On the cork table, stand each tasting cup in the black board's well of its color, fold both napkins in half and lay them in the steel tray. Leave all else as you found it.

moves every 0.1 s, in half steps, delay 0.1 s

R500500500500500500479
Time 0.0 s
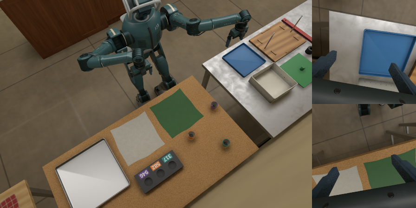C563 R468780440499600501586500550110e394736440 L622783510500600500586500550110e548735499

R500502500500502500500 L504498498504502498500
R499504498500508500462 L508494494509506495500
R496508497502516499500 L518486486519512493500
R496510497504524498462 L527480477528520488500
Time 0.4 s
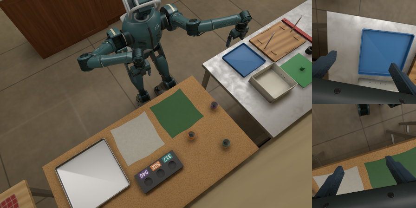C563 R468781440500600501588500547083e393736440 L624782509502600505588496548110e548735498

R494516496503532496500 L536472470541528483500
R494520496503540496500 L546464463552534478497
R493522495503548496500 L551458458559538474500
R493522495504550495500e480506506 L554456456561540473497
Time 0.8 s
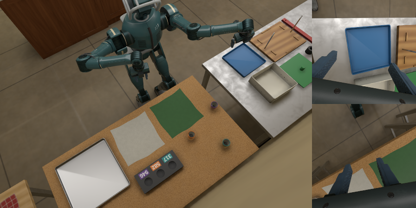C563 R466784440502600502597497523050e391738440 L632776502519592533593473523107e549741496

R490524494504550495500e481506507 L553454455564540472500
R490524494505550497500 L552452453563538470500
R493524495505550497500 L550454452565536469500
R493522495507550496500 L547454451566534471500
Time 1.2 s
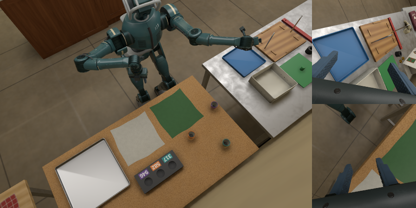C563 R464789438506600504599495487050e387740441 L643765492549563560586453480105e552750494

R493522495507550496500 L541454449566532471500
R490524494508552498500 L540454450568530470497
R490524494508550498500e483508506 L536456448569528469500
R493524495508550498500 L532458448569526469500
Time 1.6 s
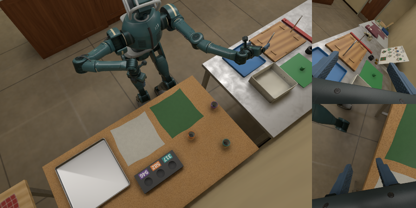C563 R463794437509599507587495451050e383743441 L651756482572518567567457439102e557760495

R493522495508550498500 L527458448569524469500
R491522496508548498500 L524460445569522469500
R493520495506542499500 L519464445572520470500
R495518496506536499500 L515466447572518470497
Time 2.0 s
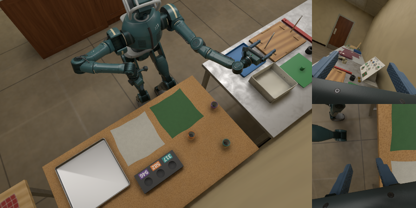C563 R461799436513599508565497424050e380745443 L656747470581470551547482414102e559770495

R496512497504526500500 L510470445571514468500
R496508497504518500500 L507472447573512467500
L502476447573510467500
R500502500500504500500 L499480449573506467497
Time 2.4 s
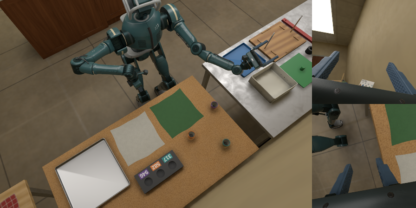C563 R460801436515598509550500414050e378747443 L658741459573434517539520410099e561783498

L497484450572504465500
L493488452572502465500
L491490455571500463500e535530543
L487494457570498462500
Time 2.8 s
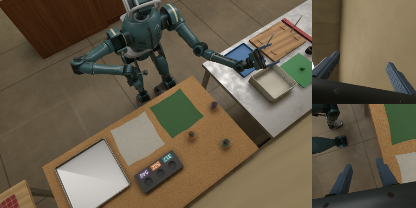C563 R460802436515599509550500413050e378747443 L657738448555420476547553429096e567792505

L485496458570494462500
L483502462569492460496
L480502465568492458500
L479506468567490456497
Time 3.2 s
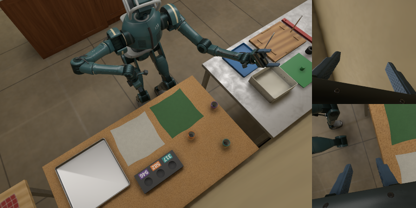C563 R460802436515598509550500413050e378747443 L653738439535429439566565463092e575796516

L476508472564490454500
L476510474563490452500
L473510478562488450500
L472514481559488449497
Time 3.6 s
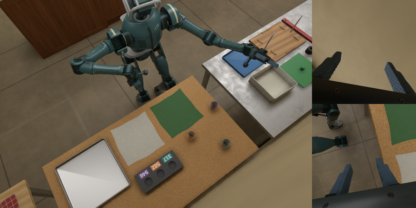C563 R460802436515599509550500413050e378747443 L649741433522454414588548496092e585792529

L469516484558488446500
L469518489557490444500e526444547
L468522494556492442500
L466524495553492441497
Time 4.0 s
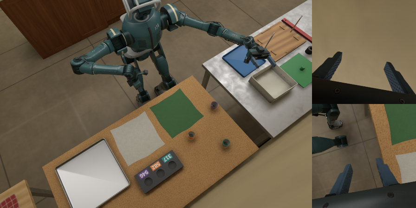C563 R460801436515599509550500413050e378747443 L642745430517485403598507517089e593781540

L465524498551494438500
L462524501548498437500
L462526506548502435500
L460526509547504433497
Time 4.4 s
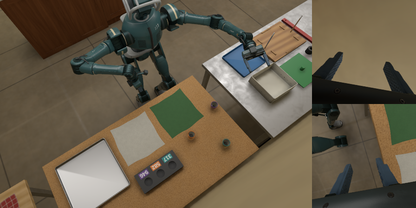C563 R460802436515599509550500413050e378747443 L635750430520511403590458514086e595771547

L457526513545508434500
L456526516543510435500
L456528520543516435500
L454528524542520438497
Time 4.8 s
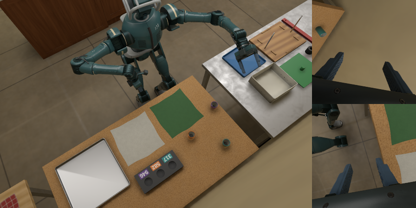C563 R460801436515599509550500413050e378747443 L626756433525531408559420489083e596767551

L452528529542524438500
L451528532543528440500
L451528536544530441500
L449528540545534443497
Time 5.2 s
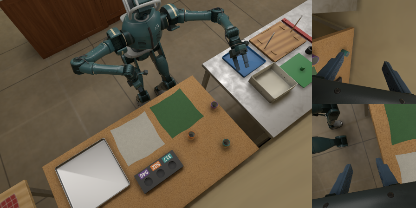C563 R460801436515599509550500413050e378747443 L616761439526546415515411456080e596764555

L450528546547538447500
L448530552550540452500
L449530558550540454500e498480519
L452528563552540457497e498476517
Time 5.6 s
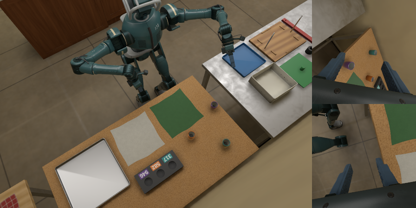C563 R460802436515599509550500413050e378747443 L606768450526563427468434432077e596761559

L453528567554540461500
L455526570556540464500
L459524573556538469500
L462520571552534471500
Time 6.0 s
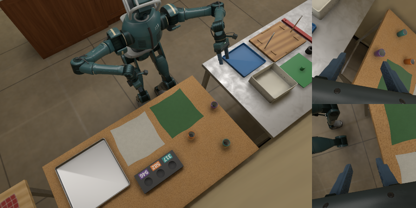C563 R460802436515599509550500413050e378748443 L596773464528580447434476429074e596757561

L473514552539524480500
L488506524
L496502505506502499500
hold
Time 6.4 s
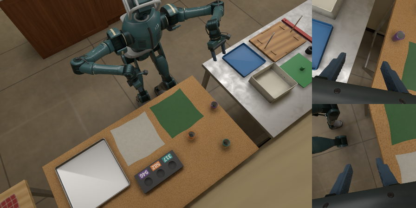C563 R460801436515599509550500413050e378748443 L592775473532586461423500436074e595755561

L499500498
B501499500
B502497500
B505493501
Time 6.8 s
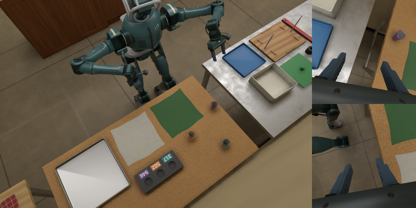C563 R460801436515599508550500413050e378748443 L592775473532587462423500436074e595755560

R499500498 B507489501
B510485501
B512482501
B515479502
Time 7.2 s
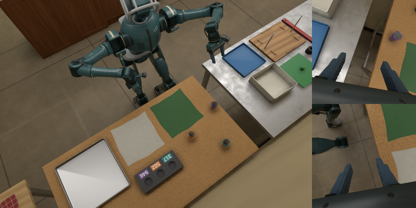C563 R458801430515599509550500413050e376747438 L589775468532587462423500436074e593755556

B517476503
B519473503
B521471502
B522469502
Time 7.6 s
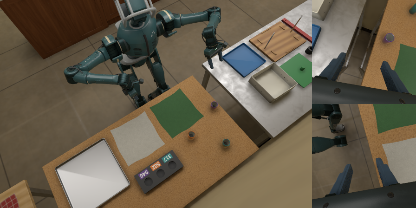C563 R453801419515599509551500414050e372747427 L585776457532587462424500435074e588755546

B524466503
B525464504
B526462504
B527461503
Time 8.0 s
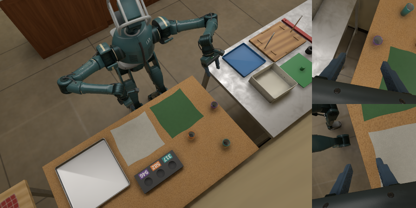C563 R447801402515599509551500414050e366747411 L578776442533587462425500434074e581755532

B528460503
B528460503
B528460504
B529459504
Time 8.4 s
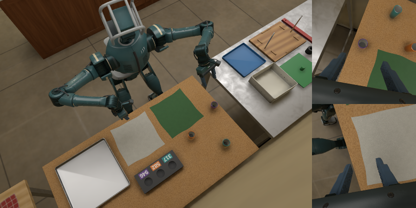C563 R440801384515599509552500415050e358748392 L570776425533587463425500434074e573755515

B529460504
B528460503
B527461503
B526462503
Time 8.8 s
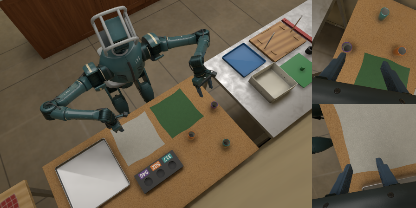C563 R433801365515599509553500415050e351748372 L563776407533587463426500433074e564755497

B525465504
B523467503
B522469503
B520470503
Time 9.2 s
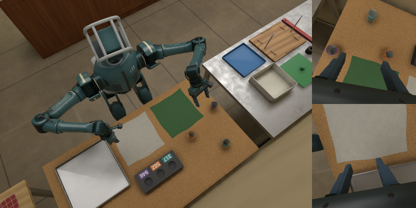C563 R427801349514599509554500416050e345748354 L557776392534587463426500432074e557755482

B519473503
B517476502
B515480501
B512483501
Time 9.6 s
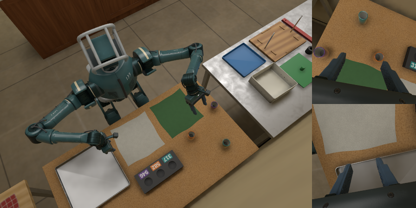C563 R423801336514599509555500416050e341748340 L552776381534587464427500432074e551755470

B509486501
B507489501
B505493501
hold
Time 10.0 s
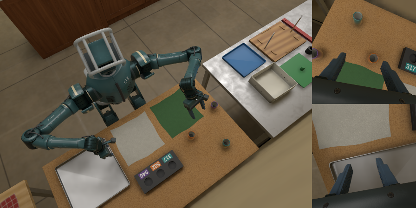C563 R421801330514598509555500416050e338748333 L550775375534587464427500431074e549755463

hold
hold
hold
hold
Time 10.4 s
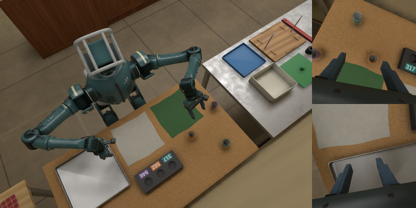C563 R421801330514599509555500416050e338748332 L550776375534587464427500431074e548755463

L505508506
L514516515499498498500
L526530529498494496500
L536542540495492496500
L546554550495490496500
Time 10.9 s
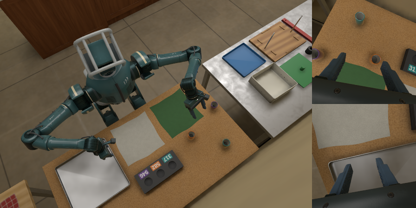C563 R421801330514599509555500416050e338748332 L553779378536586464428501430074e548757466

L554562558495490494500
L556566561495490494500
L557566563495490494500
L556564561495490494500
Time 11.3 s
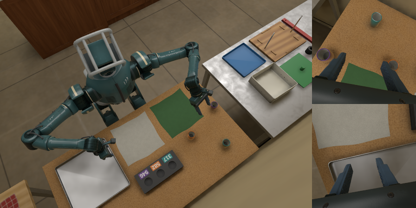C563 R421801330514599509555500416050e338748332 L563791389542583463434500425074e546764482

L556564561496490493500
L556566561496488493500
L553564560495488494500
L549558556495490494500
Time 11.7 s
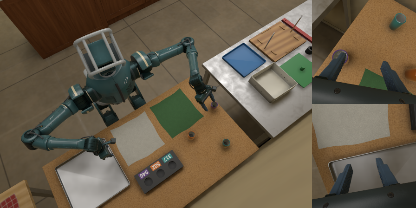C563 R421801330514598509555500416050e338748332 L575805402548580464439501420074e541768496

L543548548495492496500
L532534535498494496500
L520522521499496498500
L508510512
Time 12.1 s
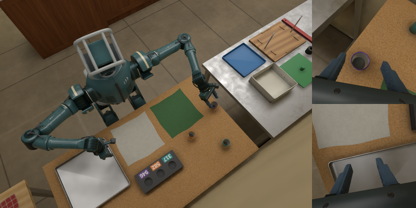C563 R421801330514599509555500416050e338748332 L584815412553577465444500417074e536769504

hold
L500500500
hold
L501502497
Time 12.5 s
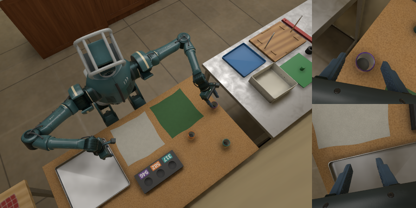C563 R421801330514599509555500416050e338748332 L585816413553577465445500417074e535769504

L502510495
L503522489
L507538487
L511550486500500500460
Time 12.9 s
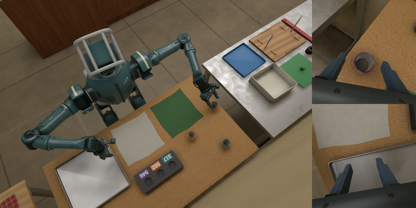C563 R421801330514599509555500416050e338748332 L585818412553577465445500417074e536769503

L510542488499500498460
L506528495499500498460
L504512498500500500460
L502504499500500500460
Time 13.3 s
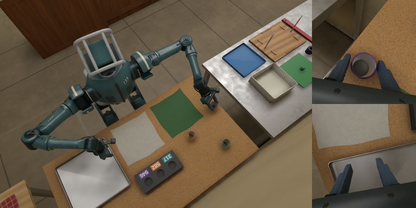C563 R421801330514599509555500416050e338748332 L587827409554576464445500417050e538770500

L500502500500500500490
L500502500500500500490
L500502500500500500490
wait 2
L500490500
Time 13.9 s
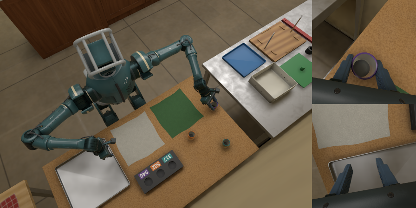C563 R421801330514599509555500416050e338748332 L587827409554576465445500417045e538770500

L497476499
L496450497
L495432494
L486420487500502500500
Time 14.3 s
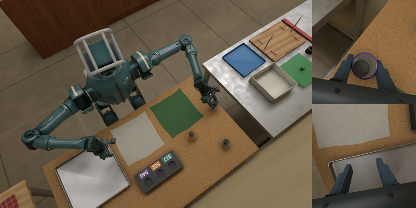C563 R421801330514599509555500416050e338748332 L587820409554576465445500417045e538770500

L476422476501504502500
L461440459500506500500
L444460443500510500500
L429480431500512500500
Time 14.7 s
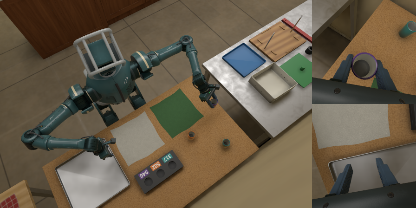C563 R421801330514599509555500416050e338747332 L581806403553577463442500418045e539769498

Re500500500 L420494422500514500500e528490441
L414500416500516500500
L416498415500516500500
L414502416501516502500
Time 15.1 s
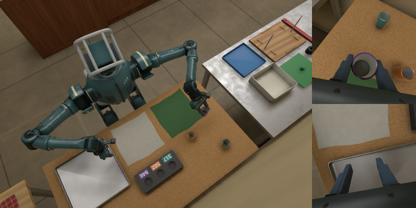C563 R421801330514599509555500416050e338747332 L564805387548577458434500425044e545767487

L414502416500516500500
L412500417498516501500
L412500417498516501500e509488403
L415500418500516500500e502486400
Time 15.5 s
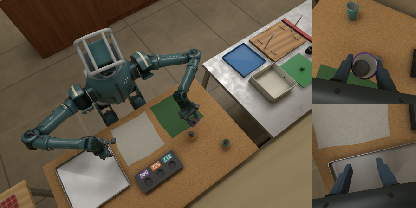C563 R421801330514599509555500416050e338747332 L546805370543577453426500433044e549766468

L412498417500516500500e494490393
L412500417500516500500e489496395
L413500419500516500500e481494397
L413500419498516501500e473494399
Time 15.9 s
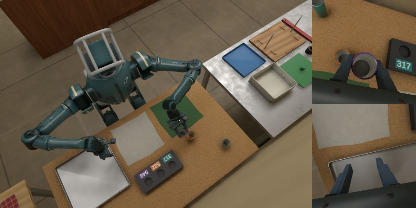C563 R421801330514599509555500416050e338747332 L527805352538577448419501442044e548764446

L413498419498516501500e465496401
L415498418500516500500e460496404
L415500418500516500500e456498410
L412498417498516501500e447498410
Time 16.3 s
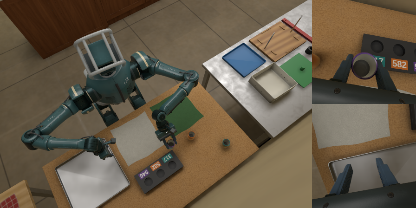C563 R421801330514599509555500416050e338748332 L509805335532577445413501451044e542763425

L413500419498516501500e445502418
L413500419500516500500e436498420
L414502420500516500500
L418510423498516501500
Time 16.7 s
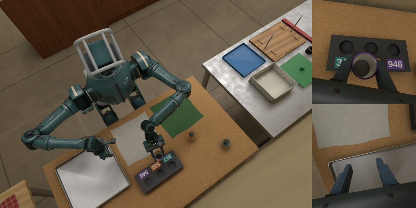C563 R421802330514599509555500416050e338748332 L491805318525577442408500461044e530763408

L426524430498516501500
L442540444497514499500
L458548458497512499500
L476542474498510501500
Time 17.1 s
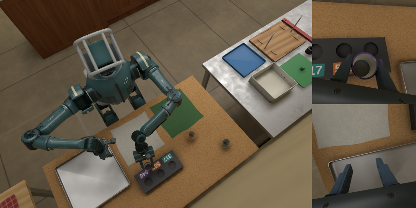C563 R421801330514599509555500416050e338748332 L477811305519577439404500471044e516766396

L488532486
L497518495500502500500
hold
L500500500
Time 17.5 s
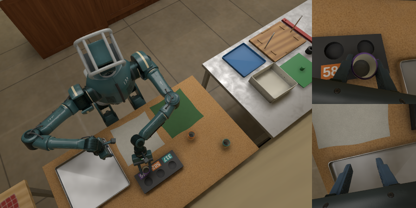C563 R421801330514599509555500416050e338748332 L474817302516577438403500474044e513770394

hold
L499498498
L502500490
L506500477
L509502457
L513504442
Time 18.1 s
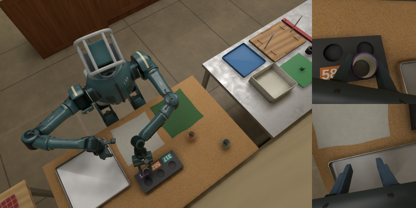C563 R421801330514599509555500416050e338748332 L474817300516577438403500474044e512771393

L512506444
L509508457
L505512475
L502514490
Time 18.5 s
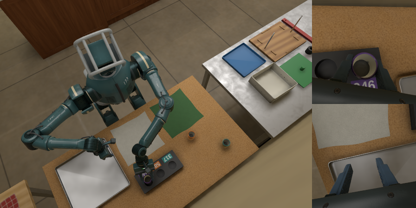C563 R421801330514599509555500416050e338748332 L477818289516577438403500474044e504772389

L502518499
L500520500
L500518500
L500512500
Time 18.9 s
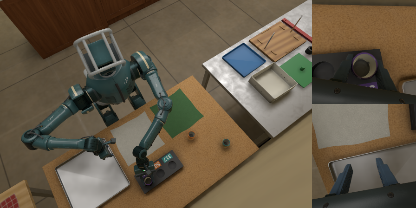C563 R421801330514599509555500416050e338748332 L477822288517577438403500474044e503774388

hold
hold
L500500500
hold
L500500500500500500515
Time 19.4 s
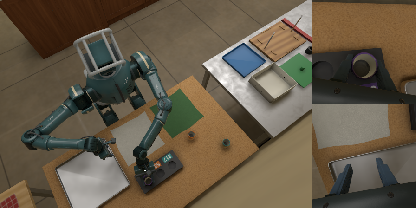C563 R421801330514599509555500416050e338748332 L477823288516577438403500474044e502775388

hold
hold
hold
L500500500500500500505
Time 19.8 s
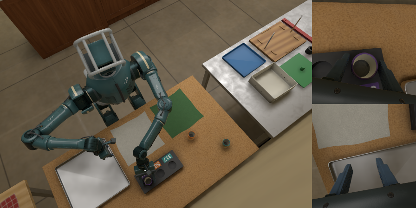C563 R421801330514599509555500416050e338748332 L477823288516577438403500474059e502775388

L499492503
L498480505500500500505
L497458511
L498444517
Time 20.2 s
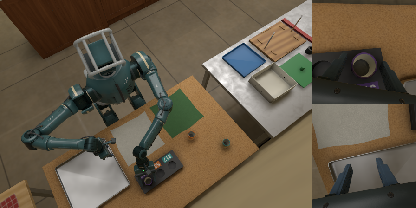C563 R421801330514599509555500416050e338748332 L477821288516577438403500474069e503774388

L508438525
L524444530500498500500
L550458535503494501500
L570478540504492503500
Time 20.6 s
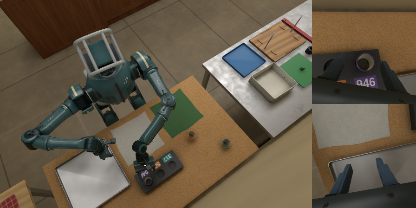C563 R421801330514599509555500416050e338748332 L479810293517577438404500474069e509768391

L589492542504490503500
L600502545505488502503
L602504546505488502500e561496554
L603506548504490503500e558496556
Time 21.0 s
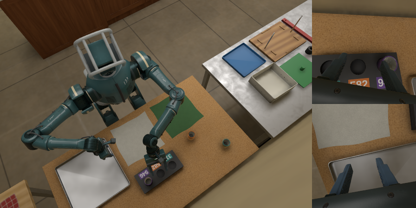C563 R421801330514599509555500416050e338748332 L496807302520578441406499467069e521766400

Re500502500 L603506548504490503500
L603506548505488502500
L603500548505488502500
L604508550505488502500
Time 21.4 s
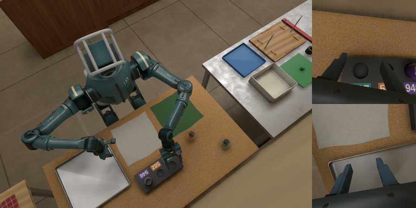C563 R421801330515599509555500416050e338747332 L517807311523580445408499460072e533765411

L603506548504490503500
L603506548504490503500
L603504548504488503500
L602504546505488502500
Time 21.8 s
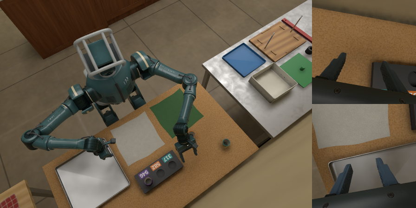C563 R421801330514599509555500416050e338748332 L539809322526582449412499453072e540766423

L603504548504488500500
L602506549504490500500
L602506549504490503500
L603504548504488503500
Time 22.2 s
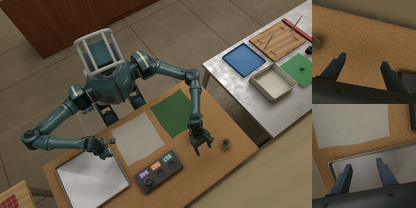C563 R421801330514599509555500416050e338748332 L561810331529584454416499446072e544767432

L603508548504488503500
L598512546504488503500
L589518542503490501500
L575520536502492499500
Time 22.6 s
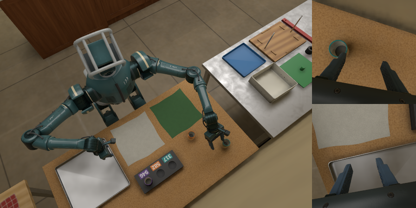C563 R421801330514599509555500416050e338748332 L582812341531586459421499439072e546769436

L554518526502494499500
L532512515502494499500
L514506506
hold
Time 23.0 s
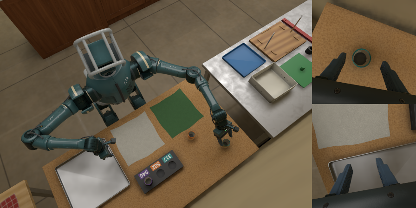C563 R421801330514599509555500416050e338748332 L594815347532587462424500435072e546770437

hold
L500500500
L500502500
L502508499
L503516496
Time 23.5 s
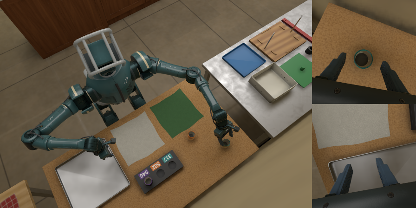C563 R421801330514599509555500416050e338748332 L595816347533586462424500435072e546770437

L505530493
L508538489
L511542490
L509538491500500500460
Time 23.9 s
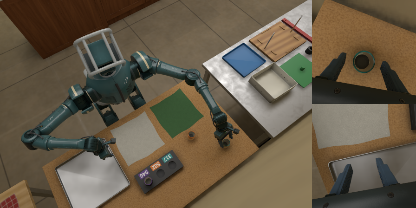C563 R421801330514599509555500416050e338748332 L596822346533587462424500435072e545773435

L506528495500500500460
L503516496500500500460
L501506497500500500460
L502502499500500500460
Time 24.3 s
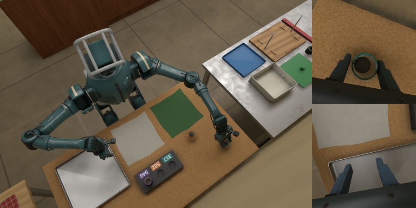C563 R421801330514599509555500416050e338748332 L597827345533587462424500435048e544775432

L500502500500500500460
L500502500500500500490
L500502500500500500490
L500502500500500500490
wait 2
L500492500
L496478500
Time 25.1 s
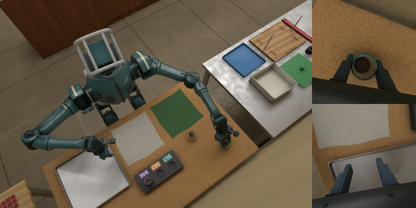C563 R421801330514599509555500416050e338748332 L597827344533587462424500435045e544776431

L487458497
L477448494500502500500
L456450489500506500500
L438460485500510500500e506476517
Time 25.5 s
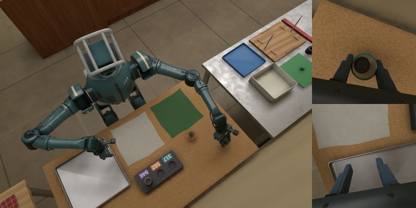C563 R421801330514599509555500416050e338748332 L594819344533587462424500435045e545772433

L417476482500512500500
L401490479500514500500
L393498476501516502500
L392500474501516502500
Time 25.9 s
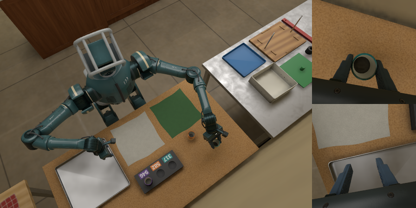C563 R421801330514599509555500416050e338748332 L575815340529586459418501443045e546769436

L392500474500516500500
L393500476500516500500
L393500476501516502500
L391500475501516502500
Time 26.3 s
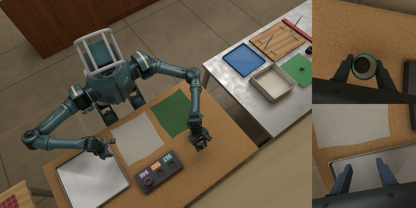C563 R421801330514599509555500416050e338748332 L553815335524587456412500452045e546769434

L391500475500516500500e487492471
L391500475500516500500
L393500476500516500500
L394502478500516500500
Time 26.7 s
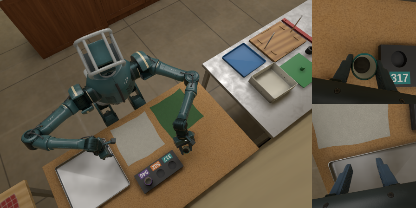C563 R421801330514599509555500416050e338748332 L530815330519587454407500463045e543768428

L404506480500514500500
L418508481500512500500
L442508487500510500500
L465508493
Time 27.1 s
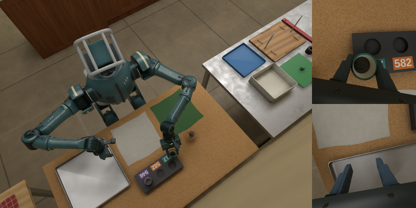C563 R421801330514599509555500416050e338748332 L511816326515587452404501472045e539769420

L485504497499504503500
L495502498
L500500500500500500500
hold
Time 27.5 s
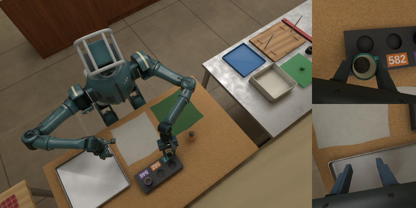C563 R421801330514599509555500416050e338748332 L508817325513587452403500474045e537769418

L500498500
hold
hold
L503500489
L506502477
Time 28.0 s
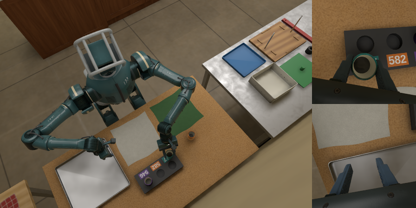C563 R421801330514599509555500416050e338748332 L508817325513587452403500474045e537769418

L511504456
L516506444
L515506447
L510508459
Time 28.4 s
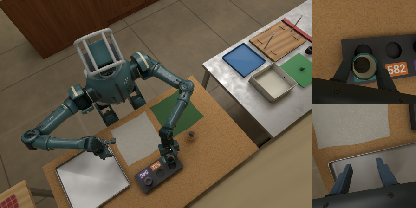C563 R421801330514599509555500416050e338748332 L511818317513587452404500474045e534770412

L506510477
L503514492
L502518499
L500520500
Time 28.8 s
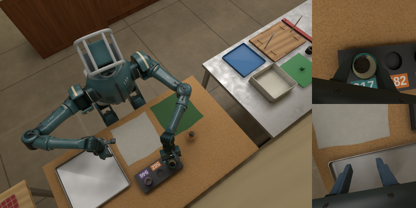C563 R421801330514599509555500416050e338748332 L512820312513587452404500474045e531772409

L500518500
L500512500
hold
hold
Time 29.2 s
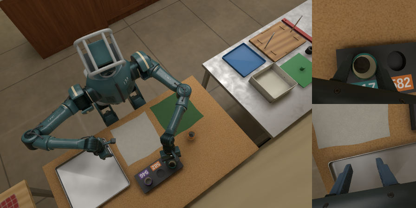C563 R421801330514599509555500416050e338748332 L512823312513587452403500474045e531773409

L500502500500500500515
hold
hold
hold
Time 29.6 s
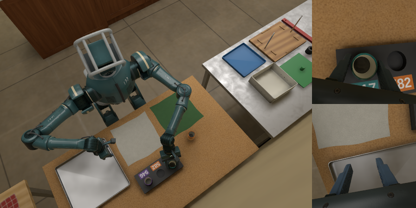C563 R421801330514599509555500416050e338748332 L512824312513587452403500474057e531773409

L500498500500500500505
L499490503
L498480505500500500505
L497462511e508472507
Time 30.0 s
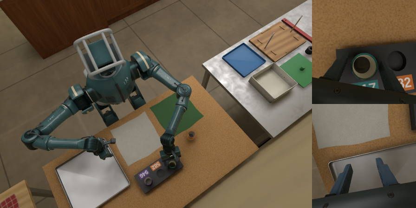C563 R421801330514599509555500416050e338748332 L512823312513587452403500474065e531773409

L498446517e510466511
L500438527500498500500
L510444537500496500500
L524462551500494500500
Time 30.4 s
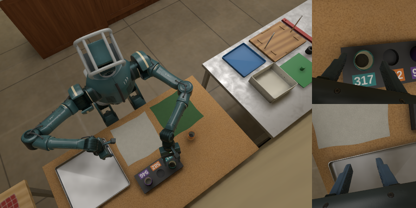C563 R421801330514599509555500416050e338747332 L512813315514587452404500473070e533767411

L537478564501490502503
L549496578501486502500
L557506585500486500500
L561514588502486499500
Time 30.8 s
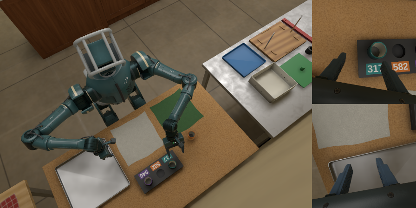C563 R421801330514598510555500416050e338748332 L519808328516586453406500467073e540765423

L561514588502484499500
L561516588500484500500
L557520585500484500500e520506587
L553522576501486502500e513500577
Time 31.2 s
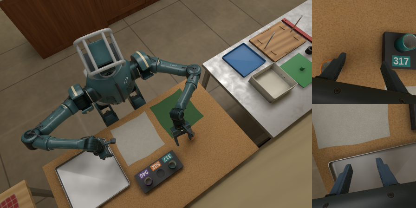C563 R421801330514598510555500416050e338748332 L531810347522586455410500457073e547767441

L545520565501488502500e508504568
L533518546502492499500
L519514528502494499500
L509508513
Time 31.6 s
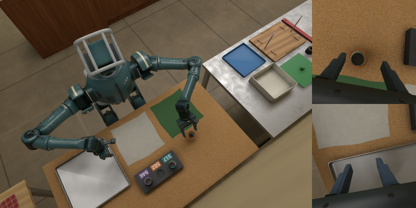C563 R421801330514599509555500416050e338748332 L541815360525587457414500449073e550768455

hold
hold
hold
L503506496
L504516494
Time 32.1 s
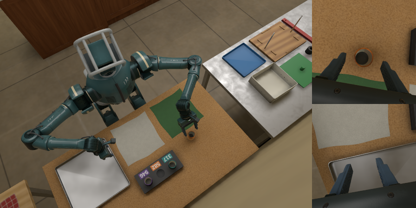C563 R421801330514599509555500416050e338748332 L542816362526587458415500448073e550768457

L506530490
L509540486
L509542486
L507538487500500500460
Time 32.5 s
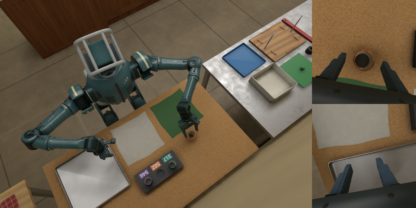C563 R421801330514599509555500416050e338748332 L543821360526587458415500448073e550771455

L505528493499500498460
L503518496499500498460
L501508497500500500460
L501502497500500500460
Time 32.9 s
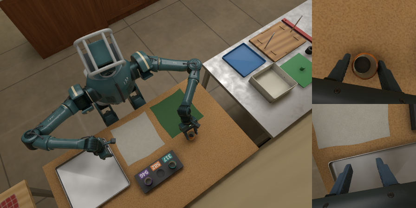C563 R421801330514599509555500416050e338748332 L544827358527587458415501448051e549773454

L500500500500500500490
L500500500498500501490
L500500500500500500490
hold
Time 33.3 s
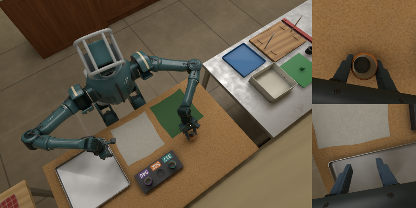C563 R421801330514599509555500416050e338748332 L545827358526586457415500448045e549773454

hold
hold
L499490498
L496478497
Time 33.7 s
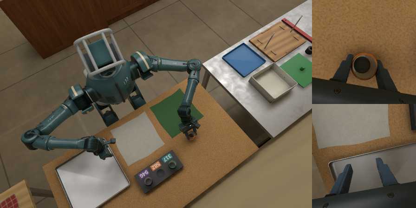C563 R421801330514599509555500416050e338748332 L544827358527587458415501448045e549773453

L489460492498502501500
L480448483
L464450469500504500500e498476465
L448460455502508499500e492478446
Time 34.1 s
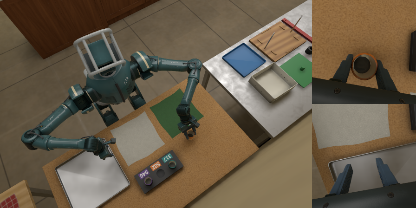C563 R421801330514599509555500416050e338748332 L542819356526586457414500449045e549771452

L430478444500510500500e488488428
L419492434500512500500e480496418
L414498429500512500500e476498414
Re501498502 L413498428500514500500e469498413
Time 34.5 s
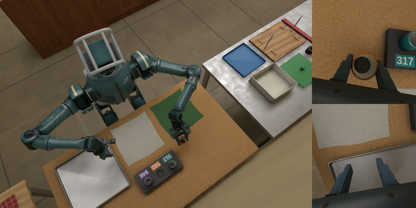C563 R421801330514599509555500416050e338747332 L527815343523587456410501456045e547768438

L413498428498514501500e464500417
L412500429498514501500e457500416
L412500429500512500500e451498417
L414502429500512500500
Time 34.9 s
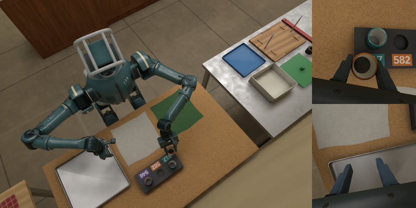C563 R421801330514599509555500416050e338747333 L508815328518587453407500464045e539768420

L422506436500512500500
L434508446498510501500
L453508461498508501500
L472506476
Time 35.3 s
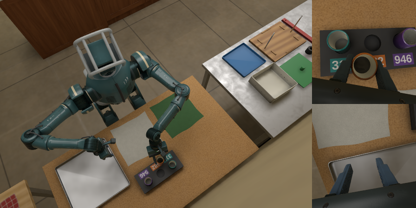C563 R421801330514599509555500416050e338747333 L493816316514587452404500471045e528768405

L487502489
hold
L500500500
hold
L502500499
L504500491
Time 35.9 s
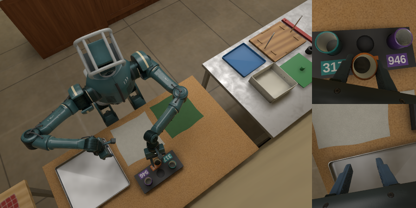C563 R421801330514599509555500416050e338747333 L490817314514587452404500473045e525769402

L507502478
L512504458
L516506444
L515508447
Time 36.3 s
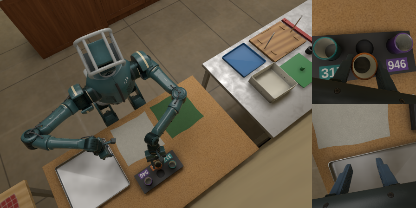C563 R421801330514599509555500416050e338747333 L492817309513587452404500473045e522770400

L513510460
L507512478
L503514492
L499518498
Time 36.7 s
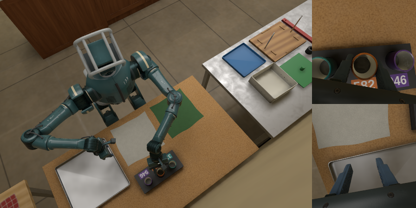C563 R421801330514599509555500416050e338747333 L495820300513587452404500473045e517771396

L500520500
L500516500
L500512500
hold
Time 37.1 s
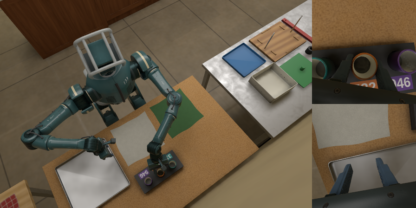C563 R421801330514599509555500416050e338747333 L495823300514587452404500473045e516773396

hold
hold
R511502508 L500504500500500500515
R523504518 L500502500
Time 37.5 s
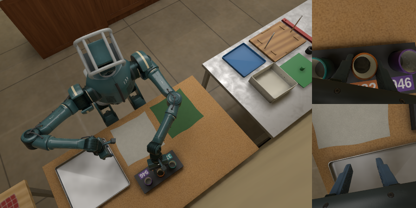C563 R421801330514599509555500416050e338747333 L495824300514586452404500473045e516773396

R543506532 L501492502
R561508545 L499476507
R580512560 L497458513
R589514569 L498444519500502500500
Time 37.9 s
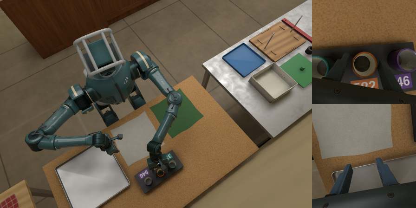C563 R431803337514599509555500416050e346743329 L494821301514587452404500473060e517772396

R593516571 L503436532502506499500
R596514572e616470494 L510442549504510498496
R596514572e619472504 L521460568508516498500
R596512572e618478511 L532480585512524496497
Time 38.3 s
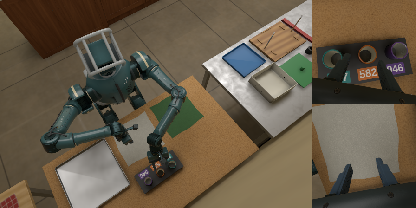C563 R450806352514599509555500416050e369737326 L495809309512587452403502478056e522766400

R595514570501500497500e616488517 L543496597513528495500
R595514570e617494526 L547506604513532495500
R595514570e613500532 L549508608513532495500
R596514572e610506540 L550510609515534494496
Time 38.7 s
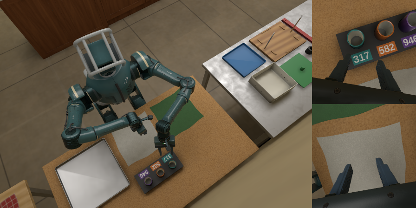C563 R470809367514599509555500416050e394734329 L504808329506591458400506498053e536765415

R595514570e605510547 L549508608514534493500
R592512570e599514553 L549508608513534495500e537498598
R584512563e586516553 L550508609513532495500e532498601
R572512553e572518548 L551508609513534495500e526502603
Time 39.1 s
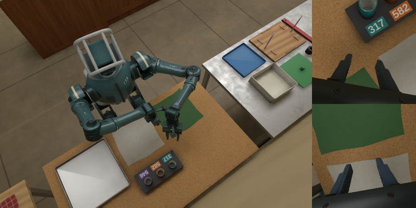C563 R489812381514599509555500416050e417736339 L515809352501594465403509523049e546765435

R553508538e550516535 L550510609513534498500e515506607
R534504523502498499500e530510523 L550508609511534499500
R516500510e513504511 L549508608511534499500
L549508608509536500500
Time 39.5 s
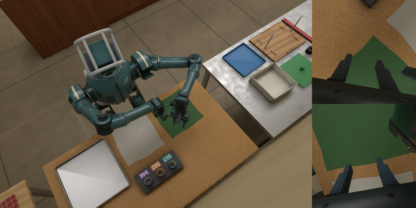C563 R499814388514599510556501417050e428739347 L525811374496596473412509546049e550766458

R499500498499500498500 L549508608510536502500
L550508609510534502500
L550508609510534502500
L548508606509534500500
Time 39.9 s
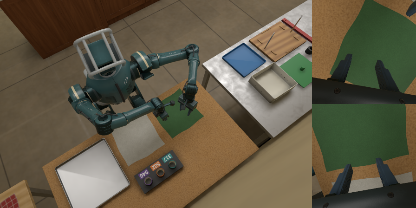C563 R499814388515598510556500417050e428739347 L535813397489598481426505567049e547768479

L543506597509532500500
L538504582509526500500
L528504560506518499500
L517502538504512500500
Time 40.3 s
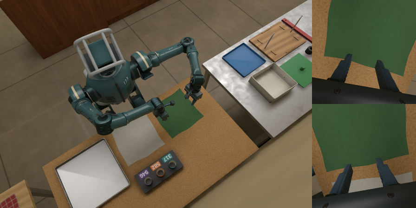C563 R499814388515598510556500417050e428739347 L544814416486598489441501581049e541769495

L509502518
L503500505500502500500
hold
hold
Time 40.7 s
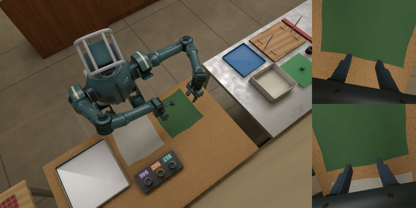C563 R499814388515598510556500417050e428739347 L545814419486598490445500583049e539769498

R500512500 L499512498
R500526500 L497528499
R498550501 L494552501503498501500
R496566500501498502500 L492570502
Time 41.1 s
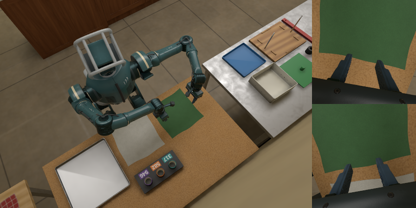C563 R499817388515598510556500417050e429740347 L545818419486598490444500583049e539769498

R496572500 L493574499500498500500
R497564499500498500500 L494566501
R497548499 L496548502
R500534500 L498534501
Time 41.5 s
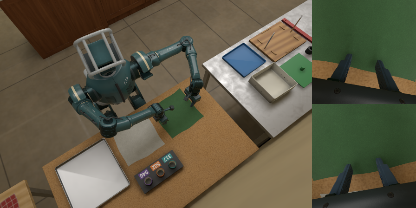C563 R498831388514599510557501418050e432747346 L543832419485599491443499582049e539770498

R500522500 L500522500
R500514500 L500514500
hold
hold
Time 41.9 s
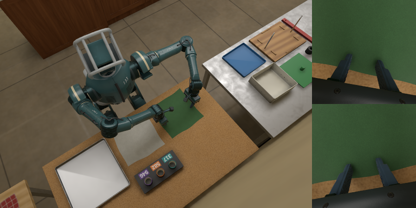C563 R498835388514598510557500418050e433750346 L543834419486599490443500582049e539770498

R502510499 L500512500501500502500
R502510499500500500490 L500512500501500502490
R502512499500500500490 L500512500501500502490
R502514499500500500490 L500512500501500502490
R501512497499500503490 L500512500501500502490
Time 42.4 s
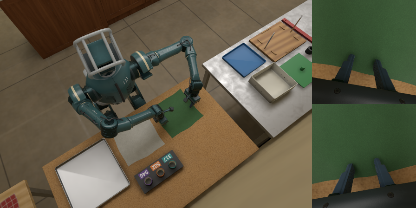C563 R498835389515598511557500418041e432750346 L543834419486599490443500582040e539770498

R499512498499500503490 L500512500501500502490
R499510498500500500490 L498510501501500502490
R500508500500500500490 L499508503501500502490
R499506498500500500490 L501506502501500502490
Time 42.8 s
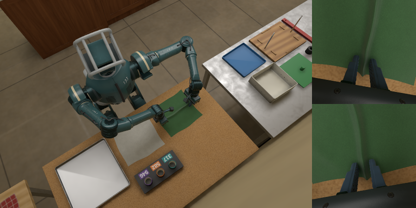C563 R498835388515598510557500418022e432750346 L543834419486599490443500582021e540770498

R499504498500500500490 L501504502503500501490
R501500497500500500493 L500500500503500501493
R501496497498500501494 L500494500501500502494
R500488500498500501495 L500486500
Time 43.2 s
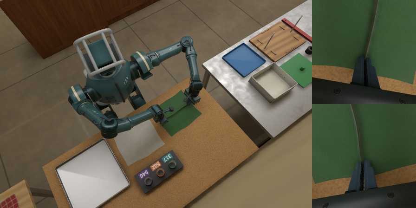C563 R498834388514598510557500418004e432750346 L543834419485599491443499582002e540770497

R501480502500500500500 L501482502500500500495
R500486500 L498486501
L500494500
L500500500
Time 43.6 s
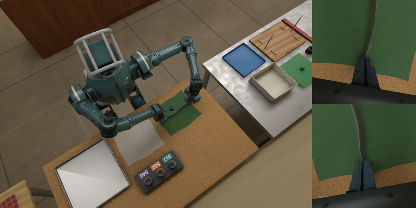C563 R498832388514598510557500418002e432748346 L543831419485598491443499582002e539770498

R500500500
hold
R500496500 L500496500
R500486500 L500486500
R500468500 L500468500
R500446500 L500446500
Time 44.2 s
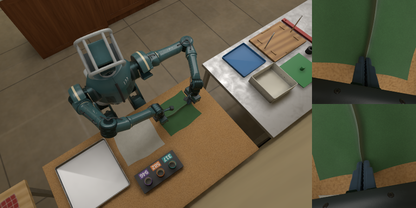C563 R498831388514598510557500418002e431747346 L543830419485598491443499582002e539770498

R499424498 L500424500
R497408499 L499408498499500498500
R493400495 L495400494
R487400484e468452499 L488400486
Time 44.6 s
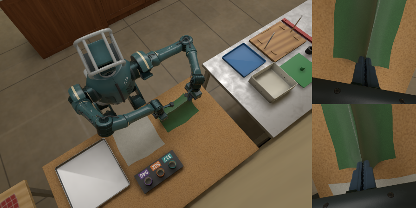C563 R498816388515598510557500418002e428741346 L543815419486599491443500582002e539769498

R478410471 L478410471
R466426452498498501500 L465428453500498500500e524482445
R455446433 L452448437e525474435
R445468420499496498500 L440468427497496499500e524474425
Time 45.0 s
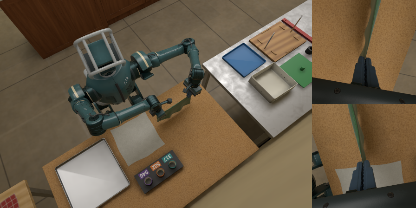C563 R494797382514598510557500418002e419732343 L539797414486599490443500582002e543767490

R441486411499496498500 L434484419497494499500
R438496406497494499500 L431494414497494499500
R438500406498494501500 L431500414497494499500
R437502404497494499500 L431502414497494499500
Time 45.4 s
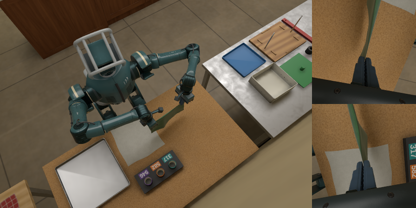C563 R482792365516598509560498420002e403732334 L526792397488599489440502580002e548762473

R437502404497494499500 L431502414497494499500
R435502405497494499500e420516476 L430502412497494499500
R437500404497494499500e424516483 L430502412497494499500
R438500406497494499500e428518487 L429500415496494497500
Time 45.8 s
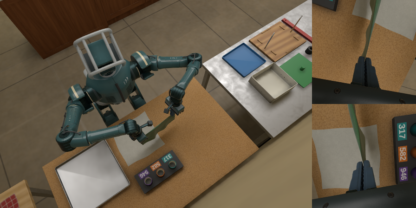C563 R468793345516598509563497423002e386736327 L511793379489599487437503577002e549759451

R437502404497496499500 L431500414496494497500e469476401
R437500404497496499500 L431500414497494499500
R435500405497494499500 L431500414497494499500
R438500406497494499500 L430500412496494497500
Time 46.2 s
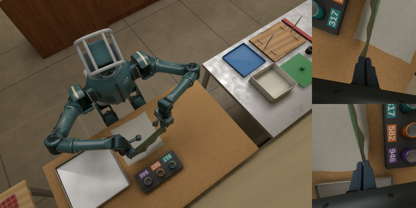C563 R455793325517598508566495425002e371741324 L496793361491599486434505575002e542755430

R438502406497494499500 L430500412496494497500
R435500405497494499500e461514502 L431500414497494499500
R437500409497494499500 L435500417497496499500
R445500418496496500500 L441500425496496497500
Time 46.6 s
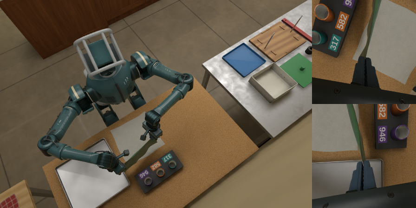C563 R442793306518598508569493428002e361746324 L481793344493598484431506572002e530752411

R456502433496496500500 L453502439496496497500
R470500455 L469500457497496499500
R482500473 L483500475
hold
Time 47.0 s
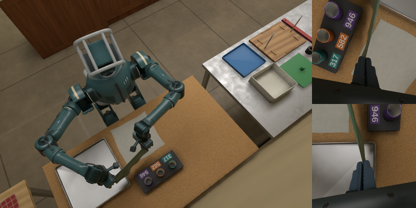C563 R432793292518598507571491430002e357748324 L471793331494598482429508570002e518751400

R498500496
hold
hold
hold
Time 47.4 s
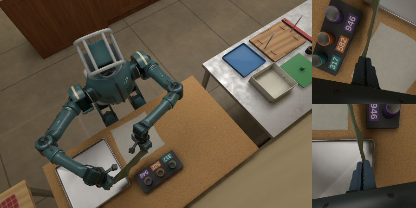C563 R431793290518598506571491430002e357748324 L470793329494598482429509569002e517751399

B500498498
B499493493
B498486485
L497500499 B497478478
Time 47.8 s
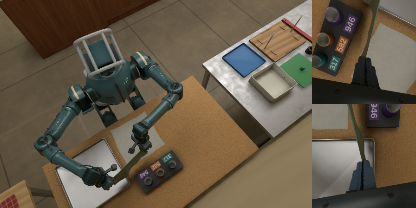C563 R430793290518598506571491430002e355748324 L469793329494598482429508570002e516751398

B496472472
B495468467
B495467465
B495467465
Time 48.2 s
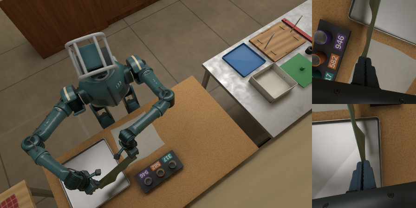C563 R408793284519598505565491425002e337748325 L450793320492598483435508575002e503752386

B495468467
B496472471
B497478477
B498485484
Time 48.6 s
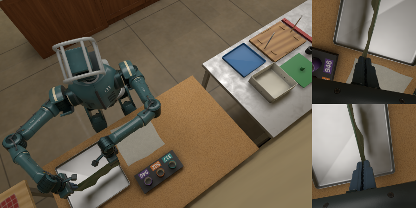C563 R381793281519598503558491419002e314748328 L426793312491598483442509581002e485751372

B499492492
hold
hold
hold
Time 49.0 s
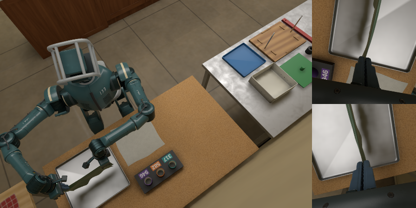C563 R372793280519598502555491417002e307748329 L418793310491598484445509583002e479751368

hold
hold
hold
R500500500
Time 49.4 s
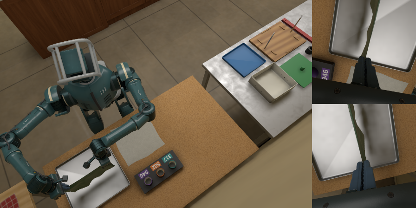C563 R373793280519598502555491417002e307748329 L418793310490598483445509583002e479751368

L500500500
hold
hold
hold
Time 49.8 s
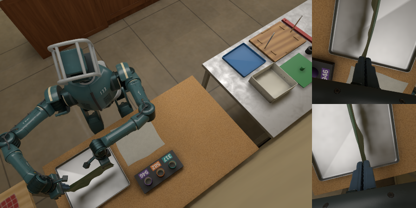C563 R373793280519598502555491417002e307748329 L418793310490598484445509583002e479751368

hold
hold
hold
hold
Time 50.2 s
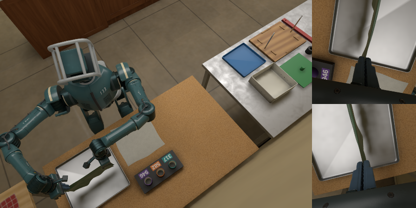C563 R373793280519598502555491417002e307748329 L418793310490598484445509583002e479751368

hold
hold
hold
R505500488 L506500490
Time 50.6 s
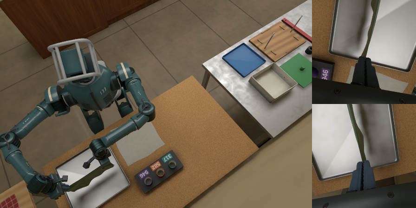C563 R373793280519598502555491417002e307748329 L418793310490598484445509583002e479751368

R512502476497500499500 L514502475497500499500
R525504453496500497500 L525504453496500497500
R533506433494500496500 L536504434494502496500
R543508417493502495500 L543506417493502495500
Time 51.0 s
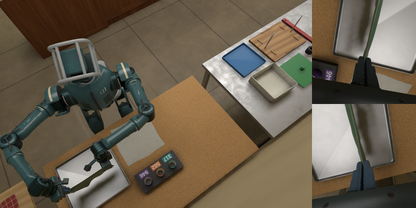C563 R375793275520598501555490417002e311748327 L421793305491598482445510583002e478752368

R545512412490502494500 L546512411490500494500
R538524424488500495500 L539524424489500492500
R524538447487500493500 L527538448487502493500
R507552478484500490500 L510550479486502491500
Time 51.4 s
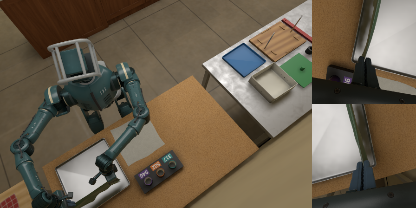C563 R384796258523597496554484418002e327751321 L430796288494597477446516582002e471754365

R491560505484502490500 L493558508484500490500
R476560528484502490500e412518521 L480560531483500489500
R470556542483500489500 L473558543483500489500
R465554550483500489500 L469554550483500489500
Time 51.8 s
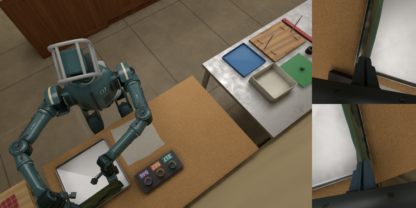C563 R383808258529594485553471420002e318756323 L429808288500594467448529580002e475759365

R463554551483500489500 L467554550483498489500
R467552549482500487500 L468552548483498489500
R467550549482500487500 L470548547485500488500
R469544545485500488500 L473544543485500488500
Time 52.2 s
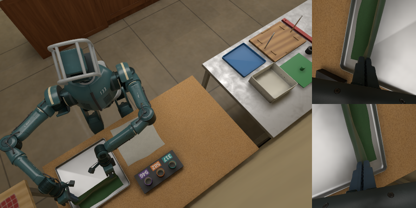C563 R377819268537589474550457425002e299761330 L422819298508589455450543575002e479761366

R474540541486500491500 L475540540486500489500
R477536534489500492500 L479536533488500490500
R481528528490500494500 L484528526492500493500
R486520521493500495500 L489520519495498496500
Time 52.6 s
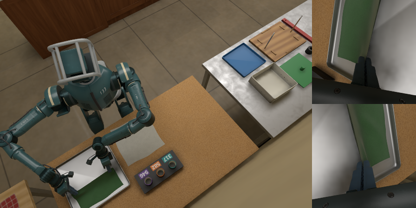C563 R371828276544583465547446430002e288766339 L417827306514583446454554571002e476763365

R491512514 L495512512496498497500
R495506507 L498506505
L499502503
hold
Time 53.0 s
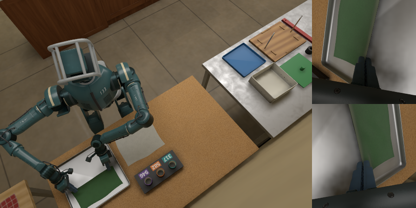C563 R370831279546581463545443432002e285767341 L415830309516581443455557569002e474764364

R498500501
R498500501499502498511 L502500499499500498511
R498498501 L502498499
R499498503500500500500 L500496500
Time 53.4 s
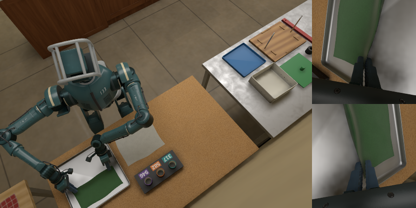C563 R369831279546580462545442431012e285768342 L415830309516581443455557568010e474764364

R501496502
R501496502500500500512 L500496500501500502512
R501496502504500503500 L498496501504500503500
R497496504507500505509 L497496504507500505509
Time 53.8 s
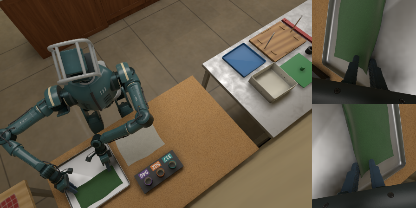C563 R369830279545581462545443431025e285767342 L415830309516581443455557569025e474764364

R496492506514500509500 L496492505514500509500
R496486509520500512509 L495486507521500514509
R496476509524500517500e527474477 L494476510526500516500
R496468513528500519511 L494468514528500519510
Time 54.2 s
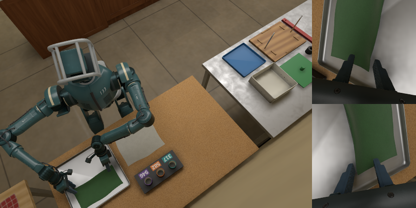C563 R368828280539587472549454426040e287766340 L414827311510588453451545575040e476764365

R504456521527500518500 L502456517525502518500
R515450528523500515500 L513450525523502515500
R529448539517502511500 L530450536519502511500
R544454550514502509500 L547458548514502509500
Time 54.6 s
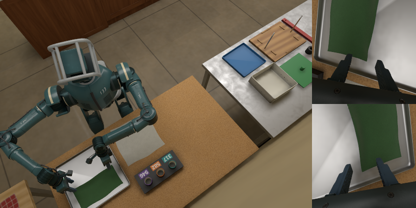C563 R370819285528595488553474419050e293760335 L416818315499595470448525581049e481761367

R559468562510502506500 L563470557510502506500
R571482569509502504500 L574484565509502504500
R577494575508502503500e544478477 L579496570506502504500
R578500577506502504500e551476476 L580500573506504504500
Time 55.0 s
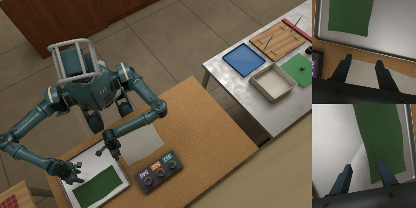C563 R383813298524597495552482417050e299756331 L429813327494597476448517584049e495759376

R579502579507504505500e559476474 L581502575508504503500
R579502579509504504500e568478474 L583504574509502504500
R579502579508502503500e573480476 L583506574509502504500
R579502579506502504500e577482479 L583506574508502503500
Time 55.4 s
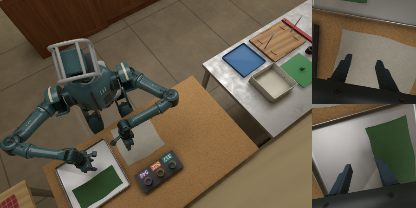C563 R399813314521598499551489414050e312750326 L446813342491598481449512585049e511761393

R579502579506502504500e583484482 L582504572508504503500
R578504577508502503500e588486486 L583504574509504504500
R578502577508502503500e590486492 L583502574509502504500
R576500578508502503500 L580502572506502504500
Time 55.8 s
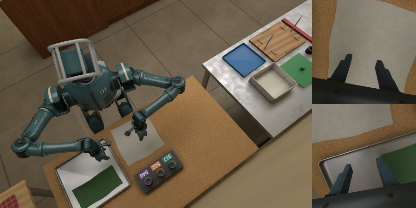C563 R415814330518598503549494413050e329747322 L464813358487598486451506587049e522764416

R568502571506502504500 L572502566506502504500
R560502559506502504500 L562502556506502504500
R543502543 L545502540505502502500
R527500527503502501500 L529500526
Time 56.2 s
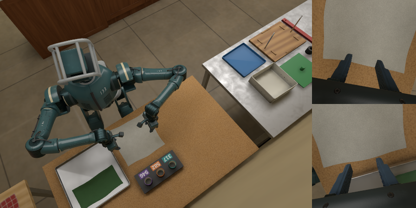C563 R429814344515599508548499412050e347745322 L478814371484598490452501588049e525766438

R513500511 L511500512
L502500504502500499500
R500500500
hold
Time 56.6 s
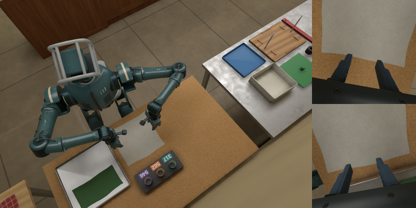C563 R432814347515599508547500412050e352745323 L480814373485598492453500588049e525767443

R500502500 L500502500
R499512498500498500500 L500512500
R499528498 L496526502500498500500
R496550497500496500500 L493550504501496502500
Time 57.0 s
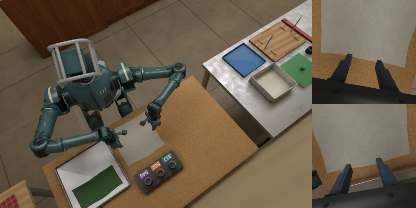C563 R431815346515599508548500412050e352746322 L480815373485598492452500588049e525767443

R497568499500496500500 L491568505501496502500
R496572497500496500500e510534493 L493572504502496499500e501510497
R498564496500496500500e509526495 L492562502500496500500e500506496
R499550498 L494546501
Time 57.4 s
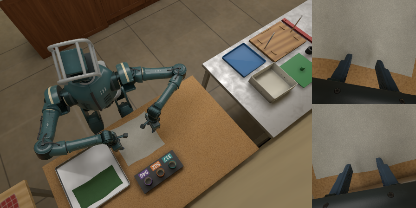C563 R431829346515599509550500414050e354752321 L478829374485599493450499587049e525770443

R500536500 L496534502
R500522500 L501522502
R498512501 L500514500
hold
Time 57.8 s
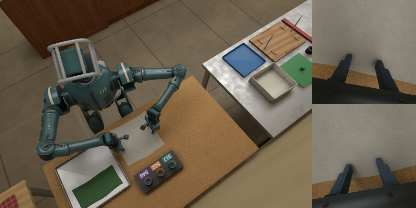C563 R431835346515598509551500414050e355755320 L478834374484598491449500586049e525771442

R500512500
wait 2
R498512501500500500500
R498512501500500500490 L500512500500500500490
R500512500500500500490 L500512500500500500490
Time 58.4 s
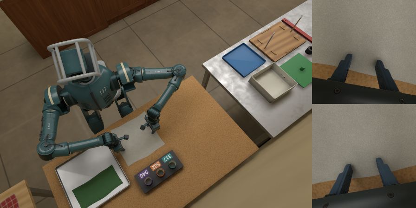C563 R431835346515598509551500414050e355755320 L478834374485598491449500586049e525771442

R499514498500500500490 L502514499500500500490
R501512497500500500490 L504514498500500500490
R500512496500500500490 L504512498500500500490
R500510496500500500490 L504510498500500500490
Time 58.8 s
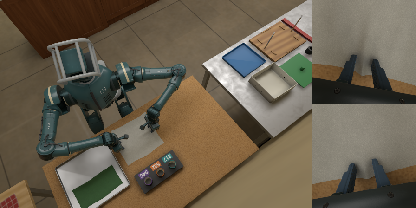C563 R430835346515598510551501414032e355756320 L477834374485598491449500586031e525771442

R500508496500500500490 L504508498500500500490
R501506497499500503490 L504506498500500500490
R499504498499500503490 L504504498500500500491
R499500498500500500493 L502500499500500500493
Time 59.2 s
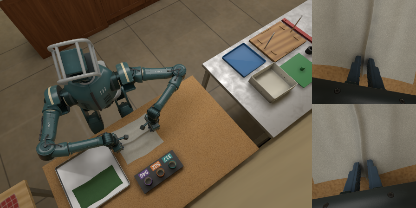C563 R431835346515598510551501414014e355756320 L478834374485598491449500586013e525771442

R499496498500500500495 L502496499502498499495
R500488500 L500488500
R500482500 L500482500500500500500
R500486500 L501486502
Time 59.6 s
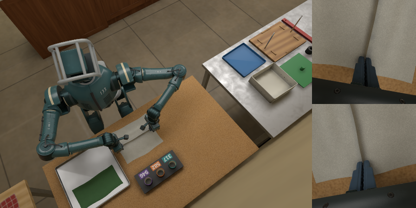C563 R431834346514599510551501414002e355755320 L478833374485599492449499586002e525771442

R500494500
hold
hold
R500490500 L500490500
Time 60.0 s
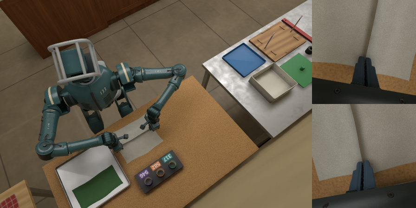C563 R431832346514599510551501414002e354754321 L478831374485598491449500586002e525770443

R500476500 L500476500
R500454500 L500452500
R498434501 L500434500
R497414499499500498500 L500416500
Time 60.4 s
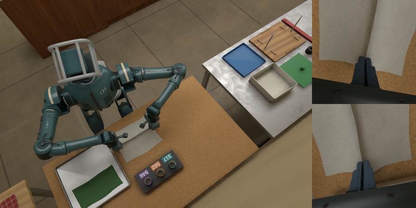C563 R431825346514598509551501414002e353752321 L478824374485598491449500586002e525769443

R496404497 L497406499
R488402495e475450513 L488402495
R477408490 L478406491
R457420482 L458420483
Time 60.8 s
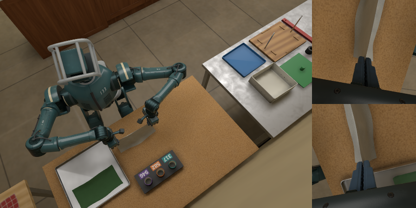C563 R429805345515598509551500414002e349743323 L476805373485598491449500586002e525765441

R439438473 L440438475e492458428
R424458465501500502500 L422458466503500501500
R413476462502498504500 L411474463
R406490456 L403490460504498503500
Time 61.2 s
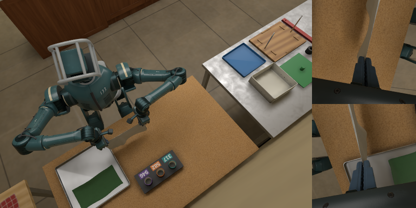C563 R416793340515598509551500414002e335739324 L463793368485599492449499586002e523757427

R400498455504498503500e402518515 L398500460
R398502456 L398504458504498503500
R400502455502498504500 L398502458
R400502455502498504500 L398504458502498504500
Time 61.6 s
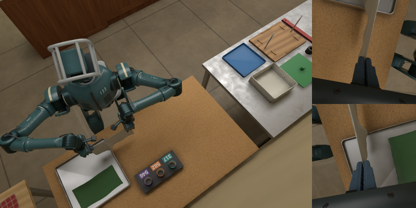C563 R395793331514598512553503415002e315743327 L442792360484598494448496585002e516751405

R400502455502498504500 L398504460502498504500e431476414
R399502457502498504500 L398504460504498503500
R398502456503500505500 L398502458503498501500
R400500455503500505500e441520539 L398504458503498501500
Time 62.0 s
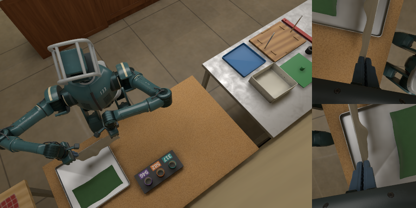C563 R375793322512598514554505416002e298749334 L421792351482598496447494585002e501746386

R403500455502498504500 L400504459501498502500
R410500461502498504500 L409504463502498504500
R423502468 L423502468
R444500475 L445502476
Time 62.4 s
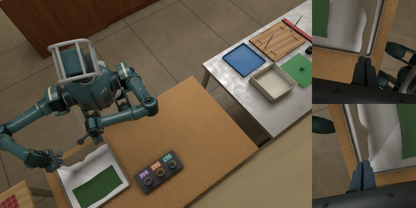C563 R355793313511598516554508416002e287754342 L401792343481598497446492584002e483744373

R465500484 L465502484
R485500492501500502500 L485502492
hold
hold
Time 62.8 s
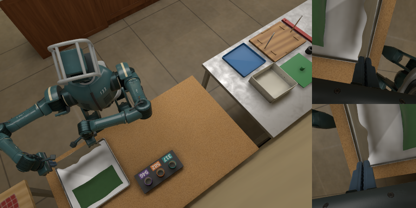C563 R349793310510598517554509416002e284757344 L395792341481598497446492584002e475744369

hold
hold
L502502499
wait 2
R495504507502500504500 L496504506505500502500
R490510512505500506500 L493512513509500504500
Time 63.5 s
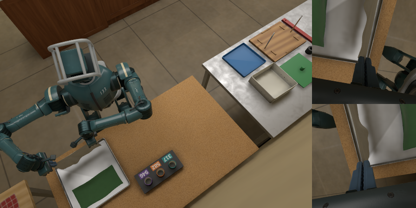C563 R349793310510598517554509416002e284757344 L395793341481598497446492584002e475744369

R488526515511500508500 L489526519513500507500
R489540514516500510500 L490540516514500511500
R499554503517500511500 L499554503517500511500
R509562486517500511500 L511562487517500511500
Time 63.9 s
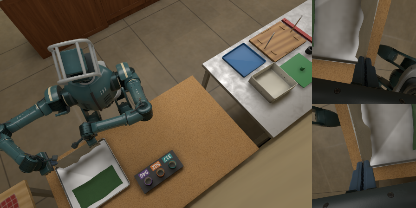C563 R347798314505597524554517417002e284758344 L393797344476597505446482583002e476749368

R520564469517500511500e542496460 L523564470517500511500
R528560459515500512500 L528562459516500510500
R532556452515500512500 L533558451517500511500
R533556450517500511500 L535556450517500511500
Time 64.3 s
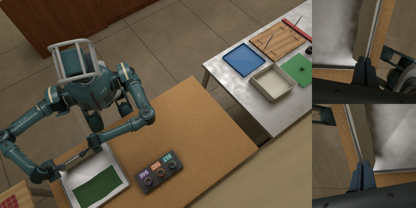C563 R350811308497593536551532421002e293758335 L396810339468593517448468580002e479761367

R533552450517500511500 L535552450517500511500
R532548452517500511500 L533550454519500511500
R527544457514500511500 L530546458517500511500
R526540462512500510500 L526542462514500509500
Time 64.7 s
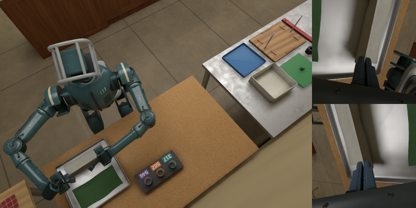C563 R357822298490587548548547426002e311762324 L403821328460587529452454574002e478772366

R522534468511498508500 L522536468511500508500
R518528473508498507500 L518528473510500506500
R511520481505500504500 L512520480506500504500
R505514488504500503500 L508512489
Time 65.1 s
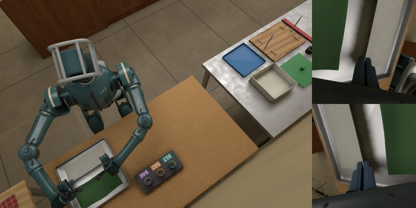C563 R362829291484582555546556431002e326767319 L408829321455581536455444569002e473779364

R502506495 L504506495502500499500
R502502499
hold
hold
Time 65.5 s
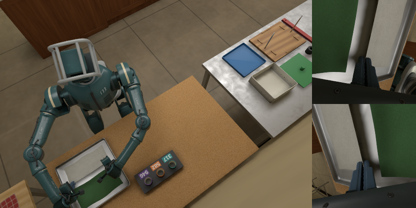C563 R363831290483581557545558432002e330769319 L409830320454581538455442568002e471780364

hold
R499498498500500500511 L500498500500500500511
hold
R500498500 L500496500
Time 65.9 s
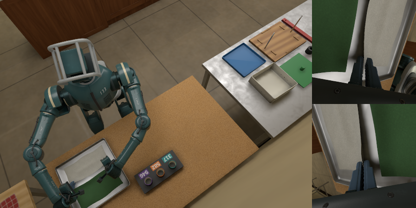C563 R362830289483581557545557431007e330769319 L409830320455581538455443568012e471779364

R503498501499500498512 L499496498498500501511
R502496499496500497500 L501496497497500499500
R503496496494500496508 L503498496493500495508
R504492495487500493500 L504494494486500491500
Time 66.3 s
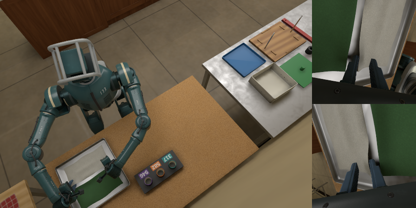C563 R363830289484582555546556431028e329768319 L409829320455581537455444569028e471779364

R505486493482500487507 L504488494482500487507
R506478490476500483500 L507478492477500485500
R505472488473500482516 L506470490473500482516
R506458490472500481500 L508460489472500481500
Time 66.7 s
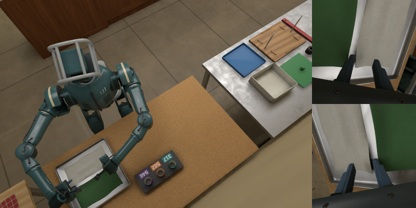C563 R364827288492590543550541424041e322765320 L410826318463590524450459576041e474774364

R503446489472500481524e444468522 L508448494472500481524
R499434489472500481500e444464527 L510432497473500482500e517432511
R496424488473500482500 L513422498473500482500
R493420490476500483500 L512420501476500483500
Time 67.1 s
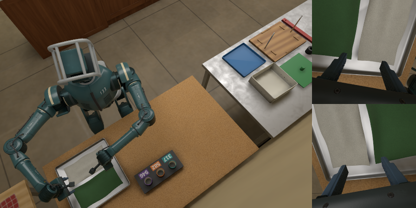C563 R364815285505597524554517418070e310759325 L412814317476597505446482582070e478763366

R492426493479500486500 L509428504479500486500
R495446494486500489500 L508446503486500489500
R498466496492500493500 L505466502490500494500
R499484498496500497500 L503484501
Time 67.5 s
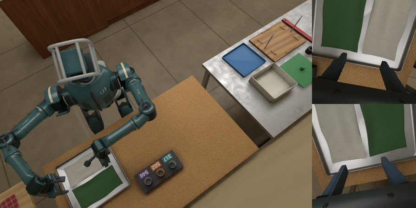C563 R363801284514598510555501417070e302754330 L414801317485598492445499584070e480751369

hold
hold
hold
hold
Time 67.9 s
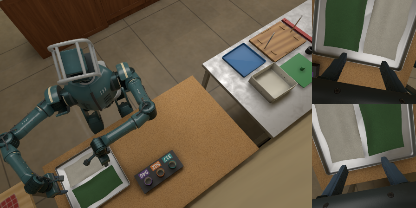C563 R363800284515598509555500417070e301754331 L414800317485598490445500584070e480749370

hold
hold
hold
hold
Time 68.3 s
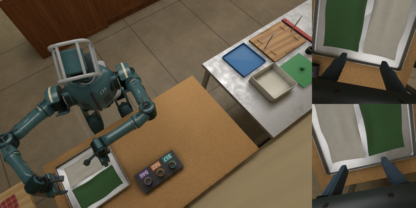C563 R363800284514598509555500416070e301754331 L414800317485598490445500584070e480749370

hold
hold
hold
hold
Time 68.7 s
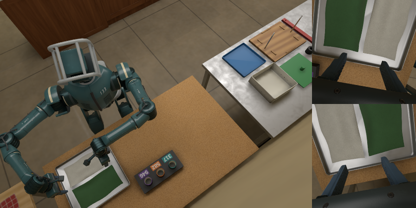C563 R363800284514598510555500416070e301754331 L414800317485598490445500584070e480749370

done
